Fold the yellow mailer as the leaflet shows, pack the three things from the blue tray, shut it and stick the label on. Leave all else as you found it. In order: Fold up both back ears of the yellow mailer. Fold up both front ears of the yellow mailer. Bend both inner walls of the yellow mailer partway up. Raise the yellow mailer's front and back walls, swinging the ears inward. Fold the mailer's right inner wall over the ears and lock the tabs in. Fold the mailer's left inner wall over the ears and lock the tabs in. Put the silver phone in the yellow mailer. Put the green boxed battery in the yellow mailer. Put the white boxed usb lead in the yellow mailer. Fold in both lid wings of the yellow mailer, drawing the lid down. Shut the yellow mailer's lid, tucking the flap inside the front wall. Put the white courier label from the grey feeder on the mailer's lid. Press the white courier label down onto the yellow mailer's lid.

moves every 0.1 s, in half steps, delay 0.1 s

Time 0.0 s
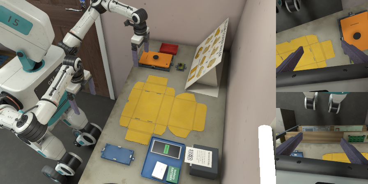C548 R425722431500600500545500590128e399667362 L496715505500600500544500590128e441656555

hold
R500496500 L500496500
R500484500e500484500 L500484500e500484500
R500468500e500466500 L500466500e500466500
R500454500e500456500 L500454500e500456500
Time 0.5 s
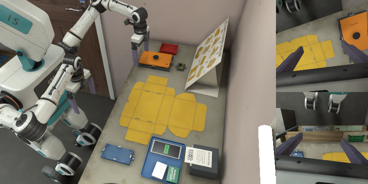C548 R425718431500600500545500590128e399663362 L496711505500600500544500590128e441652555

R500446500e499452502 L500446500e499454498
R500452500e499456502 L500452500e499456498
R500460500e500460500 L500460500e500460500
R500462500e500460500 L500462500e500460500
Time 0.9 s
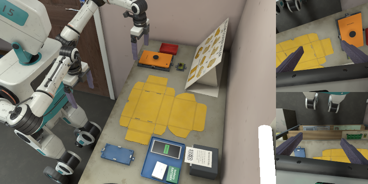C548 R425708431500600500545500590128e399654362 L496701505500600500544500590128e440642554

R500462500e500460500 L500462500e500460500
R500462500e500462500 L500462500e500460500
R500462500e500462500 L500462500e500462500
R500470500e501466498 L500470500e501464502
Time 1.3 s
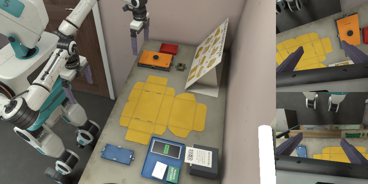C548 R425699431500600500545500590128e399645362 L496692505500600500544500590128e440634554

R500484500e502476499 L500484500e501476502
hold
hold
hold
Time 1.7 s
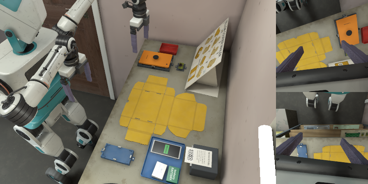C548 R425698431500600500544500590128e399642362 L496691505500600500544500590128e441631555

hold
hold
hold
R506502500501498498500
R514508502502494494500
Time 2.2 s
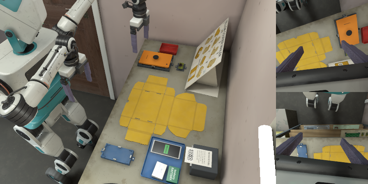C548 R425697431500600500544500590128e399642362 L496690505500600500544500590128e441631555

R522512503504490493500
R530516503505488489500
R541520504505484485500
R549524505503480482500e500512492
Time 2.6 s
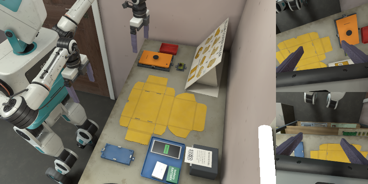C548 R431700432507600503537494593128e400645360 L496690505500600500544500590128e441631555

R555526504505476478500e499514489
R561528506504470474500e500522487
R567530506502466471500e500528485
R571528507499462468500
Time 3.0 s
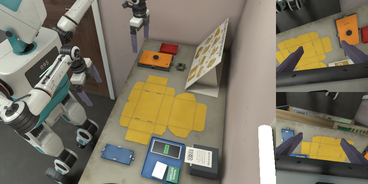C548 R444707433523597509515487598128e400650358 L496690505500600500544500590128e441631555

R573528508499458464500
R572526510496454459500
R572522512491450455500
R566520516487444454500
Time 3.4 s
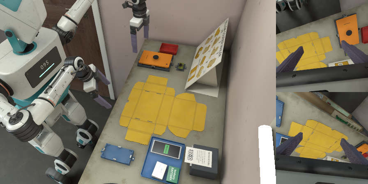C548 R460713435544588518479491597128e399658354 L496690505500600500544500590128e441630555

R561518519482440450500
R551516524477438447500e491546481
R539512531473434444500e489556480
R524508539471432439500e486552479
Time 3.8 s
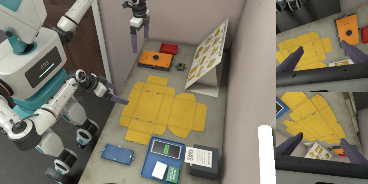C548 R472716440563571531440521577128e398668350 L496690505500600500544500590128e441630555

R511500545468430434500e483546480 Le500502500
R505484552463430428500e482544482 Le501502498
R502456555463430417500e484532485
R500426554460430406500e482524484
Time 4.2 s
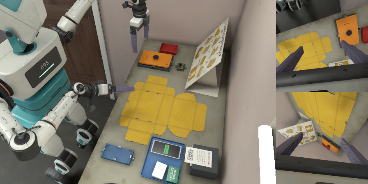C548 R475715450572546552434570529128e394676347 L496690505500600500544500590128e441631555

R495402549458432399500e485508487
R488396540455438394500e487498488
R471412533453440394500e487500488
R459432525449442394500
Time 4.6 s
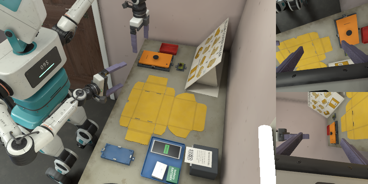C548 R471693461559513580513596475128e392676344 L496690505500600500544500590128e441631555

R448460513446444396500
R443492503443446399500
R445522487440446404500
R450546472438446410500
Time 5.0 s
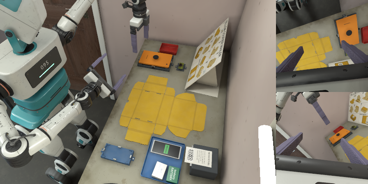C548 R461689462535514593578551463128e389674342 L496690505500600500544500590128e441631555

R458566454437448418500
R466578435436448424500e490490491
R475584419435448432500e490492491
R486586404436450443500e492490493
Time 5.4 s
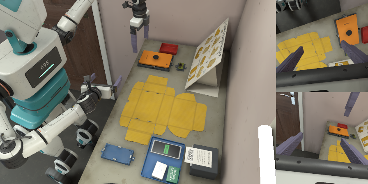C548 R453703450515544589598481492128e387672340 L496690505500600500544500590128e441631555

R495582388436452451500e493488496 Le499500502
R498574378437452460500e497492497
R499564372440456469500e495488496
R503552369444460477500e495490496
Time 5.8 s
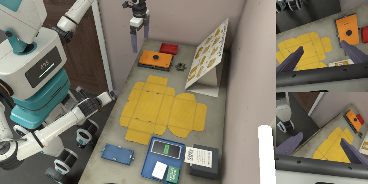C548 R452720425508576564580457541128e385670338 L496690505500600500544500590128e441630555

R503540369446464484500e493488496
R499526374449468489500e493488496
R497518382454472494500e498492499
R495510394461476498500e498492499
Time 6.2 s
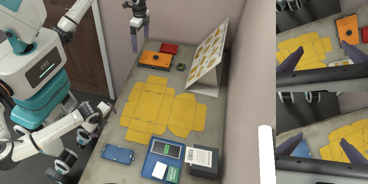C548 R452728397505594532560471575128e383669337 L496690505500600500544500590128e441631555

R493504406466480500500e495496496
R494498419470484501500e495498496
R493498433474488503500e500496500
R494496446480490504500e498498499
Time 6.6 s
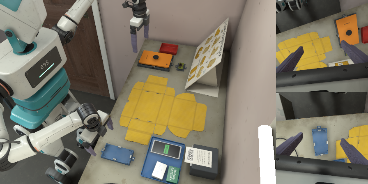C548 R450729377502600509548491587128e382668337 L496690505500600500544500590128e441631555

R495494461487494502500
R497496476491496501500
R497500489
hold
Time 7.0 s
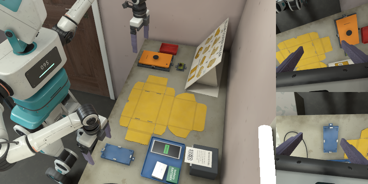C548 R449728370500600500544500590128e382667336 L496690505500600500544500590128e441631555

R500500500
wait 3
L502502501498500499500
L504506501496502499500
L506512502494504498500
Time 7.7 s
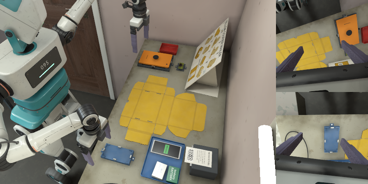C548 R449728369500600500544500590128e382667336 L497691505500600499545501589128e441631555

L510518503492504498500e496512513
L511522505490506497500e495514517
L513526504487506496500e493520523
L516534503485508495500e494528527
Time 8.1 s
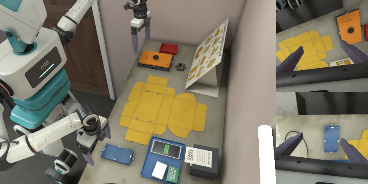C548 R449728370500600500544500590128e382667336 L499695506502600493548505588128e440635559

L516538503483510495500e491532529
L519542500480510492500e490540533
L520546498478512489500e488544534
L519550493476512489500e488548534
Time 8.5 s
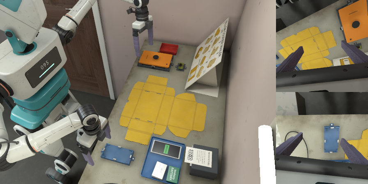C548 R449728370500600500544500590128e382667336 L503703506506597478555515582128e438643566

L518552489475514486500e488556534
L518556482474514484500e486562533
L516558474472514481500e484568531
L514558467470516480500e483576528
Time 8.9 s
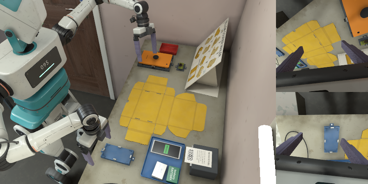C548 R449728370500600500544500590128e382667336 L506715503513590459565523572128e435656573

L511556457469516478500e485580523
L508556446468514474500
L507550435468512469500e482590511
L516538427466506467500e484594504
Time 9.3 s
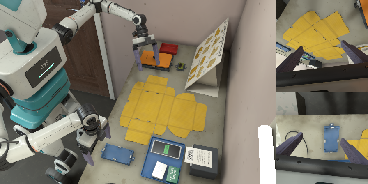C548 R449728370500600500544500590128e382667336 L509728492522575437578526558128e431674577

L535514421467496463500
L548484419466486462500
L547456414464482462500
L537430407457484462500e506570473
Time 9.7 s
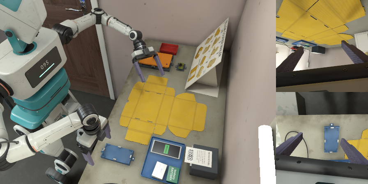C548 R449728370500600500544500590128e382667336 L516728475542548423581518555128e430693574

L520406401456488459500e512562468
L503404415467494452500e513546471
L490426445486500450500e511518485
L484454472505504449500e507496496
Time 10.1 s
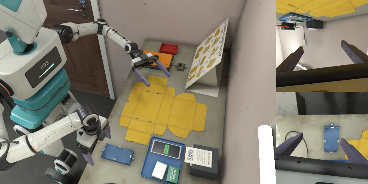C548 R449728369500600500544500590128e382667336 L519710456556510418582505557128e433703568

L477466480514506448500e508486502
L474458475517508438500e511488499
L472432462516510419500e519500487
L464406447515510398500
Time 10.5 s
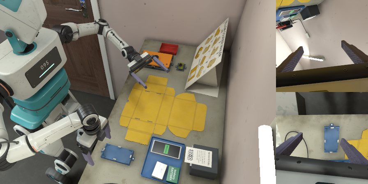C548 R449728370500600500544500590128e382667336 L514701450553493415577463551128e435702567

L448398438512510385500
L427406432511510382500
L407422429509510381500e541508456
L390440431507512381500e543500455
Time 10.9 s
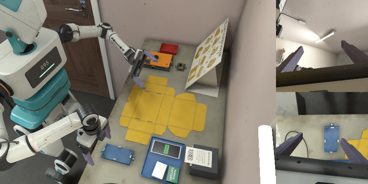C548 R449728370500600500544500590128e382667336 L501680436527465410523412541128e443705559

L376462433505514380500e541496454
L370486439503518382500e542494452
L370512447500522385500e542488452
L374536455499524387500e542482452
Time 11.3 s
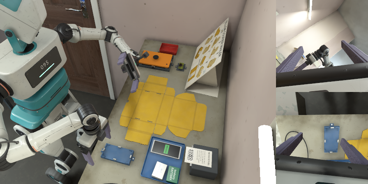C548 R449728370500600500544500590128e382667336 L470674421475465410442431543128e452704548

L383556464498526391500e539476454
L401574476499530395500e537472453
L421588486500534398500e536468452
L440598496501536402500e532464456
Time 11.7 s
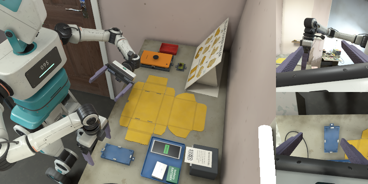C548 R449728370500600500544500590128e382667336 L450687415443494418419484557128e460698538

L462602507502538406500e530460457
L485602516504540411500e527458460
L508598523509540417500e524458461
L527590529511540422500e520460462
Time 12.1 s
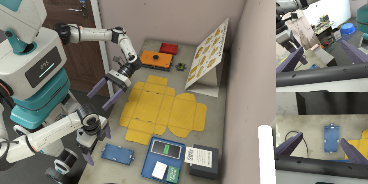C548 R449728370500600500544500590128e382667336 L443709417433540438447533578128e466690529

L544578534512540428500e517458464
L553566537514538435500e515452471
L564554538516534440500e513454472
L570540538519532445500e509464471
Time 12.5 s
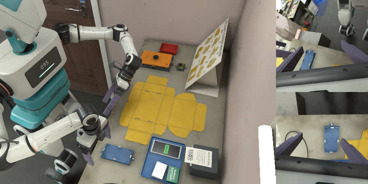C548 R449728370500600500544500590128e382667336 L455726426452580464498540592128e469681523

L572526539520530450500e507462477
L570516538518526455500
L567508535519522460500
L563500532517520465500
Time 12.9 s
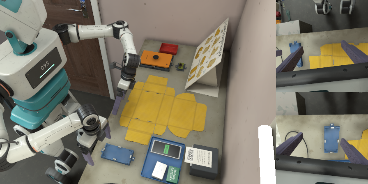C548 R449728370500600500544500590128e382668337 L471730434477596484528523593128e470673518

L556496528517518472500
L549492524516514476500
L540492521513510479500
L531492516509508484500
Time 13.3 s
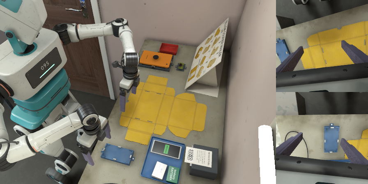C548 R449728369500600500544500590128e382668337 L481729439493600495541507591128e470669515

L522494511507506490500
L513496506504502493500
hold
L499500502500500500500
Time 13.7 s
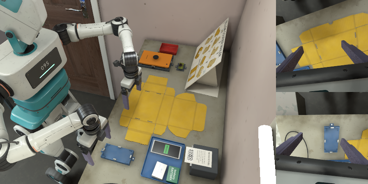C548 R449728370500600500544500590128e382668337 L485728441500600500544500590128e470667515

L500500500
hold
hold
B499500505
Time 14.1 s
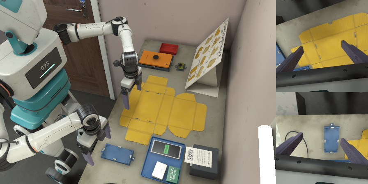C548 R449728370500600500544500590128e382668337 L485728441500600500544500590128e470667515

B497500516
B495500529
R501500502 L501500504 B492500542
R501500502 B490499553
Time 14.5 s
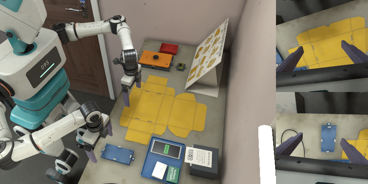C548 R453728376500600500539500592128e390668340 L484728450500600500539500592128e463667525

B489499562
R499500502 B488499568
R501500502 B487499572
L499500502 B486499575
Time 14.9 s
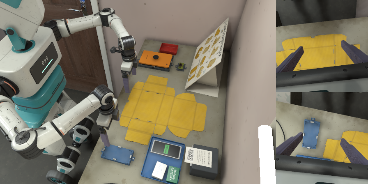C548 R463728399500600500520500598128e409668352 L479728477500600500520500598128e443667547

B487499574
B487499570
B488500565
B490500557
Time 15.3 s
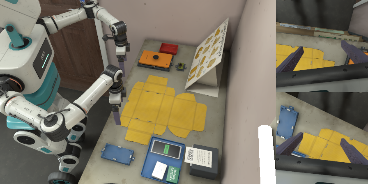C548 R469728426500600500498500600128e426668368 L467728506500600500498500600128e417667567

B492500547
R501500496 L501500496 B494499535
B496500523
B498500511
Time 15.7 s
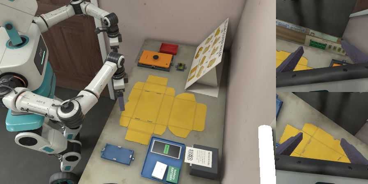C548 R469728443500600500485500599128e433668378 L457728522500600500485500599128e402667574

R501502498 L502500499 B501500509
B505500518
R499502502 L499500502 B509500533
R500500506 B512500548
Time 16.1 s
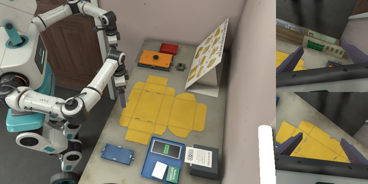C548 R471728448500600501480499598128e440668383 L455728527500600500480500598128e398667577

B514501559
B516501566
L499500502 B517501570
B517501571
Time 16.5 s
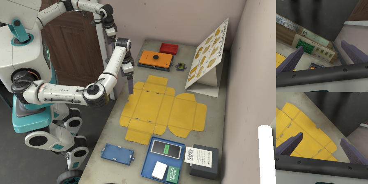C548 R478728475500600500463500593128e460668406 L448728549500600500463500593128e381667589

B516501569
B515501563
B513501554
L501500498 B510501542
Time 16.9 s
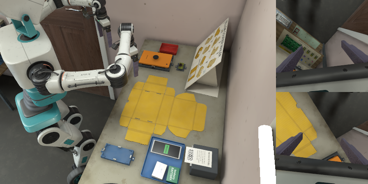C548 R479728504500600500445500583128e475668432 L435728571500600500445500583128e362667596

B506501529
B503500514
R501500496 L503500497 B501500500
L503500497 B502500488
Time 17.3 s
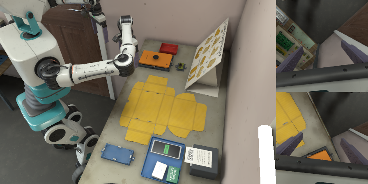C548 R478728515500600500439500579128e478668440 L429728578500600500439500579128e357667597

R501500498 B505500478
R500500500 B507499468
L502500501 B509499459
B511500450
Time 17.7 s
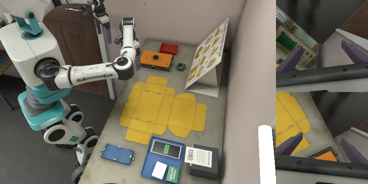C548 R483728506500600500445500584128e477668429 L439728573500600500445500584128e371667598

R501500498 L502500499 B513500442
B514499436
L501500498 B515499431
L501500498500502500500 B516499426
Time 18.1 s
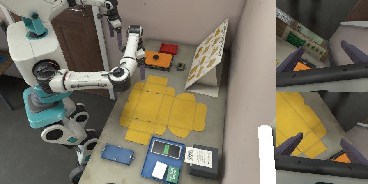C548 R493728485500600500461500592128e472668410 L462728559500600500461500592128e401667595

B517499422
R501500498 B517499421
B517499421
R498500499 B517498421
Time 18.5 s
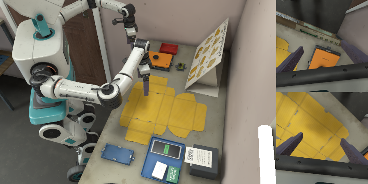C548 R499728452500600500487500599128e461668387 L489728532500600500488500599128e436667585

B517498423
B516499428
B514499433
B513499439
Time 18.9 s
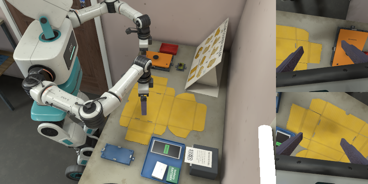C548 R498728427500600501507499600128e446668369 L504728507499600500508500600128e465667567

B511500446
R502500501 B510500454
L499498502 B508500462
L499498502 B506500472
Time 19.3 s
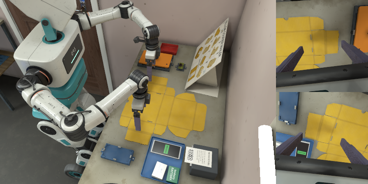C548 R493728408500600501523499597128e434668360 L512728486500600500523500597128e482667553

R499500502 B504500482
L499500504500498500500
R501500502
hold
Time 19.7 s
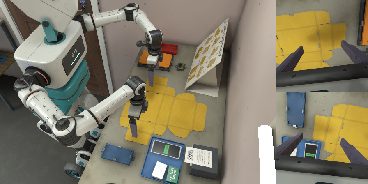C548 R492728403500600500527500596128e432668358 L513728480500600500527500596128e485667549

hold
hold
R539524510502502499460 L540524498498502501460
R578548520504504499460 L579548495496504501460
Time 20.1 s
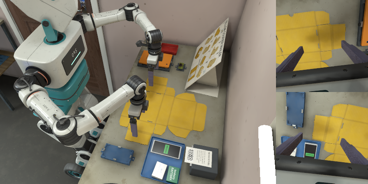C548 R493728403500600501527499596128e434669360 L514728480500600500527500596128e486668548

R594562522504504499460 L595564496496504501460
R588564519 L592564495496504501500
R569576513501502496460 L573574495496502499460
R550584507501502496462 L551584497497502497467
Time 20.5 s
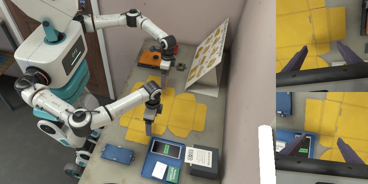C548 R513744408500600504529497596076e445676374 L535744479497600496529504595070e488675538

R527556502 L526558497
R508518500 L509520499
R500500500
hold
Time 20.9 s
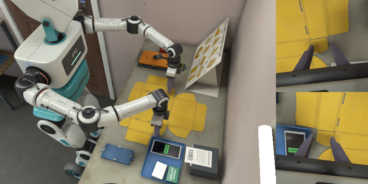C548 R516751408501600504530496595056e446679377 L538751479498600496530505595056e487679536

hold
hold
R501510502 L499512498
R503522505 L499524496
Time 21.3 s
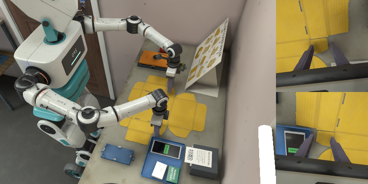C548 R516752408501600504530496595056e446680377 L538752479499600496530505595056e487679536

R503530505 L499528496
R503526505 L499524496
R501514502 L499516498
L500510500500498500500
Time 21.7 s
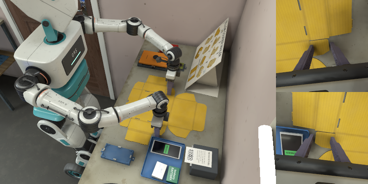C548 R516756409502600504530496595056e446682378 L538756478499600496530504595056e487681535

hold
hold
R503508511 L497508491
R505506518499500502500 L495504484502500501500
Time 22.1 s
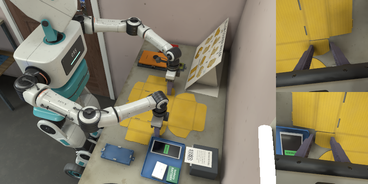C548 R517756410501600504530496595056e447682379 L538756477499600496530504595055e487681535

R505502518488500505500 L493502483511500497500
R503498511477500508500 L495498490523500494500
R505498512472498508500 L495496488528500492500
R505496512475498507500 L495496488528500492500
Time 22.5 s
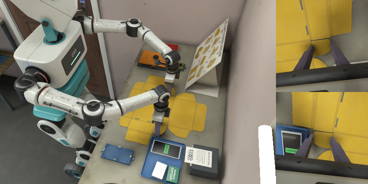C548 R517754411496599489530512595056e451679389 L537755477504599511529488595056e488679527

R504494516486498504500 L496492486
R505488518500500500500 L495490484499502502500
R505484518507500498500 L495484484491502503500
R504480514514498496500 L494480486486502504500
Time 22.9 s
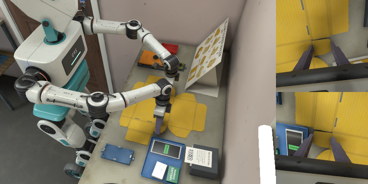C548 R517752412494598483530518594058e453678393 L537752476505598517529482594058e488677523

R500492500523498492500 L500490500479500506500
R495504484530500490500 L504504516470500510500
R495520484532500491500 L505522516467500511500
R497528495530500490500 L502528507470500510500
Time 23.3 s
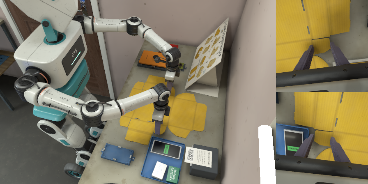C548 R517752410500600502530498595056e447680379 L538753478499600498530502595056e488679534

R503510509523500492500 L497508489477500508500
R507484519516500496500 L494482479484500504500
R508468523511500497500 L491466476489500503500
R508462530512498495500 L488462471488500505500
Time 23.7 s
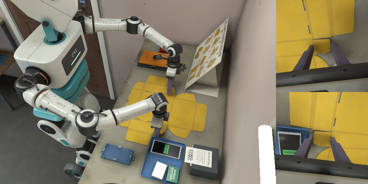C548 R517751411504599514530486594059e444681375 L537751476496599486529515595058e487680539

R507466538511496497500 L480468464489498503500
R507474544509494497500 L472476460491496503500
R507482544507492498500 L471484464495494503500
R506484542504492499500 L473486465496492501500
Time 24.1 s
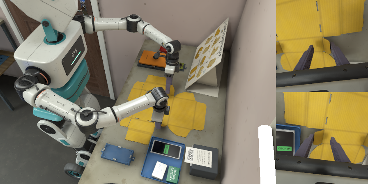C548 R519745419505598520526480595057e446679376 L532745469495598480526520594056e487679539

R505488545511492497500 L470490461489492503500
R502494547520492496500 L470494461482492505500
R500502540527492494500 L474500463475492507500
R503506532531494493500 L481504467470494508500
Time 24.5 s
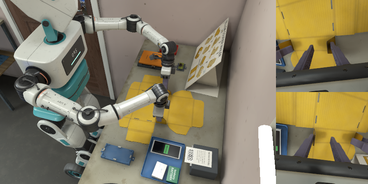C548 R519743428507594532519467592057e446682377 L526743461494595468519532593056e486681543

R503508526531498495500 L489508476469498507500
R502510520531500495500 L495510482469500505500
R502510515531500495500 L496512486469500505500
R501512509529500494500 L497512489469500507500
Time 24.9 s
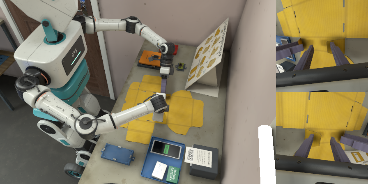C548 R520745433511582556516443581056e442689373 L524746456489583445516556581056e484689550

R502514507529500494500 L498514493469500507500
R501516504529500494500 L499514496471500506500
R501512502518500497500 L501510498482500503500
R499498496502500501500 L499498502498500499500
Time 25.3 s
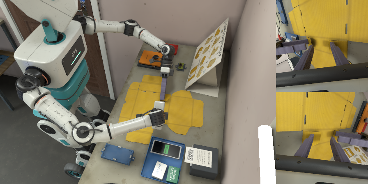C548 R520748434513572568514430571056e438697371 L524747455487572432514570570056e480696554

R486462477480502504500 L497464522522502496500
R468432455460504507500 L489432549540504493500
R434442450453504509500 L462440570547502489500e509416526
R404474458453502511500 L430476579549502490500e497434537
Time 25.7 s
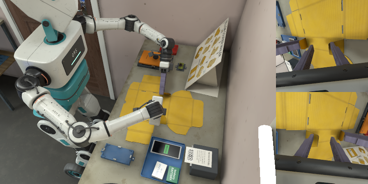C548 R510737425510589545519454587056e436685364 L518737466491589455519546587056e482684557

R389504466457500512500 L414506576544500493500
R387522472461500511500 L409524570540500493500
R389540479466498508500 L407540564533502494500
R392552484470498508500e475494478 L409552558531502495500
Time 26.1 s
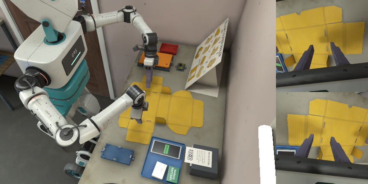C548 R489741420506598521521478595056e429680356 L501741480496598478521522595056e479678565

R393560488474500509500 L410558556528500496500
R403554489477500508500 L418554550524500497500
R440534492486498506500 L449534530515500498500
R480512498 L483512509
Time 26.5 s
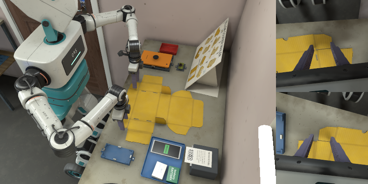C548 R469752418501600504521495598056e425681353 L485752490500600495521505598056e478680568

R500502500499500502500
hold
hold
R509500511 L510500509
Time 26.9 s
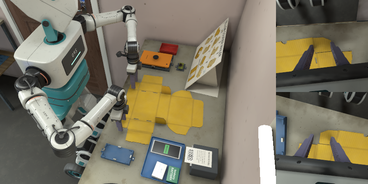C548 R469752418501600504521496598056e426681353 L485752490499600495521505598056e478681567

R514502521 L518502518500502500500
R511514520 L514514510
R506526514 L503526497
R504522514 L496522486
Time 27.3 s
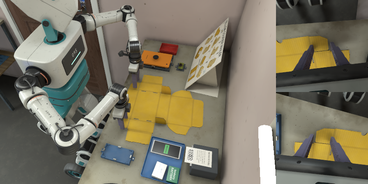C548 R472755421501600504521496598056e429683356 L487755492499600496522505597056e477682569

R504512516498502499500 L495512482502500499500
R503502511487500502500 L498502487513500498500
R501498511477500506500 L497498489522500496500
R503496511473500506500 L497498489527500494500
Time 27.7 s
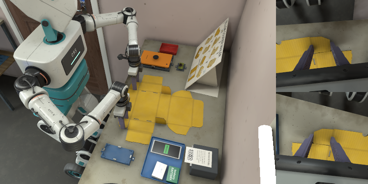C548 R472755423498600491522509597057e435682362 L487755490502600509521491597056e481681561

R503494511475500507500 L497496489527500494500
R502492513 L498492487
R503488518 L496488484
R503482518509498497500 L497484482491502501500
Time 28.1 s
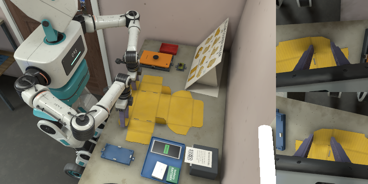C548 R472752423495598481522519596059e441680370 L487753489504598519521480596058e485680551

R502480515514498496500 L498482487484502504500
R499492498523498494500 L501490502475500505500
R495504482531500493500 L504504516469500507500
R495520482533500494500 L504520516467500506500
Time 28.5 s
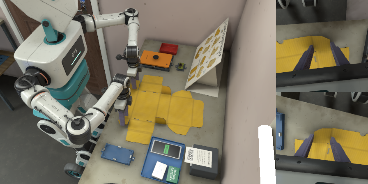C548 R472751422500600499522501598056e434680361 L487752491500600501522499598056e481680562

R499528496531500493500 L501528504469500507500
R503510511525500495500 L499510491477500506500
R504484520516500496500 L496482480484500504500
R506468523511500497500 L494468477489500503500
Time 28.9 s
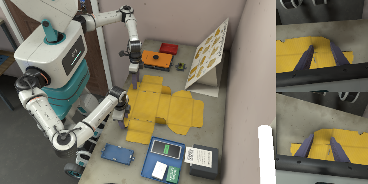C548 R472753423503599513522487597058e426684354 L487753490497599487521513597058e475682572

R506464529511500497500 L494464471489500503500
R507466538511500497500 L490466464489500503500
R509474545511498499500 L489474455489502501500
R510482541506500500500 L492482458e515490479
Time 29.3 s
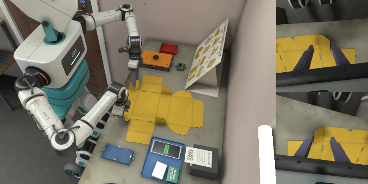C548 R473745429504598519521481596057e427682355 L486746484496598481522519596056e476681571

R509486540505500497500 L491486460494500500500
R511490547516500496500 L489490453484500504500
R511496554529500494500 L487494446472500508500
R511502545534500492500 L489502453466500508500
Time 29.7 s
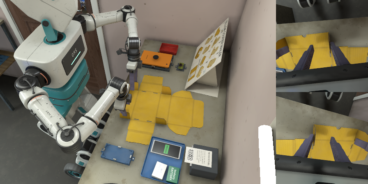C548 R476743439506595530521469593057e429684357 L483743474493595470521530593056e478681568

R506506533536500490500 L494508467462500507500
R505510525538500491500 L494510477462500509500
R503514518538500493500 L495512484462500509500
R503516511538500493500 L497516489462500507500
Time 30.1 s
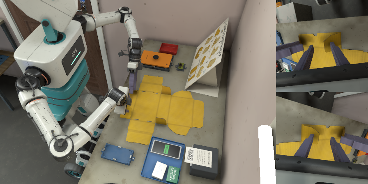C548 R477745445512583555518444581056e419693351 L482745468487583445518556581056e470688577

R502516507534500492500 L498518493467500506500
R501512502520502496500 L499512496480500504500
R501500496504502499500 L501500502496498501500
R499466477484500504500e518462497 L510466522516500496500
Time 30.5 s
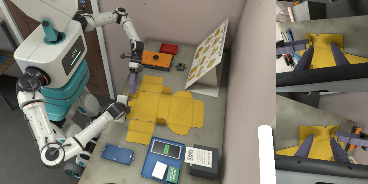C548 R477747446515572567516431570056e412698349 L482747467485572433516569571056e465691582

R500438452466498508500e533432495 L522438544533500494500
R514446427457500510500 L544444562543500490500
R526472408455500511500 L562472571547500491500
R535500400457500510500 L575498575544500493500e530466470
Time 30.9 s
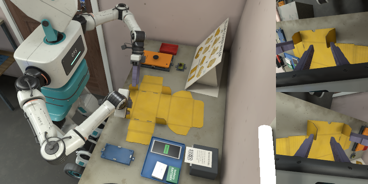C548 R480737431510589544520455587056e419684349 L490737479490589456520545587056e470682579

R537518399460500509500 L577518576540500491500
R534536402464500508500 L573536577536500492500
R529548406467500506500 L565550574534500492500
R524560409467500506500 L561558573532500491500
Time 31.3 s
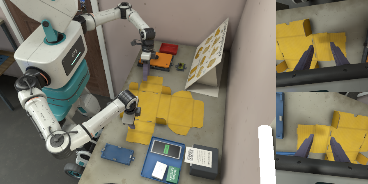C548 R487744409504598519522481596056e424681352 L506744496496598482521519596056e474679574

R521558417469500505500 L555558567530500492500
R513536450482500503500 L533538542518500495500
R503512482 L510512514507500498500
R499500498498500499500
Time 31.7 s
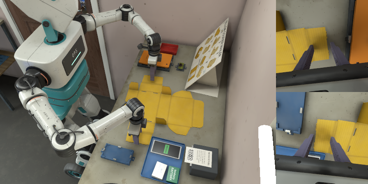C548 R490752398501600505522495597056e426682354 L514752505499600496522505597056e475681572

hold
R501502502 L501504498
R503514503 L502516492
R505526506 L500526485
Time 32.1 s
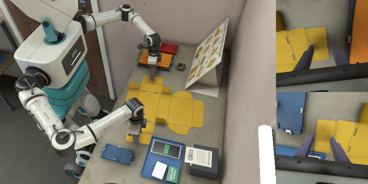C548 R490754398501600504522496598056e427682354 L514754504499600496522505597056e476681571

R505524512 L499522483
R505512516498500499500 L497510482502500499500
R504502514489500503500 L496502484511500497500
R503498509480500504500 L497500489520500496500
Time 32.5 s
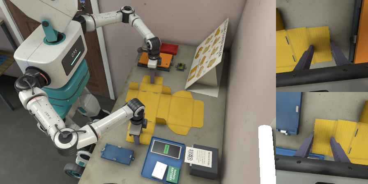C548 R491755399500600500522500597057e429683357 L514756502500600500522500598056e478682567

R503496511475500505500 L497498489525500495500
R503496511475498507500 L497498489525502495500
R503498511473498506500 L497498489526502496500
R502496513471498506500 L496496486529502494500
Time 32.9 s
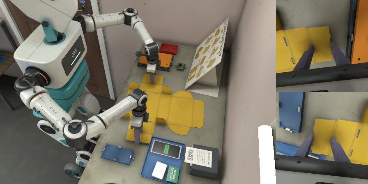C548 R491753400495598479522522595057e438680365 L514754502505598521521478595056e483680557

R504494514473498506500 L496492484529502494500
R505488518475498507500 L495488482525502495500e517486438
R506482523484498504500 L494482477513502498500e512472455
R506476527496498501500e518472529 L494476473504502499500e507466471
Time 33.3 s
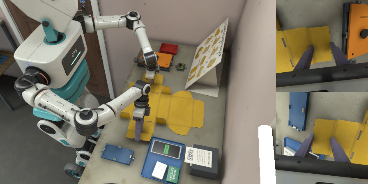C548 R491750401491591459520542589058e445678376 L513751500509591540520459589058e487677544

R504484520 L496484480e505476485
R501496509507500498500 L497496491495500503500e499492504
R497504495518500497500e480488464 L501502504482500505500
R496502484529500494500 L503504518471502506500
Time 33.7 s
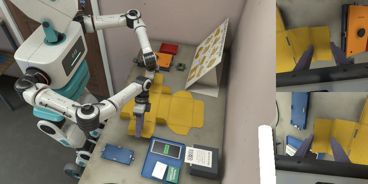C548 R491749402491593463520538590057e445674374 L513749499508593537520462590056e486673545

R495502475534500492500 L506504527464500508500
R494508473538500493500 L506508527462500509500
R494514477540500491500 L504512520460500509500e460526590
R494516486540500491500 L502516515462500509500e460530576
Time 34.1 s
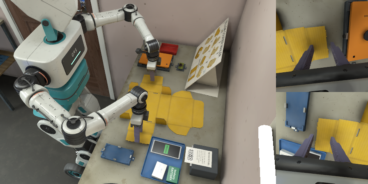C548 R490750397498599490522510597056e432676358 L514750504502600509522490597056e480676565

R499510491525500493500 L501510509475500507500
L501504502
R502500501502500501500
R500500500
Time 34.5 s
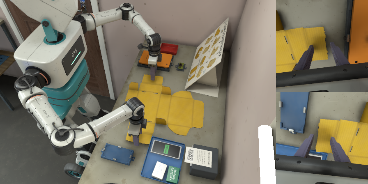C548 R490751396500600502522498598056e427678354 L515752505499600498522502597056e476678571

L500500500
R500504500 L501502498498500499500
R501516504507500498500 L500514494493500502500
R501526509513500498500 L497526489487500502500
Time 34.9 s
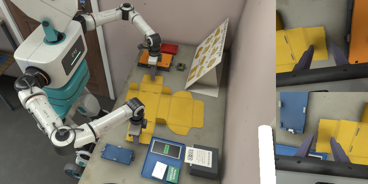C548 R490753397501600504522496598056e426679354 L515753505499600496522504597056e476679571

R504518516 L495518482
R504502520504500499500 L496502480496500501500
R504482520505500497500 L496482480496500501500
R503468518507500498500 L495468482493500502500
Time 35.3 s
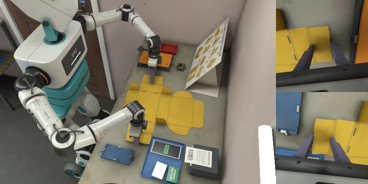C548 R491754399502600509522491597058e426680353 L514754501498600491522509597057e476680571

R505460525509500499500 L495460475491500501500
R506462529509500499500 L494462473491500501500
R507464531509500497500 L493464469491502501500
R508468534509498497500 L492468464491502503500
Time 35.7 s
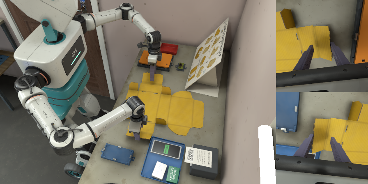C548 R492744404503599514522485596057e426678354 L513745497497599486522514597057e476678571

R508470536509498499500 L492470464491500503500
R508470536509500499500 L492470464491500501500
R508464534509500497500 L492464466489500501500
R506460533511500497500 L492460466487500502500
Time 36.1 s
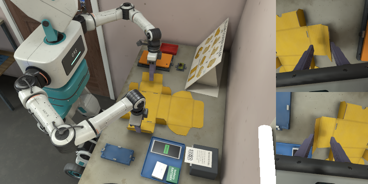C548 R493738411505598519521480596057e428676355 L511738490496598481521520596056e477676569

R506460535513500498500 L492460464487500502500
R509462538515500498500 L491462462486500504500
R510466541516500496500 L492466458484500504500
R511470545518500495500 L491472455482500503500
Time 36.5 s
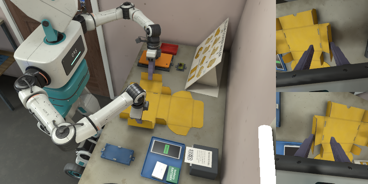C548 R495730419506595529521470593057e430675356 L509730482494595471521530593056e478675568

R510476549520500496500 L490476451480500504500
R510484543518500497500 L490484457482500505500
R500498500500500500500 L500498500500500500500
R490512451480500504500 L511512547520500496500
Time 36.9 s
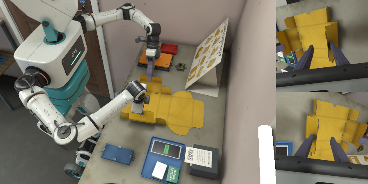C548 R496727423508593535520464591057e430676357 L508727478492593465520536591056e479676567

R484522430471500506500 L514522569529500494500e499480504
R484530430469500507500 L516528570529500494500
R486524431471500506500 L516524570529500494500
R486512431473500506500 L516514570527500494500
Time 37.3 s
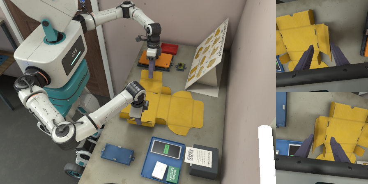C548 R493732410504599516521483596056e430673356 L511732491496599483521517596056e478673568

R489484446477500506500 L511484552523500494500
R494458477482502503500 L505458525518500495500
R498456533486508504500 L500458481513494498500
R500470582491516503500 L497472447511484499500
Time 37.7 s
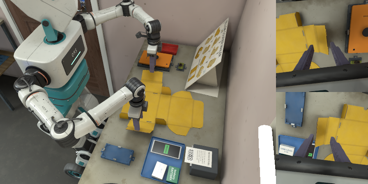C548 R492725406501600503524497597056e432668359 L513726496499600497520503598056e480669565

R489486605495532503500 L507488437506466500500
R470496610498548501500 L518496447502448499500
R462500610500556500500 L524502457500440500500
R460504609501558498500e531486549 L526506464500440500500
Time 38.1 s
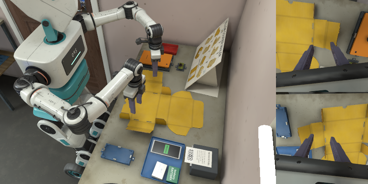C548 R486724432500600500558500581056e442665370 L517724483499600500480500598056e485667552

R459510607501562496500e530488551 L526510468498440501500e509496465
R457514606502566494500 L527508473495440503500
R458518604504568489500 L528510477495440503500
R459522600505570485500 L528514477495440503500
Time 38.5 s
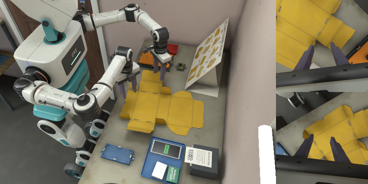C548 R477727453505600499587496550056e449663383 L522726478498600498443501582056e486667545

R457524600505572485500 L527514479494440505500
R457526600503572484500 L527514481493440504500
R459530598503570484500 L528518484491440503500
R465540594502564486500 L527522485493442504500
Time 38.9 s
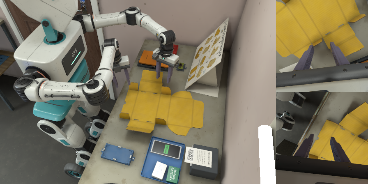C548 R468733474516599494599484500056e454662403 L528730474497600491413501548056e487669541

R480564573503542490500 L525538487493452504500
R495584549504520495500 L521550487495464503500
R503558524502508499500 L512536493498480501500
R502520507
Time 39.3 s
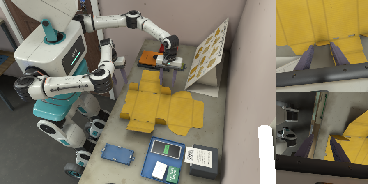C548 R466746486519598491596479479056e455669418 L532738471497599487403500522056e487674539

hold
L500498500500500500500
hold
L500500500
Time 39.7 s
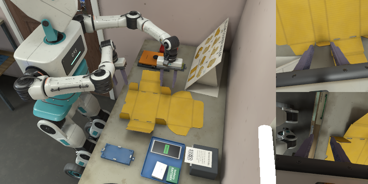C548 R466747486519598492596479479056e455669417 L532738471497599487402500522056e487674539

hold
Re501522496
Re502546494 Le498498499
Re499554496
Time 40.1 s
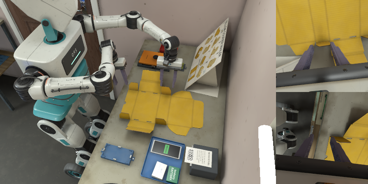C548 R466746486519598492596480479056e456674417 L532738471497599487402500522056e487673539

Re497556497
R502502499500500500484e496546499 L500506500500500500512
R504510499e498518499 L500522500
R507516498e500500500 L498540499
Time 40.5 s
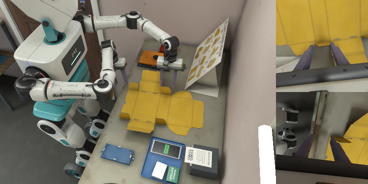C548 R466748486519598492596480479056e455682416 L532740471497599487402500522056e487675539

R507516496 L498542499
R507518496 L500554500
R507518496 L501548496
R507512498 L496534499
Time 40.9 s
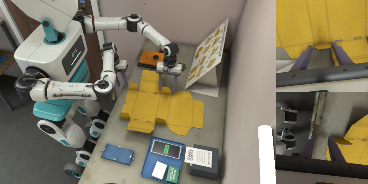C548 R468751485519598492596480479040e455683415 L532750471497599487402500522068e487679539

R516506496 L484518504
R521500494499500496500 L480500504
R518488495497500489500 L484486504
R521480494497500482500 L483478501
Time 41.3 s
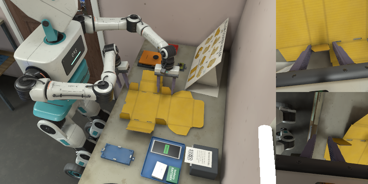C548 R471751485522597492595477479039e455682415 L529750471498599486402501522070e487680542

R526478491496500478500 L479476502
R531478489493502475500 L474476503
R537478488492502470500 L467478505501500504500
R543482488492500464500 L460482507
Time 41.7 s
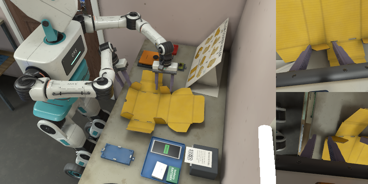C548 R475746483538592488590460480039e455678417 L526744472499599486402503521070e486677545

R548488486492500458500 L455486509
R551494484491502455500 L453490509
R550500486490502457500e498512520 L455494509
R541502490492500466500e497528516 L460500509
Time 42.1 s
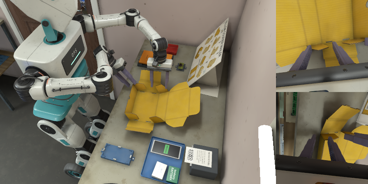C548 R485744481565574482572433484040e455676421 L519740473500599486402503521069e485675550

R523504494495500482500e498522506 L475504505
hold
R504502499500500500497
R504502499500500500496 L493506502
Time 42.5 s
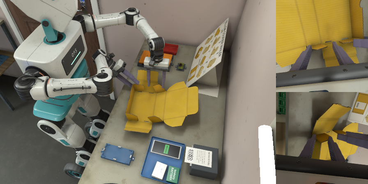C548 R487744480570568481567427486041e455678422 L516740474499599486402502521069e485675551

R504502499500500500509
hold
hold
R502502499500500500490
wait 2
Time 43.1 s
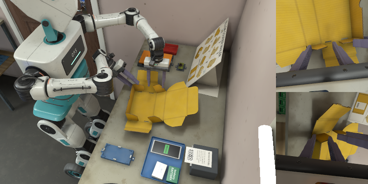C548 R487744480570568481567427486040e455678422 L516740474499599486402502522069e485675551

R504498495503498497500 L493506502501500504491
R507498490504496493490 L491506501
R510496488504496495490 L487506502
R516498490501500498490 L482506505
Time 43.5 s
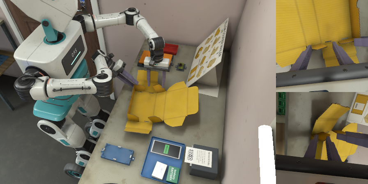C548 R487743479572567485566426486024e455678419 L516740474499599485402502521061e485675552

R520498489 L479510506503502505500
R524500489 L479514506
R526500489499500498491 L480518504
R524500491 L480520504
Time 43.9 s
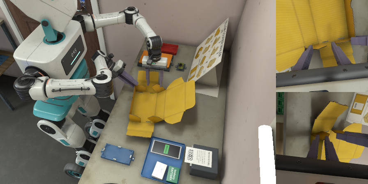C548 R489742478572568484566426485014e455677418 L514739474500599485402504522061e484675553

R522504490501500498506 L483522507
L488522505
L493520504
hold
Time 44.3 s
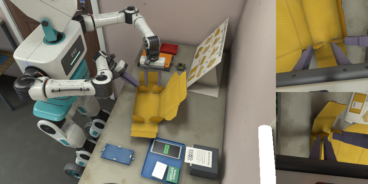C548 R491742477572567484566426485011e455676417 L511739474500599485402503522060e484675554

hold
hold
R502502501500500500500 L502502501500500500500
hold
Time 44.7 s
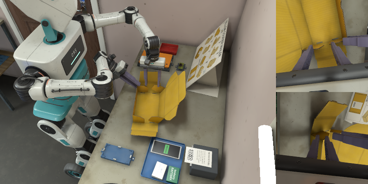C548 R491742477572567484566426485018e455677417 L511739474500599485402503522060e484675554

hold
hold
hold
R504500499 L496514501502500507500
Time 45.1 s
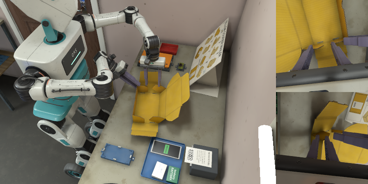C548 R491742477572567484566426486018e455677417 L512739474501599485402504522060e484675555

R506500500 L491524501503500511500
R509500497 L488526505
R514500496 L486528506504500507500
R514500496 L481532509
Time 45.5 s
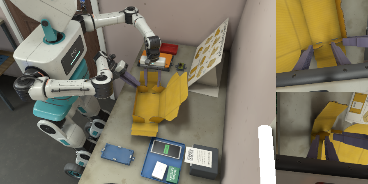C548 R491742477572567484566426486019e455676416 L511739474499599485402502522060e484675554

R513498498 L478536510
R513500498499502498500 L484536510
L493532508
hold
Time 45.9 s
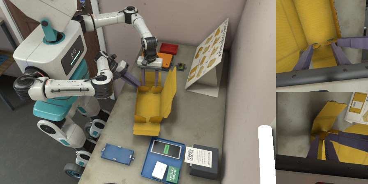C548 R493742477572567483565426485018e455676417 L507741475499599486402502522058e484676556

hold
hold
R478470483494490505506
R453440463486476510500
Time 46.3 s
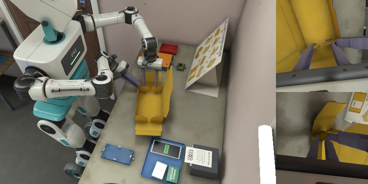C548 R491740475572568484567426489018e456674415 L507741475498599485402501522059e484676556

R458444439477460520500
R477462420466448527500
R486470410463442531500 L499522504
R489472407464440529500
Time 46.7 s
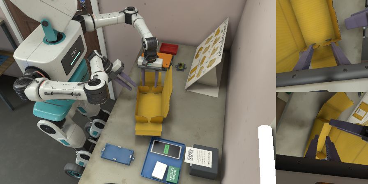C548 R483729457562579494575444535024e451660392 L507741475497599486402501522059e484676556

R498478399465442525500
R508484392466446521500
R515490390469450518500
R520494389471450514500
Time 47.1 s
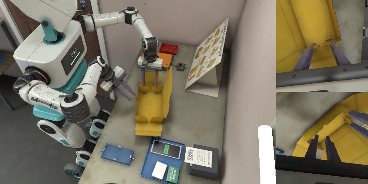C548 R484725436552585497562464570024e436653366 L507741475497599485402501522059e484676555

R522496388471450514500
R522496388473452515500
R526496389476458511500
R528500389479462508500
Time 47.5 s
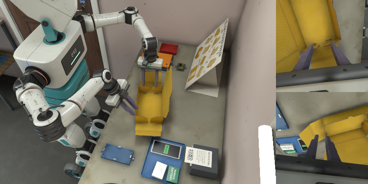C548 R489724412545589498536485592024e419653351 L507741475497599486402500522059e484676555

R533504391481468507500
R536506390484472505500
R537508392486474504500e464510481
R535508400488478505500
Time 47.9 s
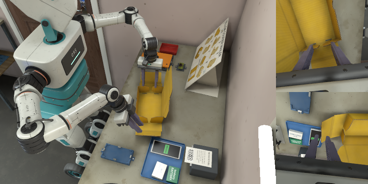C548 R496725388542591497514497599024e409656344 L507741475497599486402500522059e484676555

R523504438493486502500
R509502478
hold
R503502503
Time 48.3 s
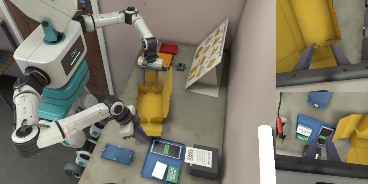C548 R498725380541591497508499600024e407657343 L507741475497599486402500522059e484676555

hold
hold
R504502501
R506504502
hold
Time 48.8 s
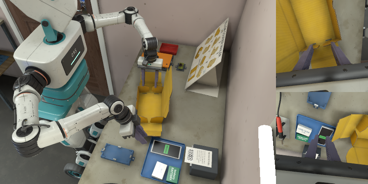C548 R499726380541591497508500600024e407657344 L507741475497599486402500522059e484676555

hold
hold
R501534502500500500526
R503566505498498499500
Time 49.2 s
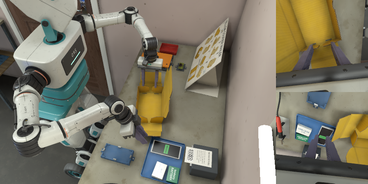C548 R499728381541591497508500600024e408658344 L507741475497599486402500522059e484676555

R502580507499498498500
R503570511
R503534530501500496500
R506494550500500494500e520492510
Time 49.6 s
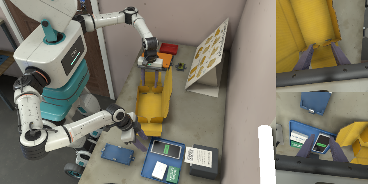C548 R499741384543590497508500600050e411664344 L507741475497599486402500522059e484676555

R506464556500500492500e517478512
R504454554502500492500
R504458556505500491500
R506466561508500488500
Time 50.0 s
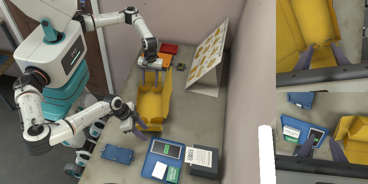C548 R500733396549587498508498600050e414660346 L507741475497599486402500522059e484676555

R507474567510500486500
R507484571510500488500
R507496571513500491500
R507508571516500495500
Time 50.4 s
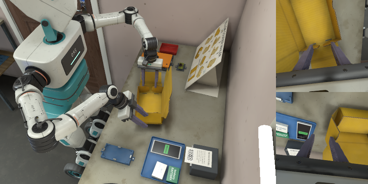C548 R501728411557582504508489599050e418660349 L507741475497599486402500522059e484676555

R507524567518500497500
R506536561517498499500e525520514
R504542543515498500500
R503544526
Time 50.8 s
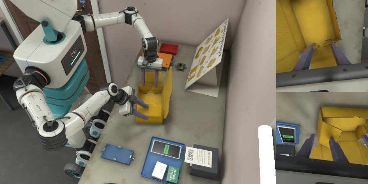C548 R502736424559579515508476597050e423665351 L507741475497599486402500522059e484676555

R503546518491500501500
R502546513478500504500
R503542511470498503500
R504536507466498502500
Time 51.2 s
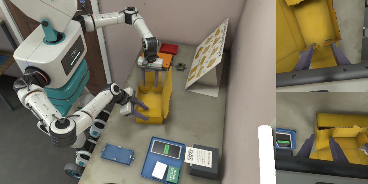C548 R502743427558581504507490599051e432667359 L507741475497599486402500522059e484676555

R503522503477500501500
R502512501
R502506499499500502500
hold
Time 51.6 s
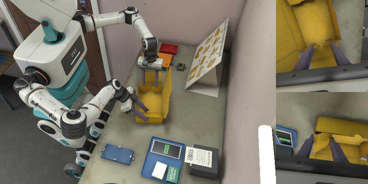C548 R502746427558581495507500600051e437667364 L507741475497599486402500522059e484676555

hold
R500504492501500502490
R500504485501500502490
R502506486500500500482
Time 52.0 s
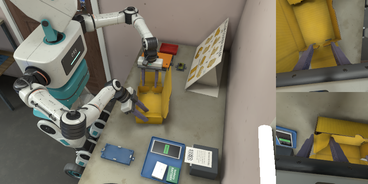C548 R502746426557582496507500600051e436667363 L507741475497599486402500522059e484676555

R504510493
R506518500500500500496
R510528501
R512534502
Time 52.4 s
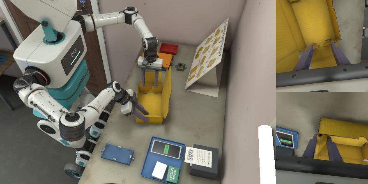C548 R503749425558581495508500600032e436669363 L507741475497599486402500522059e484676555

R512532502
R508524502
hold
hold
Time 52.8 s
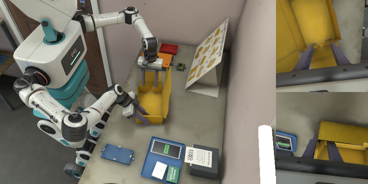C548 R504753424558581495508500600032e437671363 L507741475497599486402500522059e484676555

hold
R502504492499500502490 L499506504501500502460
R502504486499500502490 L496488501504500501460
R502502486500500500469 L493464481507506498460
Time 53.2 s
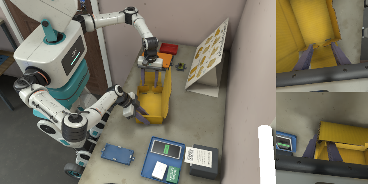C548 R504753423557582495508501600032e436671362 L507740476496599487402499522060e484676555

L491446455508516494460
R501498498 L491454447511538493460
L492474450513558491460
L492486450511566493500
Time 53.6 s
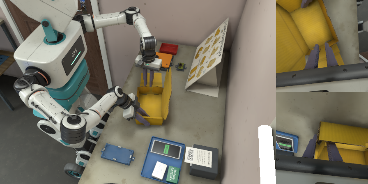C548 R504753422557582496508500600029e435671362 L505731465499600495412501547020e487670541

L496488444507568492500
L502494440504570493500
L507500435501570496500
L513504431499570498500
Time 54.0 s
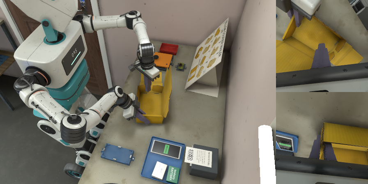C548 R504753422557582495508500600009e436671362 L505729452502600499447502585000e488668527

L515508425497570497500
L515514419494566498500
L512520412492560498500
L508530404492546498500
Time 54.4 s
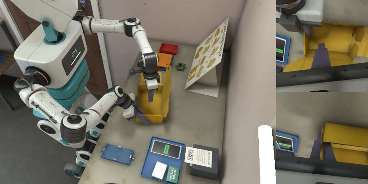C548 R504753422557582495508501600009e436671362 L508732435501600495494505600000e485670510

L503536409494528498500
L501526442497512497500
L502510480497504497500
hold
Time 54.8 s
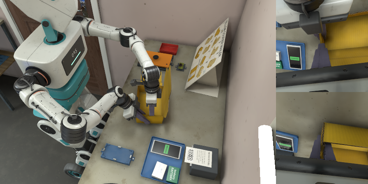C548 R504753422557582495508500600009e436671362 L508737422501600492508508599000e481672498

hold
hold
hold
R498498499
hold
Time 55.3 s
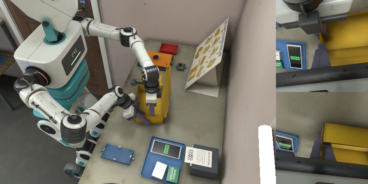C548 R504753422557582495507501600009e436671362 L508737422502600491508508599000e481673498

R499498498
hold
hold
hold
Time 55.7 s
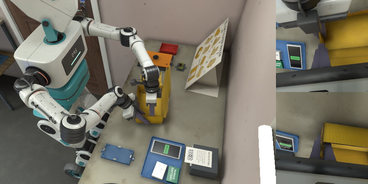C548 R504753422557582495508500600009e435671362 L508737422502600491508508599000e481673498

R499500502500500500506 L502510501
L502520501
L500528500
L500532500
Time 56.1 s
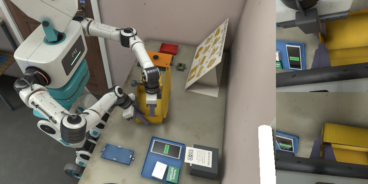C548 R503754422557582495508500600009e435671362 L508739422502600491508509599000e481674498

L499542502
R502492501502500501506 L501550502
L501552502
hold
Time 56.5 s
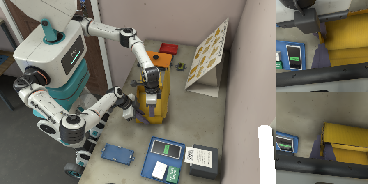C548 R503754422557582496507500600009e435671361 L508739422501599490508510599000e481674499

L501552502
hold
hold
hold
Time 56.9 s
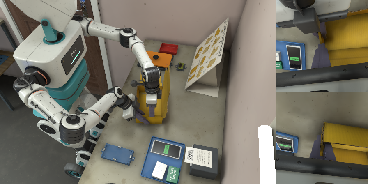C548 R503754422557582496507500600009e435672361 L508739422501599490508510599000e481674499

hold
hold
L501552502
L501554502
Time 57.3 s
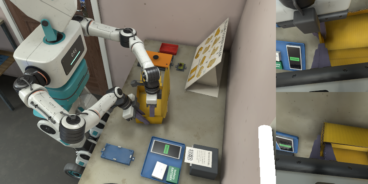C548 R503754422557582496507500600009e435672361 L508739422501599490508510599000e481674498

hold
hold
hold
hold
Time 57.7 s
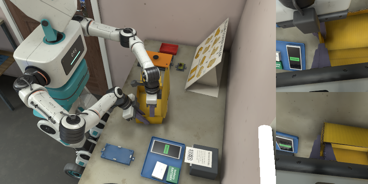C548 R503754422557582496507500600009e435672361 L508740422501599490508510599000e481674499

hold
hold
hold
hold
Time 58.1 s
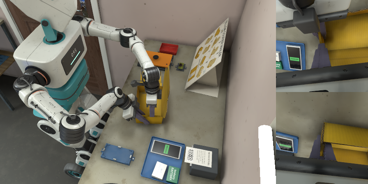C548 R503754422557582496508500600009e435672361 L508740422501599490508510599000e481674499

hold
hold
hold
hold
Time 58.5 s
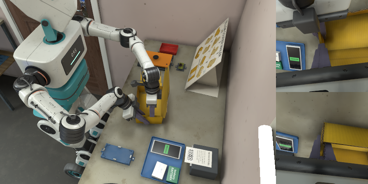C548 R503754422557582496508500600010e435672361 L508740422501600490508510599000e481674499

hold
L502516501502498499540
L504482507504498499540
L503452539505500497540
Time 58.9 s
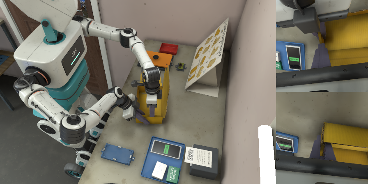C548 R504753422557582496507500600009e435671361 L509739423500600492507508599000e481673498

L498436575506500495540
L500454601506500494538
L503474607506500494500
L501484611506500495500
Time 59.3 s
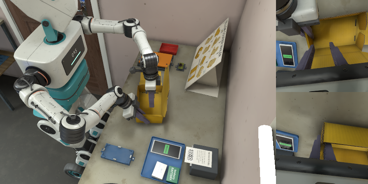C548 R504752422557582496507500600009e435671361 L509729442505600495508504600050e487668517

L503484612506500495500
L503488612506500494500
R500502500 L501490611505500491500
L499496613504500489500
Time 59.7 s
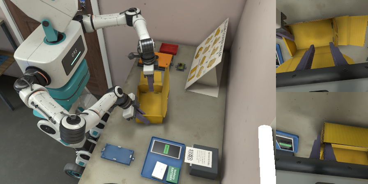C548 R504753422557582496507500600009e435671361 L510726466511599498508501600050e487666540

L499498613501498484500
L499500611500498481500
L498502608501500482500
L498502608501500482500e444500608
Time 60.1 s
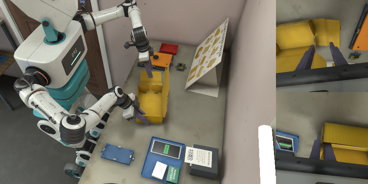C548 R504753422557582496507500600009e435671361 L509725490525597498507500600050e479667565

L498504608500500481500
L497516604499500483500
L497534591501500484500
L498566554502500488500
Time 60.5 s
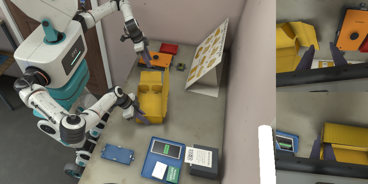C548 R504753422557582496507500600009e435671361 L509729512538592497508500600050e463670587

L498584512500500494500
L497550474499500496500
L496498451500500494500
L496464446499500491500
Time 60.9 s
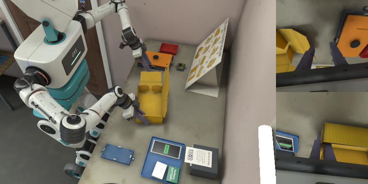C548 R504753422557582495508501600009e435671361 L508738509543590497507500600050e465674585

L496456446497500491500
L494462444493500489500e531484459
L494470438491500489500
L493480433488500490500
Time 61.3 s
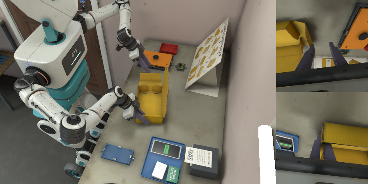C548 R504753422557582495507500600009e435671361 L507730497550586493507504600050e472671577

L494488431488500492500
L494498431485500493500
L496506432485500495500
L497522436482500499500
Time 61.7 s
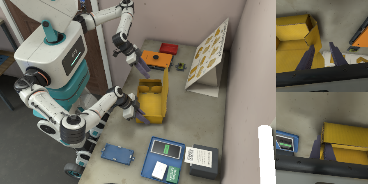C548 R504753422557582496507500600009e435671361 L506729482555582485507514599050e479673567

L497534443481500500500
L496540459487500502500
L496542474
L497542482508502500500
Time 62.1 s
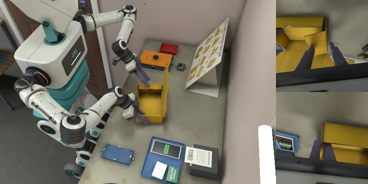C548 R504753422557582496507500600009e435671361 L505737473555580477506524597050e481679562

L499544489523502499500
L499540491532500497500
L498536493534500498500
L499520496521500498500
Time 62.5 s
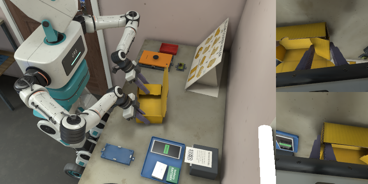C548 R504753422557582496507500600009e435671361 L505745470556583494507503600051e486681547

L501506498
hold
hold
hold
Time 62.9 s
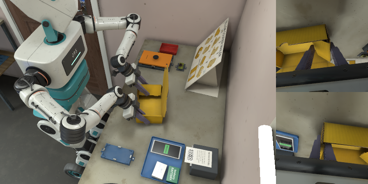C548 R504753422557582496507500600009e435671361 L505746470556582496507500600050e486681545

R500500500500500500513 L501500509500500500490
L502502515500500500490
L501506511500502500481
R498494499 L501510504
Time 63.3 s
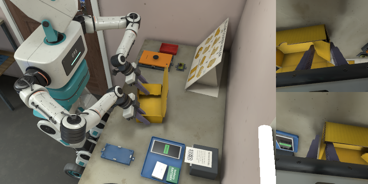C548 R504753422557582495507501600023e435671362 L505746472557582495508501600050e486681547

R492464500 L504518501502500501500
R487432500e486452490 L506524500
R485416502 L508528500
R485420502 L509526499
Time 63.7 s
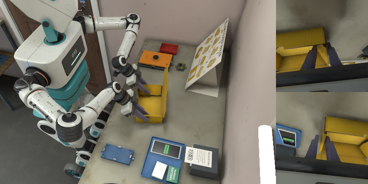C548 R501740422558582496507500600022e433663360 L506751472556583496508500600032e485683547

R492452500 L506516500
R498486499 L502506499
hold
hold
hold
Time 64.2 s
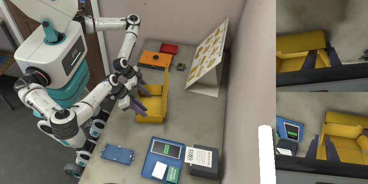C548 R500734422557582496507500600022e431659359 L507753472556583496508500600032e485684547

hold
R512486514502500513478 L501502509500500500490
R526472531502500528500 L501502517500500500490
R532472554502500540500 L502500515499500502490
R531482570504500549500
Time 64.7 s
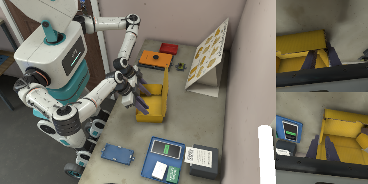C548 R504730427545589496508500600002e438655368 L507753474556583496508500600032e485684550

R525490589506500548500
R520498606509498540500 L501500498501500498490
R519506615510498530500 L500500500501500498490
R519512617510500522500 L500500500500500500490
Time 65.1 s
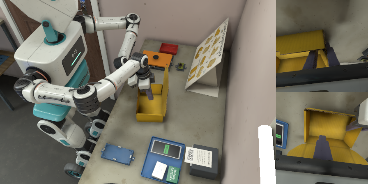C548 R509729451510599502506497600000e452659394 L507753474556583496508499600024e485684549

R517524614510502514500 L500500500500500500490
R515540609509502505500 L500500500500500500490
R512536577 L500500500500500500490
R507516531 L500500500500500500491
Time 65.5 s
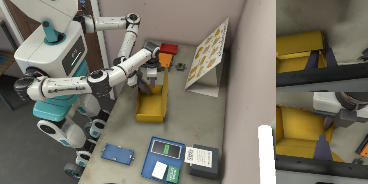C548 R512735472503600508507492599000e455666416 L507753474556583496508500600018e485684549

R505502504 L498500499500500500491
L498500499500500500492
L500500500500500500493
L502500501500500500494
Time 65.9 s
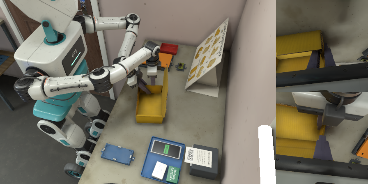C548 R512736474504600508507492599000e455666416 L507753474556583496507500600010e485684550

L500500500500500500495
R502500499 L500500500500500500495
L500500500500500500495
hold
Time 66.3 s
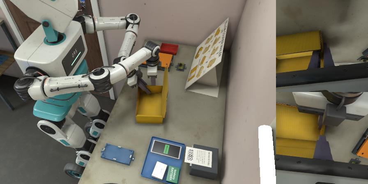C548 R513736473504600508507492599000e455666416 L507753474556583496507500600009e485684550

hold
hold
hold
hold
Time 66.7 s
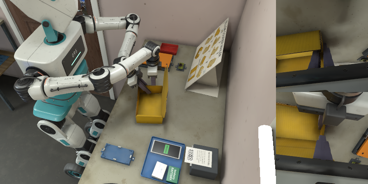C548 R513736473504600508507492599000e455666416 L507753474556583496507500600008e485684550

R500514500 L500498500500500500506
R500526500
R500528500
R501526498
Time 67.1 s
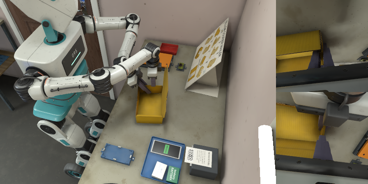C548 R513739474504600508507491599000e455668416 L507753475556583496508500600009e485684550

R501534498
R501544498
R501544498 L501498498500500500506
L501498498500500500506
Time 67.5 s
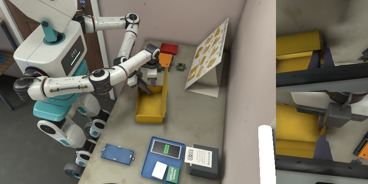C548 R513740473504600509508491599000e455669416 L507753475556583496507500600010e485684550

hold
hold
hold
R500506500
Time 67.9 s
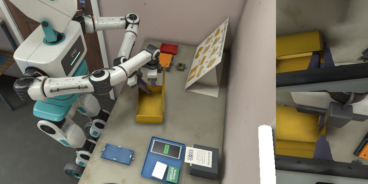C548 R513740473504600509508491599000e455669416 L507753475556583496507500600009e485684550

R500476494
R497456463496498499500
R493450429494500498500
R492468410492500500500
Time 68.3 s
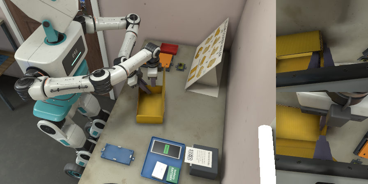C548 R512734468504600507507493600000e455664409 L507753474556583496508500600009e485684549

R494486404491500501500
R493496401491500501500e487480433
R495498400491500501500e487486440
R495502402489500501500e484492443
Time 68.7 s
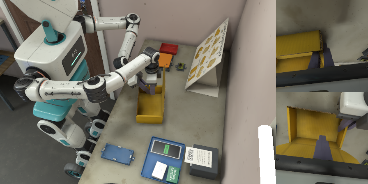C548 R510731444504600500507500600000e452660394 L507753474556583496507500600009e485683549

R494508404489500501500e483496447
R494520404489500501500
R495532415491500501500
R497536449493500502500
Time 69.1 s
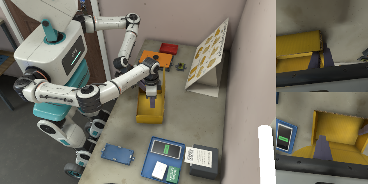C548 R509734426504600493507507600000e448661382 L507753474556583496507500600009e485684549

R498534485
R499530502
R500526500
R501532498
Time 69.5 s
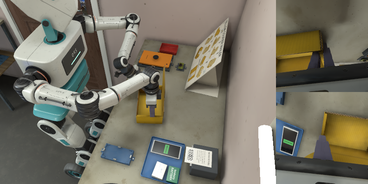C548 R509739422503600491507509599000e448663382 L507753474556583496507500600009e485683549

R501542498
R501542498
hold
hold
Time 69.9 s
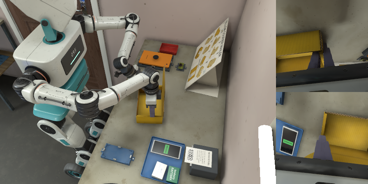C548 R509740422503600491507509599000e448663383 L507753474556583496507500600009e485683549

R501506498500500500540 L500500500500500500490
R499472498502504499540
R487444494511524497540
R472432487518546495540
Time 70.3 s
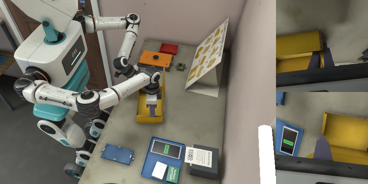C548 R509736422502600492510508599012e447661380 L508753474556583496507500600009e485684550

R466458475515566498540 L501500496500502500500
R466484462508580502535e468482455 L507502492500504500500
R470498455503586503500e473484465 L507502490500506500500
R477498453501588502500 L505500491500506500500
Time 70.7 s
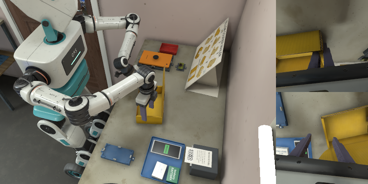C548 R501728414502600500565499576076e439657369 L508753473556583495510500600009e485683549

R485502447501588502500 L505500491500506500500
R494504444501586502500 L505500491500504500500
R503506442501586502500 L505500491500504500500
R508506440499586502500 L505500491500506500500
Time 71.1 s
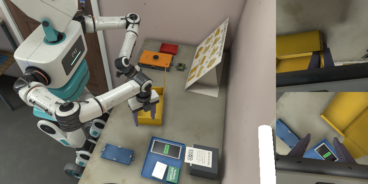C548 R499729402500600500598500520076e434656363 L509753471556583493513500599009e485683549

R512508441500586500500 L505500491500506500500
R516510446501586498500e487500488 L507500492500506500500
R520512454501586496500e494498494 L505500489500506500500
R527510460504586495500e494502494 L505502491500504500500
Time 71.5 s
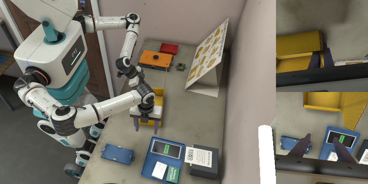C548 R502731391501600500593499464076e432657361 L510753469555583490518500598009e485683549

R532512470505586491500e499502498 L505500491500506500500
R535516475503586490500 L507500492500506500500
R538516485504586489500 L507500492500506500500
R543518490504586487500 L505500491
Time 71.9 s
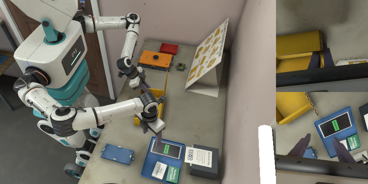C548 R509734385508600501552497414076e433658361 L512753468555583488521500598009e485682549

R547520491505586485500 L505500491500504500500
R547524489505584485500 L505500491500506500500
R546538487504572487500 L505500491500506500500
R543550484503558490500 L505500491500506500500
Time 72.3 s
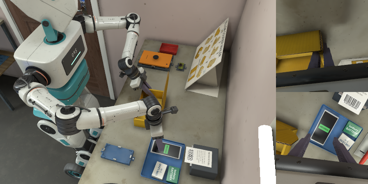C548 R520740382518598496485499401076e437661364 L513753465554583486526500597009e485682548

R527536487502534494500
hold
hold
hold
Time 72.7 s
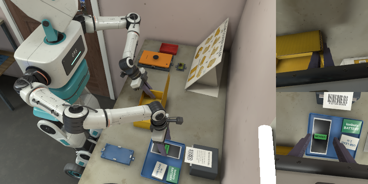C548 R523745381520598494470500405076e439663367 L513753465554583485527500596009e485682548

hold
hold
hold
R499500502
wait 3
R506522500503500511500 L500500500500500500535
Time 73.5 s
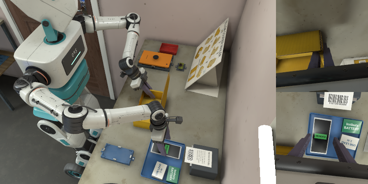C548 R523745381520598494470500405076e439663366 L513753465554583485527500596009e485682548

R510542501506500521500
R507548504505500516500
R501538502
R498522499
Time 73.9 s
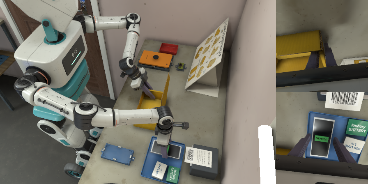C548 R525753381509600497470500405076e445671375 L513753465554583485527500596038e485682548

hold
hold
hold
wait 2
R500500500500500500493
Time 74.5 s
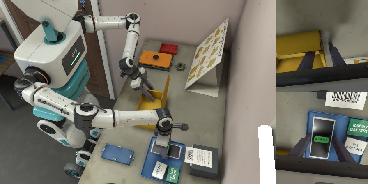C548 R524754381510599497470500405076e445671375 L513753465554583485527500596044e485682548

hold
hold
hold
R500500500500500500493
hold
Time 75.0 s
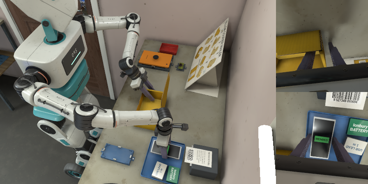C548 R524754381510599497470500405068e445671375 L513753465554583485527500596044e485682548

hold
hold
R500498500500500500493 L493478502
R500496500500500500504 L481436509
R500492500 L476406516499496502500
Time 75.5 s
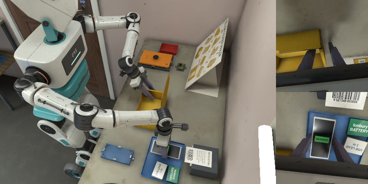C548 R524754381510599497470500405068e445671374 L511744466554583485527500596044e485679549

R500490500 L480398523496488507500
R500492500 L496412532493474515500
R500492500 L519432539489460522500
R502492501 L535448544485452527500
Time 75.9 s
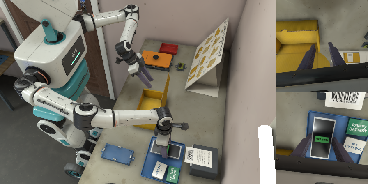C548 R524753381510599497470500405068e445670374 L511728472548587489509507599044e484670554

R502490501 L538456545485450529500
R500490500 L539460543485450529500
R500492500 L538464539485448527500
R500494500 L537470528488448526500
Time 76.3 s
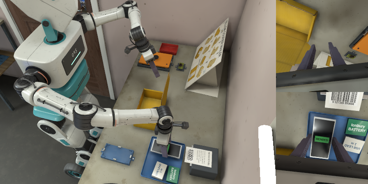C548 R525751381510599497470500405068e445670374 L519719481531595494468516593044e483667558

R500494500 L536476517490448524500
R500492500 L536482505494446521500
R500492500 L537488497496444520500
R500492500 L535492488497444518500
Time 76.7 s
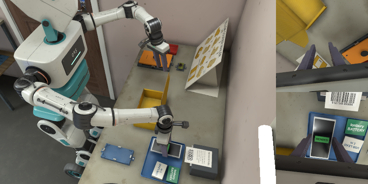C548 R525749381510599497470500405068e445669374 L528714483513599498427511568044e485665550

R500492500 L536496484499444516500
R500492500 L534496483499444516500
R500492500 L534496483499444518500
R486480485500494500500 L527496487498456514500
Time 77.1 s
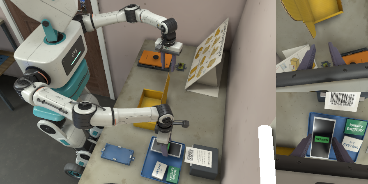C548 R525748381510599497470500405068e444668374 L534714479501600500407500536044e487663535

R460456460500486500500 L514498494501480504500
R439446454500472500500 L502498499501496498500
R432454471500454500500e435460432
R433470492502442501500
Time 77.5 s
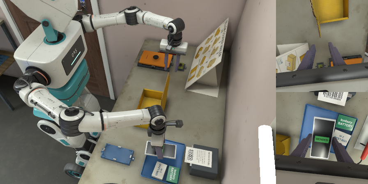C548 R513739374511599499491500400068e433661360 L536713478499600500404498528044e487663532

R438478504501438502500
R441482513499438502500
R442484526500438500500
R445488537501438502500 L501500502
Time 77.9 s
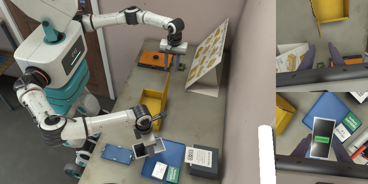C548 R500735377511599504538499407068e422658351 L536714478499600500404499528044e487663532

R450490547501440502500
R463492560499440502500
R477494575500438500500 L500500500
R495496591502440501500e537492528
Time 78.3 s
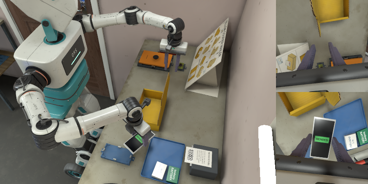C548 R492733389507599508575499434068e420658350 L536713478499600500404499528044e487663532

R513498602502444501500
R525500608500452500500
R529502609500462500500
R530502607500474500500
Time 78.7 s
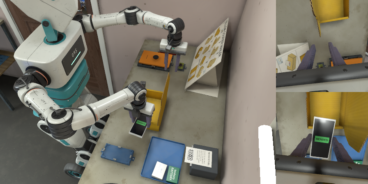C548 R496733412503599510594500466068e434658362 L536714478499600500404499528044e487663532

R532502606501486498500
R534504607501494498500
R534506607
R525504581
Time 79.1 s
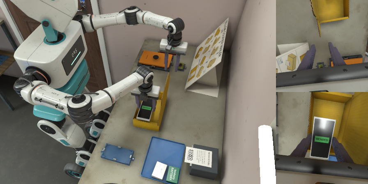C548 R504734436502600510596500473068e446659379 L536714478499600500404499528044e487663532

R512502537
R504498507
R501498498
hold
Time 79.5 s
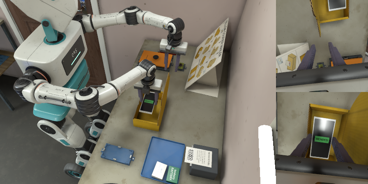C548 R505735441503599510596500473068e448660383 L536714478499600500404499528044e487663532

hold
R503532497e503510503
R505564497e508528507
R506578500e508538507
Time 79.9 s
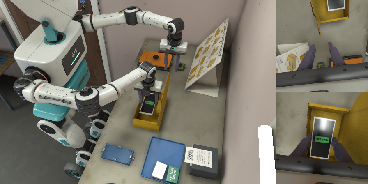C548 R506742441503599510596500473068e449662384 L536714478499600500404499528044e487663532

R504574499e506534506
R502556499e505526506
R501534498e503520503
R500514500
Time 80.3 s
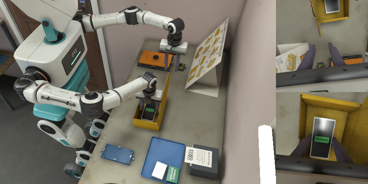C548 R506755440503599510596500473068e450669385 L536714478499600500404499528044e487663532

hold
hold
hold
R500500500500500500510
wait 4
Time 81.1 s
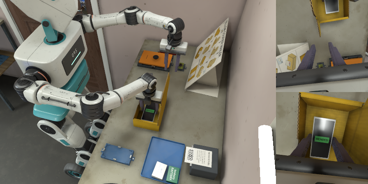C548 R506755440503599510596500473075e450669385 L536714478499600500404499528044e487663532

hold
R500492500
R500452500
R499410496500502500500
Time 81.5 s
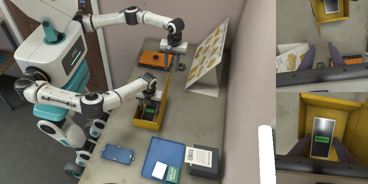C548 R506750441503599510596500473078e450667385 L536714478499600500404499528044e487663532

R492398477501508498500
R485414454501516498500
R477450424503528497500
R472480401503536497500
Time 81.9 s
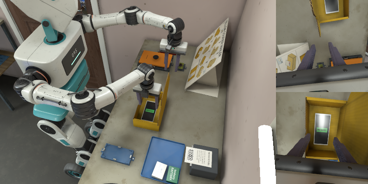C548 R503733431507599510592498461078e443657374 L536714479499600500404499528044e487663532

R468494392504538495500e433486412
R470496393504538495500
R473496391504542495500
R482498390504544495500
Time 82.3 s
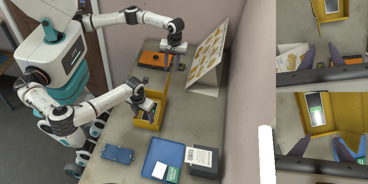C548 R497731407515598510576496435078e427656356 L536714479499600500404499528044e487663532

R511504395504550493500
R543510402504558493500
R564512409504562493500
R571512413505562491500e512504508
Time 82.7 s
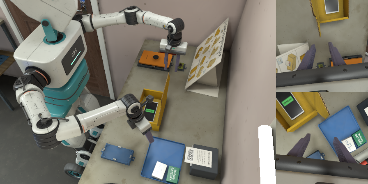C548 R504733385523597506542496409078e420658350 L536714478499600500404499528044e487663532

R572514415503562490500
R574512416503562490500
R574514416504562489500
R570520415504558489500
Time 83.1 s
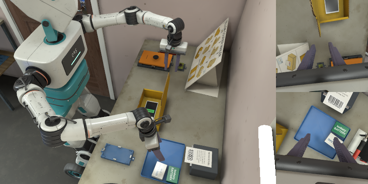C548 R521736364531595495490498400078e426661354 L536713478499600500404499528044e487663532

R553538416502542492500
R536552423502526494500
R519540451
R507514485499502498500
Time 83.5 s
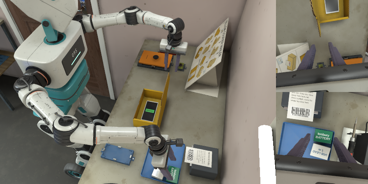C548 R528745350533594492473501404078e432668358 L536714478499600500404499528044e487663532

R503500503
hold
R502504501500500500504
R508514502500504500500
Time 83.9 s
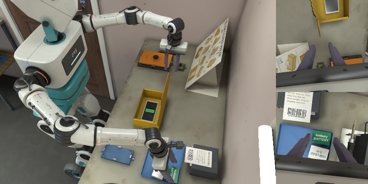C548 R528745351533594491473500404078e432668358 L536714478499600500404499528044e487663532

R513524504500506500500
R510532503
R504534501
R500522500
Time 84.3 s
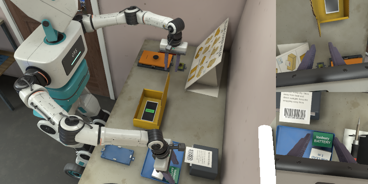C548 R530751351533594490471500404078e434672361 L536713478499600500404499528044e487663532

R500508500
hold
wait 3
R500500500500500500497
hold
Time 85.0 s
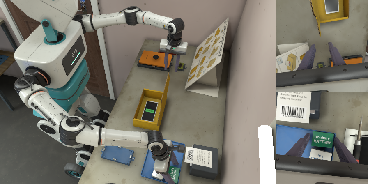C548 R530752351533594490471500404082e434672361 L536714478499600500404499528044e487663532

hold
R500500500500500500497
hold
R500500500500500500497
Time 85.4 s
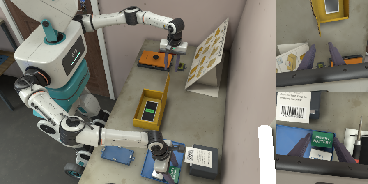C548 R530752351533594490471500404076e434672361 L536714478499600500404499528044e487663532

hold
R500500500500500500497
hold
R500500500500500500497
hold
R500500500500500500497
R500486500
R500462500
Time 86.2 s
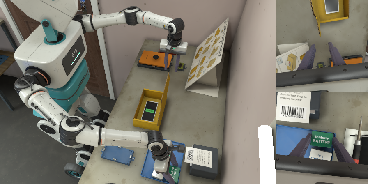C548 R530751351533594490471500404072e434672360 L536714478499600500404499528044e487663532

R486440510500492500500
R463430526500478500500
R440442544500460500500
R427466559500446500500e430472449
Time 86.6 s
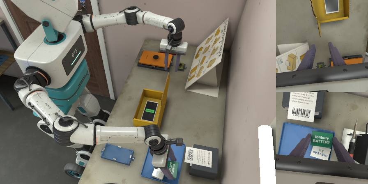C548 R525739355534594493482500402072e425664353 L536714478499600500404499528044e487663532

R421484566501438502500
R420490570501434502500
R422490570502434501500
R422490570502434501500
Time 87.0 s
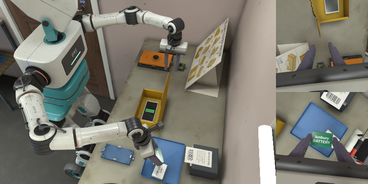C548 R506735371533594511533499406072e411662345 L536714478499600500404499528044e487663532

R428490572501434502500
R438492579501434502500
R458496590502436501500e511496505
R483498602502438501500
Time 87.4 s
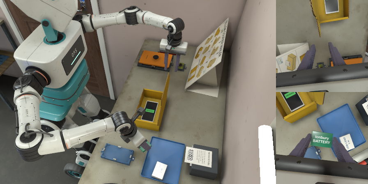C548 R493733388524594525574499433072e408663343 L536714478499600500404499528044e487663532

R508496611499442502500
R522498613499448502500
R528500613502458501500
R530500612502472501500
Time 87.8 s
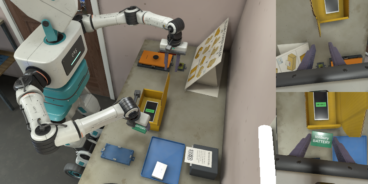C548 R496733413511594532594500466072e424663352 L536714479499600500404499528044e487663532

R533498611500484500500e572492566
R535498611e563490567
R535498609501500498500e561494573
R535496609
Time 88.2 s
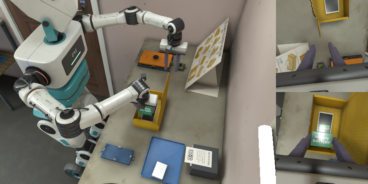C548 R503733434508594533596501473072e440662368 L536713479499600500404499528044e487663532

R526498585
R512500541
hold
hold
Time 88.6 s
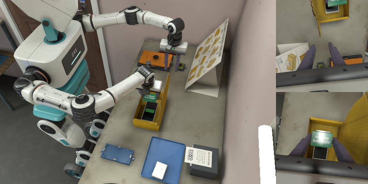C548 R507732449509594533596500473072e445662377 L536714479499600500404499528044e487663532

hold
hold
R502528499
R505556497
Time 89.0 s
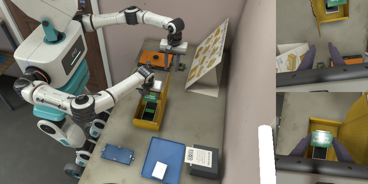C548 R508733448510594533596500473072e445663376 L536714478499600500404499528044e487663532

R505568497
R505564497
R502550501
R500534500
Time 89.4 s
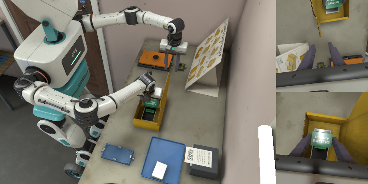C548 R508748448509594533596500473072e446670377 L536714478499600500404499528044e487663532

R500516500
hold
hold
R500498500500500500510
hold
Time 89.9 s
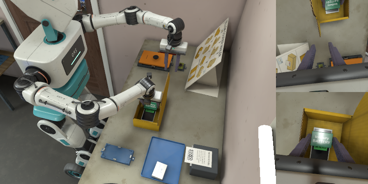C548 R508750448509594533596500473072e447671377 L536714478499600500404499528044e487663532

hold
hold
hold
hold
R500492500
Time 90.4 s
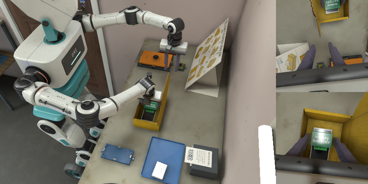C548 R508750448509594533596500473082e446671377 L536714478499600500404499528044e487663532

R501452498
R497410491500504500500
R486414456499516502500e472444462
R475446419499528502500
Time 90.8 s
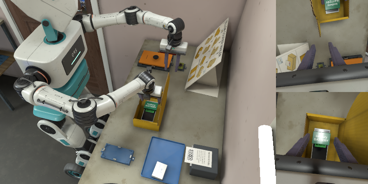C548 R507736444511594532595500468082e443663373 L536714479499600500404499528044e487663532

R470474394499534504500
R468490388499536504500
R468496386498538506500
R468496386498540506500
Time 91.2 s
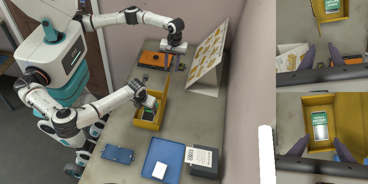C548 R500732420517595528582502443082e429659357 L536714478499600500404499528044e487663532

R471498384496542505500e427490446
R477500384496546505500e432490456
R499504395498554506500e456494474
R519508410498562506500
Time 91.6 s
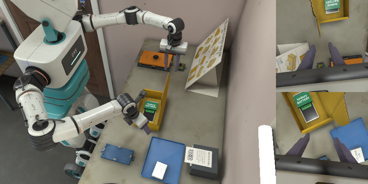C548 R497732393523596518551504414082e415658347 L536713478499600500404499528044e487663532

R535512421496564507500
R539512426496564507500
R539512428496566505500
R539514428496566505500
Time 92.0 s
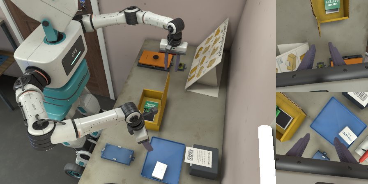C548 R504734379524597506510504401082e418657349 L536714478499600500404499528044e487663532

R541514427496564505500
R539520426496562505500
R530540421497550503500
R524554422498532501500e527528515
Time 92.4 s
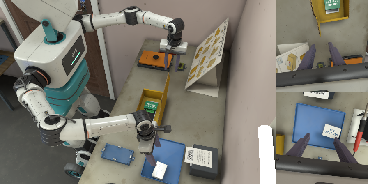C548 R512739362520598494466501406082e426660354 L536714479499600500404499528044e487663532

R514540448498516501500e515516511
hold
R500500500
hold
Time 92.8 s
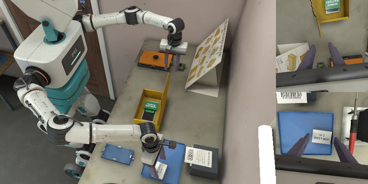C548 R514745356519598492459500409082e428662355 L536714479499600500404499528044e487663532

R500504500
R504514501
R508526502
R508534500
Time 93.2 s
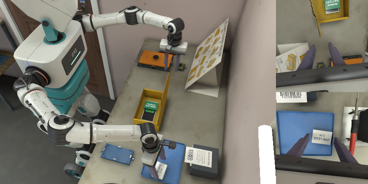C548 R514748356519598492460500409082e429664356 L536714478499600500404499528044e487663532

R504534499
R500522500
R500508500
hold
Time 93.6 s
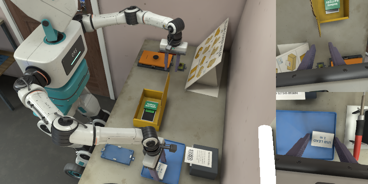C548 R515752356519598492460500408082e430666357 L536714478499600500404499528044e487663532

hold
R500500500500500500497
hold
hold
hold
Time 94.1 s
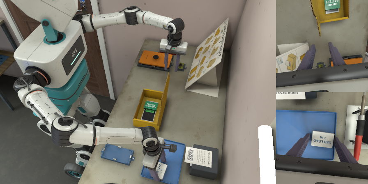C548 R515753356519598492460500408079e430666357 L536714478499600500404499528044e487663532

R500500500500500500497
hold
R500500500500500500497
hold
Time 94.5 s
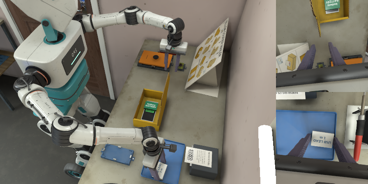C548 R515753356519598492460500408073e430666357 L536714478499600500404499528044e487663532

R500500500500500500497
hold
R500496500500500500497
R500474500
R498450501500498500500
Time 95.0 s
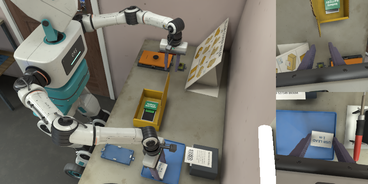C548 R515750356519598492460500408072e430665356 L536714478499600500404499528044e487663532

R480434517500484500497
R462434534500466500500
R457452545500450500500
R454474553500438500500
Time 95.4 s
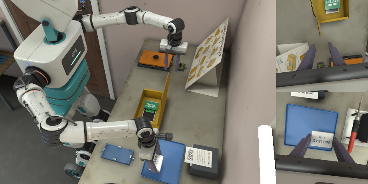C548 R509738362521598496482500402072e422658351 L536713478499600500404499528044e487663532

R454488555502434501500
R456490555502434501500
R455490557501436502500e476494489
R457490558499436502500
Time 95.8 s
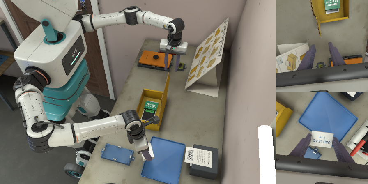C548 R499735374520598506531500405072e414658347 L536714478499600500404499528044e487663532

R462490562500434500500
R469492568502434501500
R482494580501436502500
R497496593499436502500
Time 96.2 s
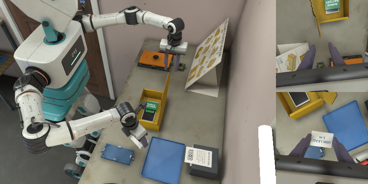C548 R492733389515598515572500431072e415658347 L536713478499600500404499528044e487663532

R512498604500438500500
R525500610502444501500e573496554
R530500612502458501500
R532498612500470500500
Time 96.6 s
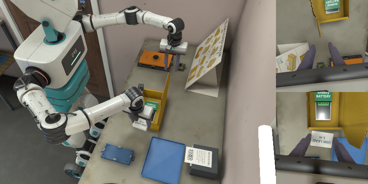C548 R497733413507598520594500466072e430657358 L536713478499600500404499528044e487663532

R535498611500484500500
R535498605
R522500565501500498500
hold
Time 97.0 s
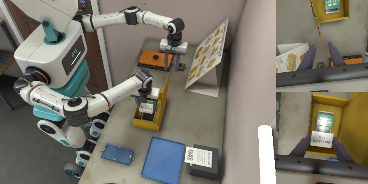C548 R503733434505598519596500473072e442658373 L536714479499600500404499528044e487663532

R502498499
hold
R501504498
R502528499
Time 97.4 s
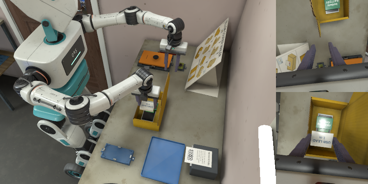C548 R503733433506598520596500473072e442658372 L536714479499600500404499528044e487663532

R505554497
R507566498
R505566497e508524507
R502550499e505520504
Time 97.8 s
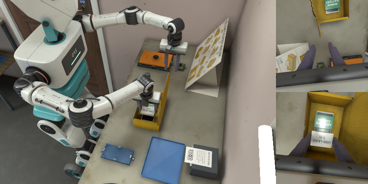C548 R504746433506598520596500473072e444664373 L536714478499600500404499528044e487663532

R500532500e502516501
R500516500
hold
hold
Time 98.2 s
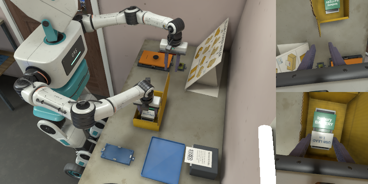C548 R505750433506598520596500473072e444666373 L536714478499600500404499528044e487663532

hold
R500500500500500500510
hold
hold
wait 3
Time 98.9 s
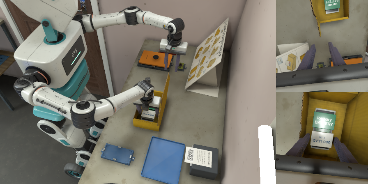C548 R505750433506598520596500473082e444666373 L536714478499600500404499528044e487663532

R500476500 L499502496
R500432500 L497504489
R497402491498500499500 L495506484
R492400477495500503500 L495508482
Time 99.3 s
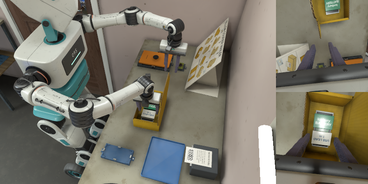C548 R504735431506598519596499473082e442660372 L535714476499600500404499528044e487663531

R489406461491500503500 L495508482
R486412443486500504500 L495508482
R483416434484500505500e480446496 L495508482
R482418430483500507500 L495508482
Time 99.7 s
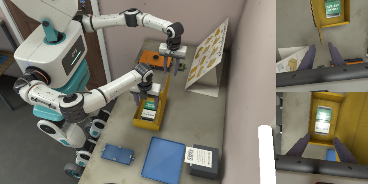C548 R501718421504599510596499473082e438649370 L535716472499600500404499528044e488664528

R498424432484500505500 L495508482
R524436436486500504500 L495506482
R552462447491500503500 L495506482
R573498460 L495508482
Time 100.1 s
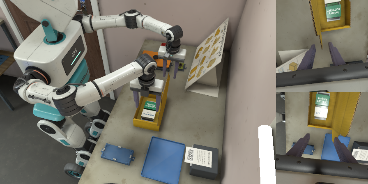C548 R508704406500600501596500473082e438644374 L533718468499600500404499528044e487664525

R566542476 L497508482
R538580491 L497508482
R515578500 L496506486
R504542501
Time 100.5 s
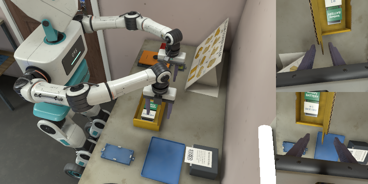C548 R515717404499600500596501473082e444652379 L533719465499600500404499528044e487665522

hold
hold
hold
R500500500500500500460 L500500500500500500460
R500500500500500500460 L500498500500500500460
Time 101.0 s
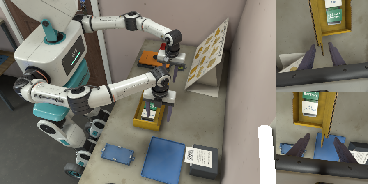C548 R515718404500600500596500473082e444652379 L533719465499600500404499528044e487665522

R500500500500500500460 L500498500500500500460
hold
R500500500500500500460 L500500500500500500466
R500500500500500500460
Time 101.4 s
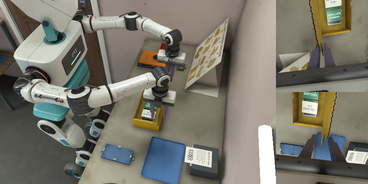C548 R515718404500600500596500473042e444652379 L533719465499600500404499528002e487665522

R500500500500500500460
hold
hold
hold
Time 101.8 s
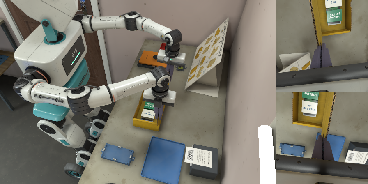C548 R515718404500600500596500473002e444652379 L533719465499600500404499528002e487665522

R498500501500512500500 L496500501500486500500
R493500504498536499500 L491500501502464501500
R489500507498552499500 L487500500502448501500
R489500507500558500500 L485500500502442501500
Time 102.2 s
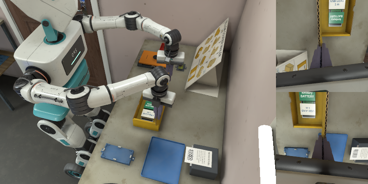C548 R513718405500600500587500451002e443652378 L531719465499600500400499505002e487665524

R491500510500558500500e492484498 L484500497502442501500
R491500510500558500500 L485500495502442501500
R492500512501558498500 L487500496502442501500
R494500513499558498500 L487500494502442501500
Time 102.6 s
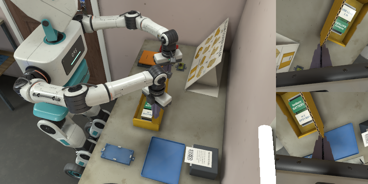C548 R511718407500600500559500419002e442649377 L528719464499600500407500462002e488666526

R494500513501558498500 L485500493500442500500
R493500515501558496500 L486502491500442500500
R493502515500558494500 L486502491499442498500
R493502515500558492500 L484502491497442495500
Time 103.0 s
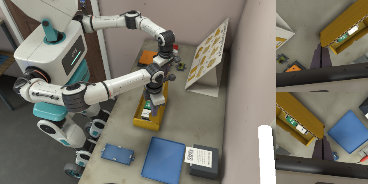C548 R509718410502600499519499402002e441646377 L525719463502600499432501426002e488666527

R493504517500556487500 L484504491496444493500
R491504516501556484500 L482504490493444489500
R489508515501552477500e472468483 L479508494488448484500
R483512514498544466500 L474512496485456474500e497502549
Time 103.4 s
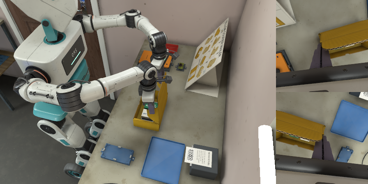C548 R507720414513599496478499402002e437641374 L521720461513599496467500406002e488667533

R477518514495532456500 L470518501484468464500
R472524510491518449500 L469524507482482455500
R469530507487508448500 L470532510484492449500
R467536505485502447500e499488510 L471536512487498448500
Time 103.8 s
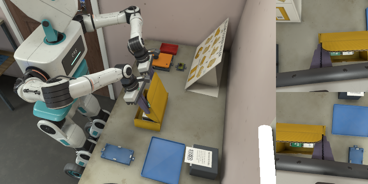C548 R501725416552584485465505406002e429632372 L514726462551585485481495402002e486670545

R472540504482498449500e529520515 L476538511489502448500
R477542501482498449500e554568515 L480540511489502446500
R484532504488500459500e553574512 L485532508490500457500
R493516502496500480500 L493516504496500480500
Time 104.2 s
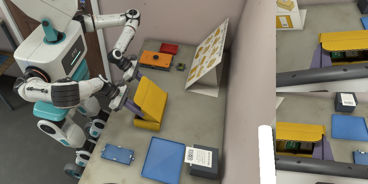C548 R497732417576561479469505405002e438642375 L510733463575562478477494403002e486678547

hold
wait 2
R500500500500500500510
hold
hold
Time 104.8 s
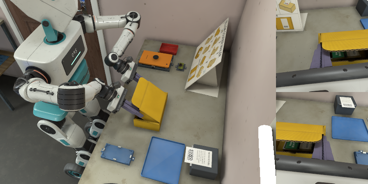C548 R497732418577560478469505405002e439643375 L510733463576561478477495403002e486679547

hold
hold
hold
R480486504498498499500
R441462513493496502500
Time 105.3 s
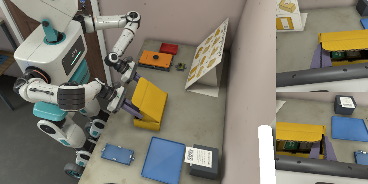C548 R496732418577560478469505405012e438643375 L510733463576562478476495403002e486679547

R430452491486498506500e475448505
R449464442475506513500e464444493
R477466426471498525500e437448466 L500500500
R495456455477474535500e409462430
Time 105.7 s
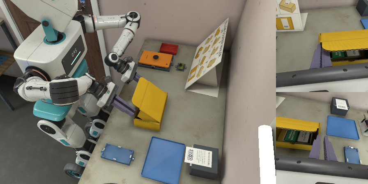C548 R484724411572562470470490405012e429632372 L510733463576562479477495403002e486679547

R503446484483456536500e396470428
R507444496484450537500
R508446507484448537500
R507452519483446535500
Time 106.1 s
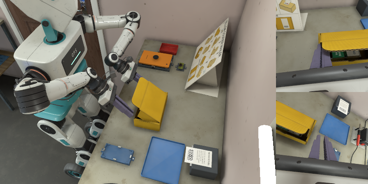C548 R485712408561577482505474404012e410626361 L510733463576562479477495403002e486679547

R504466535479446529500
R504482556474444523500
R501494571469444518500
R501498578468444515500e550478563
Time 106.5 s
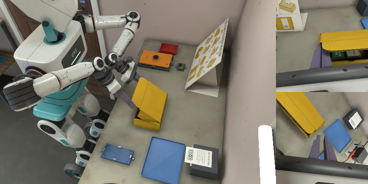C548 R486706417549587491549464420012e414622367 L510733463576562479477495403002e486679547

R501500580470444516500e549482565
R501500580470444516500e547490565
R501516571473448513500e548500561
R505542560480458511500e550512555
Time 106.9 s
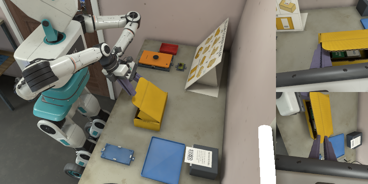C548 R486706434543590489579457457012e424619382 L510733463576562479477495403002e486679547

R505546539488472507500
R502526515495488503500
hold
R498502499500500500500
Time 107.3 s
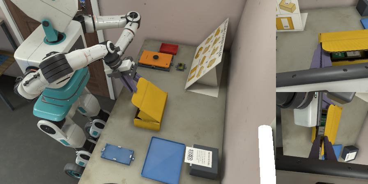C548 R487713441541591488587458475012e430621387 L510733463576561479477495403002e486679547

R500500500
R500500500
hold
L500500500498500499540
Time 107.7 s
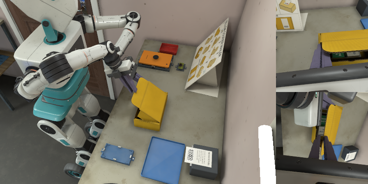C548 R487713441541590488587457475012e430621387 L510733463576561478477495403002e486679547

L500500500498500499540
L500500500500500500540
L500500500500500500540
L500500500500500500539
hold
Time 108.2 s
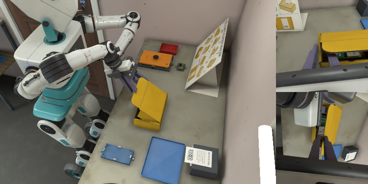C548 R487713441541590488587457475012e430621387 L510733463576561479477495403044e486679547

hold
hold
L496496501494496500500
L477484506480484504500
L460474513468474509500
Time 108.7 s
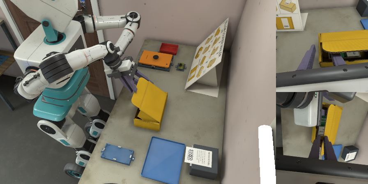C548 R487713441541590488587457475012e430621387 L509732464576561478480491403044e486680547

L455470516463470512500e501498498
L466474527470470510500e503468497
L498484562493472504500e500450515
Re501502498 L530496585515480505500e491450543
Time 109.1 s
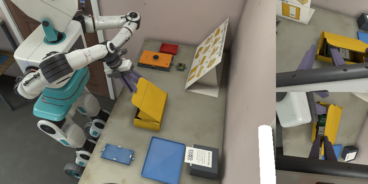C548 R487713441541590488587457475012e430621387 L501726469576562481502468405044e486675548

L552500562523504520500
L563500528523524534500
L562498502519534541500
L558498489516540545500
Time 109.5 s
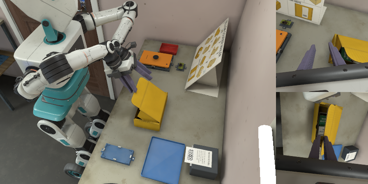C548 R486713441541590488587457475012e430621387 L512726480564576488500484401044e480667563

L558498482513540546500
L558502474507538544500
L557514457498530541500
L556526446490520541500
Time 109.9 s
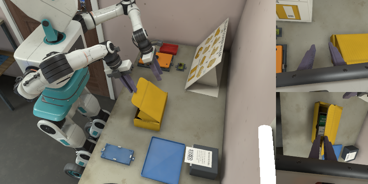C548 R486713441541590488587457475012e430621387 L525726475530593481477488404044e483666558

L550532440484512537500
L544534438484508533500
L530538430483506528500
L509544415483504522500
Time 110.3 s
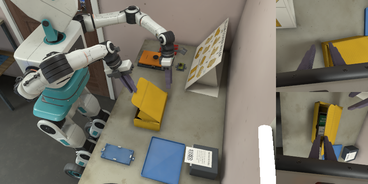C548 R487713441541590488587457475012e430621387 L536734459499594467474467409044e488673538

L490548405485504514500
L478548401486504510500
L472546399487502509500
L472546401487500509500
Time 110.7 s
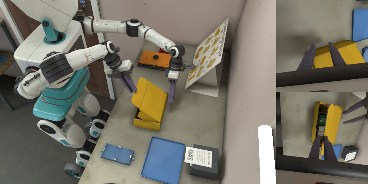C548 R487713441541590488587457475012e430621387 L533742441489590458476456413044e487681520

L472536422489502507500
L468518467
L471504499498500499500
hold
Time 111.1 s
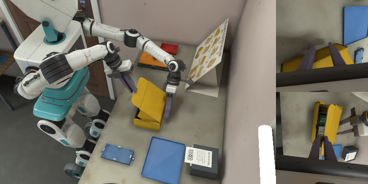C548 R487713441541590488587457475012e430621387 L527748428485587453477450416044e486685516

hold
hold
R489522503
R477544508
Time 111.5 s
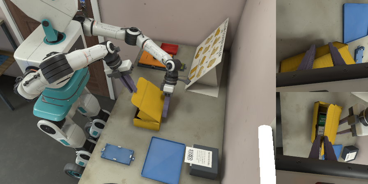C548 R486713441541590488587457475012e430622387 L526748429485587452477450417044e486685517

R473554506
R477554506
R479556506
R482556505e521514521
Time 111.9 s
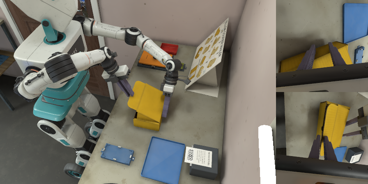C548 R481726443541590488587457475012e434625390 L526748429485587452477450417044e486685517

R487558502
R493558502
R498558499
R505556497
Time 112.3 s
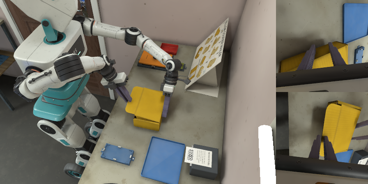C548 R479739443541590488587457475012e440630394 L526748429485587452477450417044e486685517

R518552495
R525540493501500502500
R516494495504500516500 L498502499
R501444498506500527500
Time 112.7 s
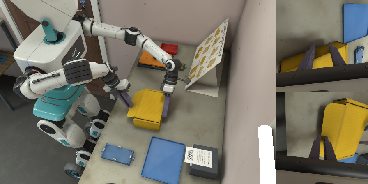C548 R481745442536593489589462475011e443635393 L526748429485587452477450417044e486685517

R489418503512500537500
R477418508514500544500
R472424510514500548500
R472432510513500546500
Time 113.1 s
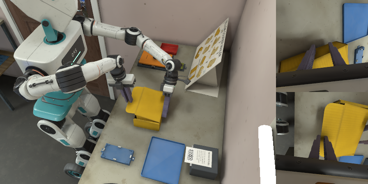C548 R478730443511599497595488473012e438634384 L525748429485587452477450417044e486685517

R481458507508500530500
hold
R499498502
hold
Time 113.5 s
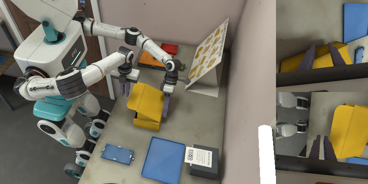C548 R475723444493600501596507472012e439636383 L526748429485587452477450417044e486685517

R500500500502500501500
R502508499504498507500
R507518498505498512500
R511526497501500509500
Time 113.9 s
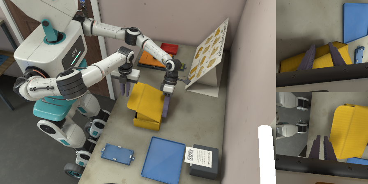C548 R476725444488599504596512474012e441639383 L525748429485587452477450417044e486685517

R516530496499500502500
R516534496499500496500e508508509
R521536494499500491500
R526536491497500489500
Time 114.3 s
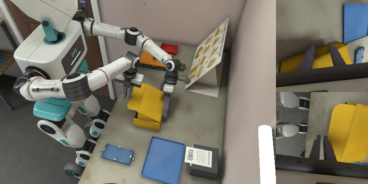C548 R478732444489599503596512474010e443642384 L526748429486587452477450417044e486685517

R532532491496500486500
R539524489495502484500
R541516488495502484500
R544510486496500484500
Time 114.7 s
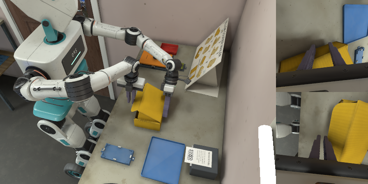C548 R484737442497600501596503473011e444643385 L526748429486587452477450417044e486685517

R544506486498500487500
R543502488497500489500
R535498490497502491500
R496490501497502489500
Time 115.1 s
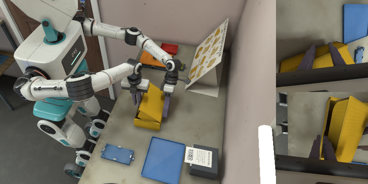C548 R492738440505600499596495474012e445644386 L526748429485587452477450417044e486685517

R454480513496500486500
R438464517494500479500
R443448516492500470500e455418511
R454436513490500464500
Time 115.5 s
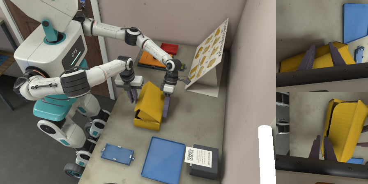C548 R483732442518598495595481474012e437631387 L526748429485587452477450417044e486685517

R464434508489500461500
R480458504493500475500
hold
hold
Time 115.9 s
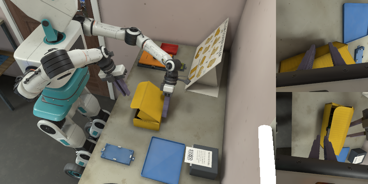C548 R477721444540591489588459476012e430620391 L525748429485587452477450417044e486685517

hold
R532496491500500506530
R566492483503500511500
R580494477504500514500
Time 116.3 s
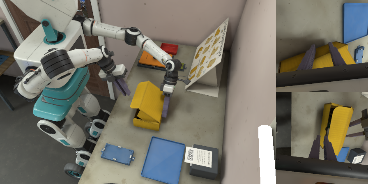C548 R482721443537592489589462476013e432623388 L525748429485587452477450417044e486685517

R574496479503500511500
R550506486
R525518493499500496500e510506509
R511522497496500484500
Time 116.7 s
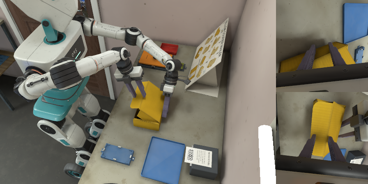C548 R495721439530595491591468475042e436628387 L526748429485587452477450417044e486685517

R509522499493500475500
R511522497494500477500
R514524496496500486500
R518524495500500500500
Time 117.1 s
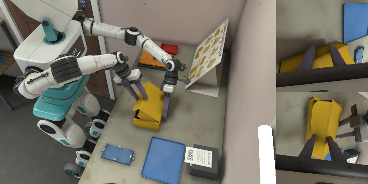C548 R497726438544589488586454476043e436627391 L526748429485587452477450417044e486685517

R518524495503500509500
R509526497500502500500
R496530501497500489500
R489528503497500495500e505500518
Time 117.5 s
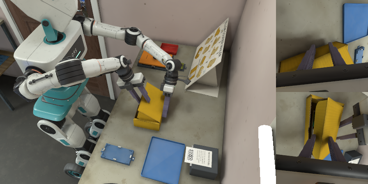C548 R499731438543589488586455476043e439630392 L526748429485587452477450417044e486685517

R489522503501500509500e506508506
R491518501506500523500
R494516500508500530500
R496514501509500532500
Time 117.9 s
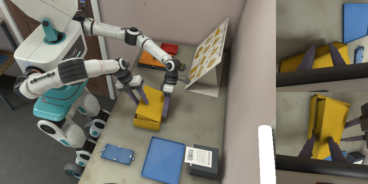C548 R497735438536593490589463475044e441633391 L526748429485587452477450417044e486685517

R496514501510502535500
R496512501510502535500
R493512502509500532500
R493514502509498532500
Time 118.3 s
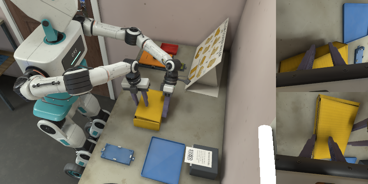C548 R496738438512599496595487473042e444642388 L526748429485587452477450417044e486685517

R491514501509500532500
R493510502506500521500
hold
hold
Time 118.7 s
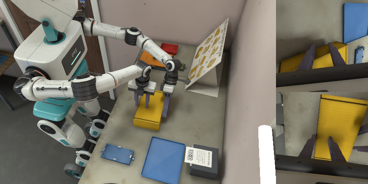C548 R495739439495600501596505473043e447648389 L526749429485587452477450417044e486685517

R494464486500500494487
R493430462496500484500
R504434432492498466500e439428446
R512464414486498452500
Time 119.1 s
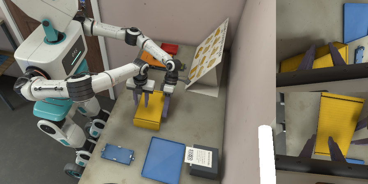C548 R495730433505600499596495473042e439638381 L525748429485587452477450417044e486685517

R517482403485500445500
R519486403485498445500e434486428
R526490403485498445500e445532412
R536494402487498448500e453570406
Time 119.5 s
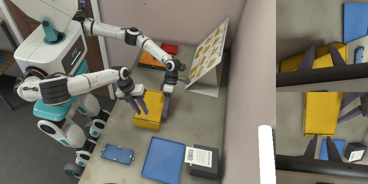C548 R499726409549586487583449478030e425635365 L525748429485587452477450417044e486685517

R551500403487498454500e459588414
R560504406489500461500e467580438
R566508409490500465500e469578451
R567508412491500468500
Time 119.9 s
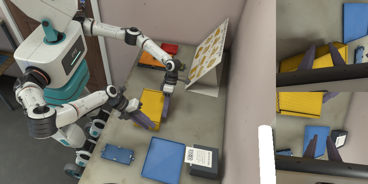C548 R510726391570569482566427482030e416653349 L526748429485587452477450417044e486685517

R571512413492500470500
R575514420491500474500e493566483
R581522439493500483500e518558501
R584528457497500491500e538536518
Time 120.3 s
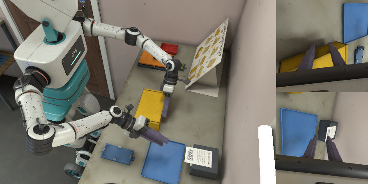C548 R527731372583552478550414487030e416665346 L525748429485587452477450417044e486685517

R558518482e532514518
R522504496
hold
hold
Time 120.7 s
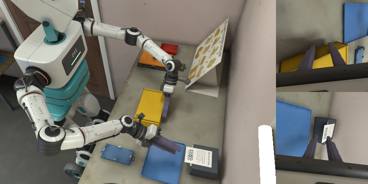C548 R534733369584550478549414487030e420667349 L525749429485587452477450417044e486685517

hold
hold
hold
R502500501
hold
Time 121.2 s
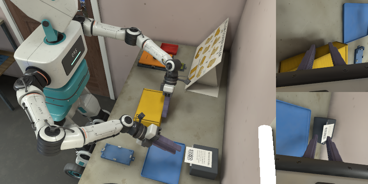C548 R535733369584550478549413487030e420667349 L525748429485587452477450417044e486685517

hold
hold
R516504496
R531508493
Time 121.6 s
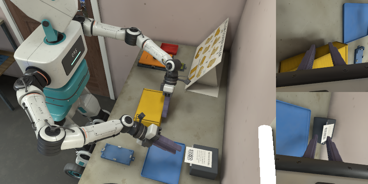C548 R537733369584550479548413487030e421668349 L525748429485587452477450417044e486685517

R536510490
R536508492
R536504490
R534502492
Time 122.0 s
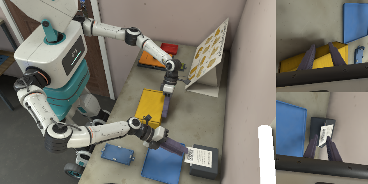C548 R545735367584550478549413487030e426669353 L525748429485587452477450417044e486685517

R521500494
hold
hold
hold
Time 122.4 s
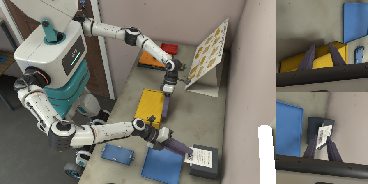C548 R547735367584550479549414487030e427669354 L525748429485587452477450417044e486685517

R502500499501500498470
hold
hold
R502498499498500499500
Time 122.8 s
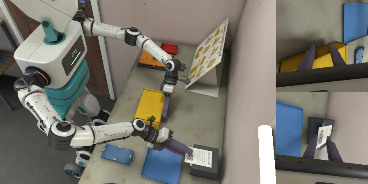C548 R546735367584551479549414487021e427670354 L525748429485587452477450417044e486685517

hold
hold
R498502501
R496486501
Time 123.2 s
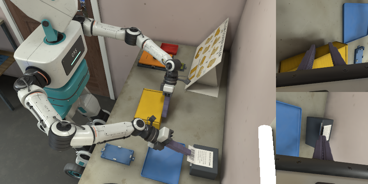C548 R547734366584549478548413488000e427670354 L525748429485587452477450417044e486685517

R493460502e491468495
R482426505e478446489
R466408515e469438486
R449424537e465448485
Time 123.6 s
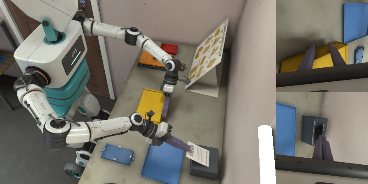C548 R543720368584549479548413488000e423660352 L525749429485587452477450417044e486685517

R434450557
R428476572500502500500
R425494580
R424502583500502500500e506492506
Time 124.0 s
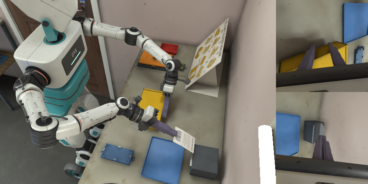C548 R528713383584550478548413488000e418656350 L525748429485587452477450417044e486685517

R424504583e515490513
R424506583500502500500e524492518
R425506586
R431508590502502501500
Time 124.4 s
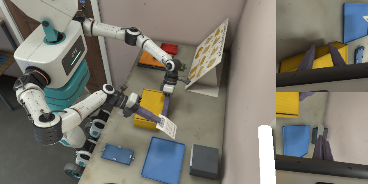C548 R511714401584549477548413487000e423654353 L525748429485587452477450417044e486685517

R438510594
R450512600e575504575
R466514605e581506592
R492516606e577514603
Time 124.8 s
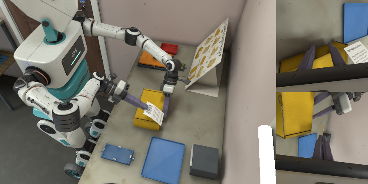C548 R500716422584550477548413486000e438655368 L525748429485587452477450417044e486685517

R514514598
R514508563
hold
hold
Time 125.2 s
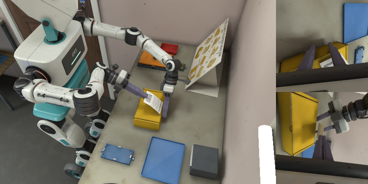C548 R502718436583550477548413486000e447658382 L526748429485587452477450417044e486685517

R501500498
hold
hold
R500514500
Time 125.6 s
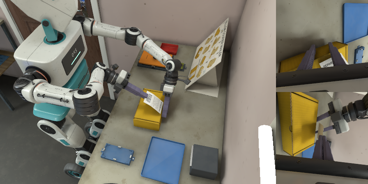C548 R502719436584550477548413486000e447658381 L525748429485587452477450417044e486685517

R498528499
R494532500
R489530503
R484528505
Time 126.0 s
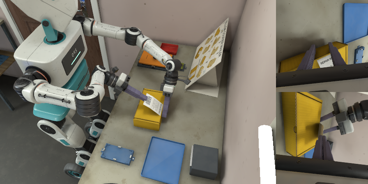C548 R501725436584550477548413486000e448662383 L525748429485587452477450417044e486685517

R484528505e508502521
R484530504e509490526
R489530503e508498521
R491530501
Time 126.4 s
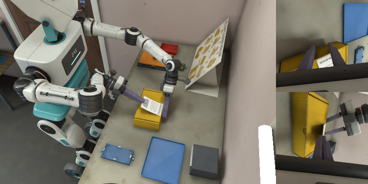C548 R498732437584550477548413486000e450662387 L526748429485587452477450417044e486685517

R491530501
R496520501
hold
hold
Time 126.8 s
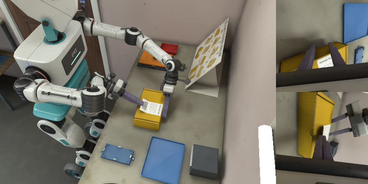C548 R497735437584550477548413486000e451665388 L526748429485587452477450417044e486685517

hold
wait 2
R498498499
hold
R498500499
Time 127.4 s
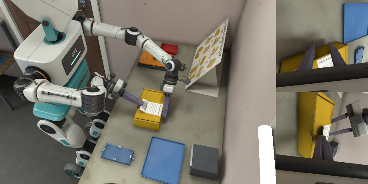C548 R497735437584550477548413486000e451664388 L526748429485587452477450417044e486685517

hold
hold
R500500500500500500512
hold
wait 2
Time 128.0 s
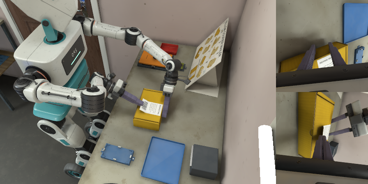C548 R497735437584550477548413486001e451665388 L525748429485587452477450417044e486685517

hold
hold
R491500501
R477500506e504494514
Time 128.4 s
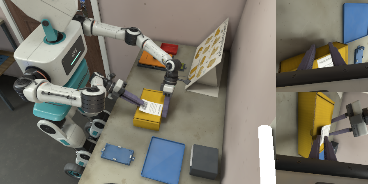C548 R496735437584550477548413486012e451665388 L526748429485587452477450417044e486685517

R465500510e507486525
R464498510e507476538
R479492506e503466530
R507484498e496462513
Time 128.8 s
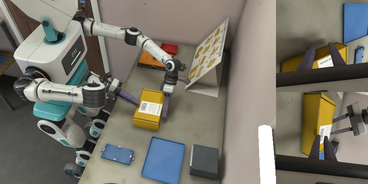C548 R490735439584550477548413487012e452660395 L525748429485587452477450417044e486685517

R518484495
R512490495
hold
hold
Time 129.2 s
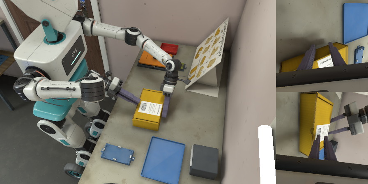C548 R492732438584550477548413486012e451656394 L525748429485587452477450417044e486685517

hold
R516508495
R530514490
R525522493
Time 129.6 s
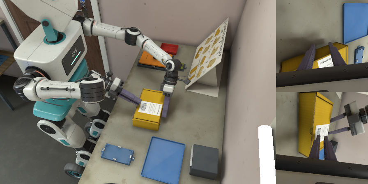C548 R495734437584550477548413486012e451657393 L525748429485587452477450417044e486685517

R516526496
R525518493
R543506488
R553502485
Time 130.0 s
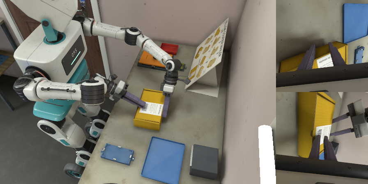C548 R501737436584550477548413486012e451658392 L526748429486587452477450416044e486685517

R555502484
R556502482
R556502482
R555502484
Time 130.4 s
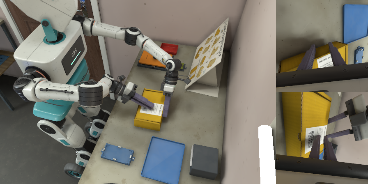C548 R512736433584550477548413486012e450657389 L526748429486587452477450417044e486685517

R551498484e497492497
R523474492
R495452503
R486460506
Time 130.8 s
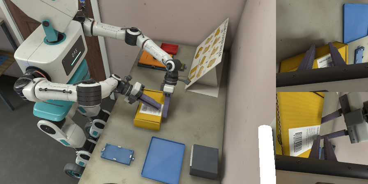C548 R517730431584550477548413486012e448653387 L526748429485587452477450417044e486685517

hold
R499498502
hold
hold
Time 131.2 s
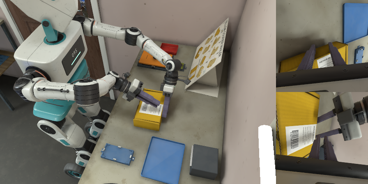C548 R517729431584550477548413486012e448652387 L525748429485587452477450417044e486685517

hold
R482482490500500500540 L517462514502498499526
R462464480499500502540 L530424532507498496500
R454460473500500506540 L520412552511498493500
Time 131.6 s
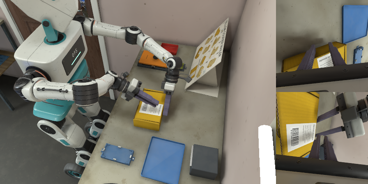C548 R511724429583551477549414487012e446648384 L529738433487589455477453415044e487680518

R456470468503500511540 L502426568516498490500
R459480458505500518540 L490436579519496487500
R460486452506500523540 L479440581519496485500
R461492448507500525520e440468442 L474444586519498485500e492446579
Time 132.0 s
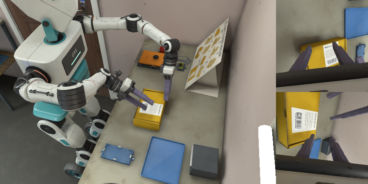C548 R503720421577561479559421484069e435641372 L527725448497594465475466409070e488669534

R462494446508502528500e436472443 L471448587519498485500
R462496446508502530500 L464456589519498485500
R462498446508500530500 L456464589519498485500
R463496445508500530500 L450474587518498482500
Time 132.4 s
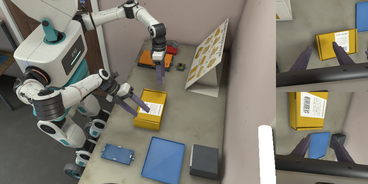C548 R495719409562577483574436479070e421637359 L520715468510597479474482405070e484660551

R461496444508500530500 L444480585518498482500
R460498446507500531500 L440484586518500482500
R465498450506500529500 L444488579517500484500
R478498468503500518500 L466494550511500491500
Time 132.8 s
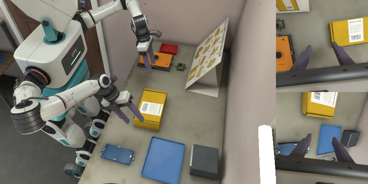C548 R487718397543589489586455476070e409639351 L508711486524597491473497404070e477656565

hold
hold
hold
hold
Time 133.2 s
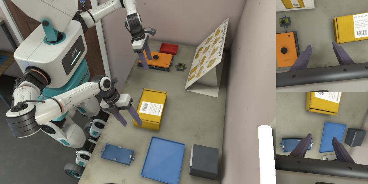C548 R486718396541591489587458476070e408639350 L506711488525596492473500404070e477655567

hold
hold
hold
hold
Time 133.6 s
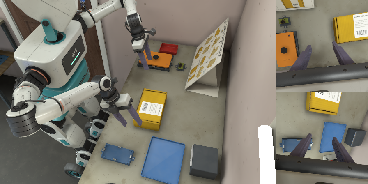C548 R486718396541591489587458476070e408639351 L506711488525596493473500404070e477655567

hold
hold
hold
hold
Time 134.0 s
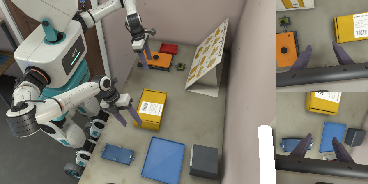C548 R486718396541591489587458476070e408639351 L506711488525596493473500404070e477655567

done
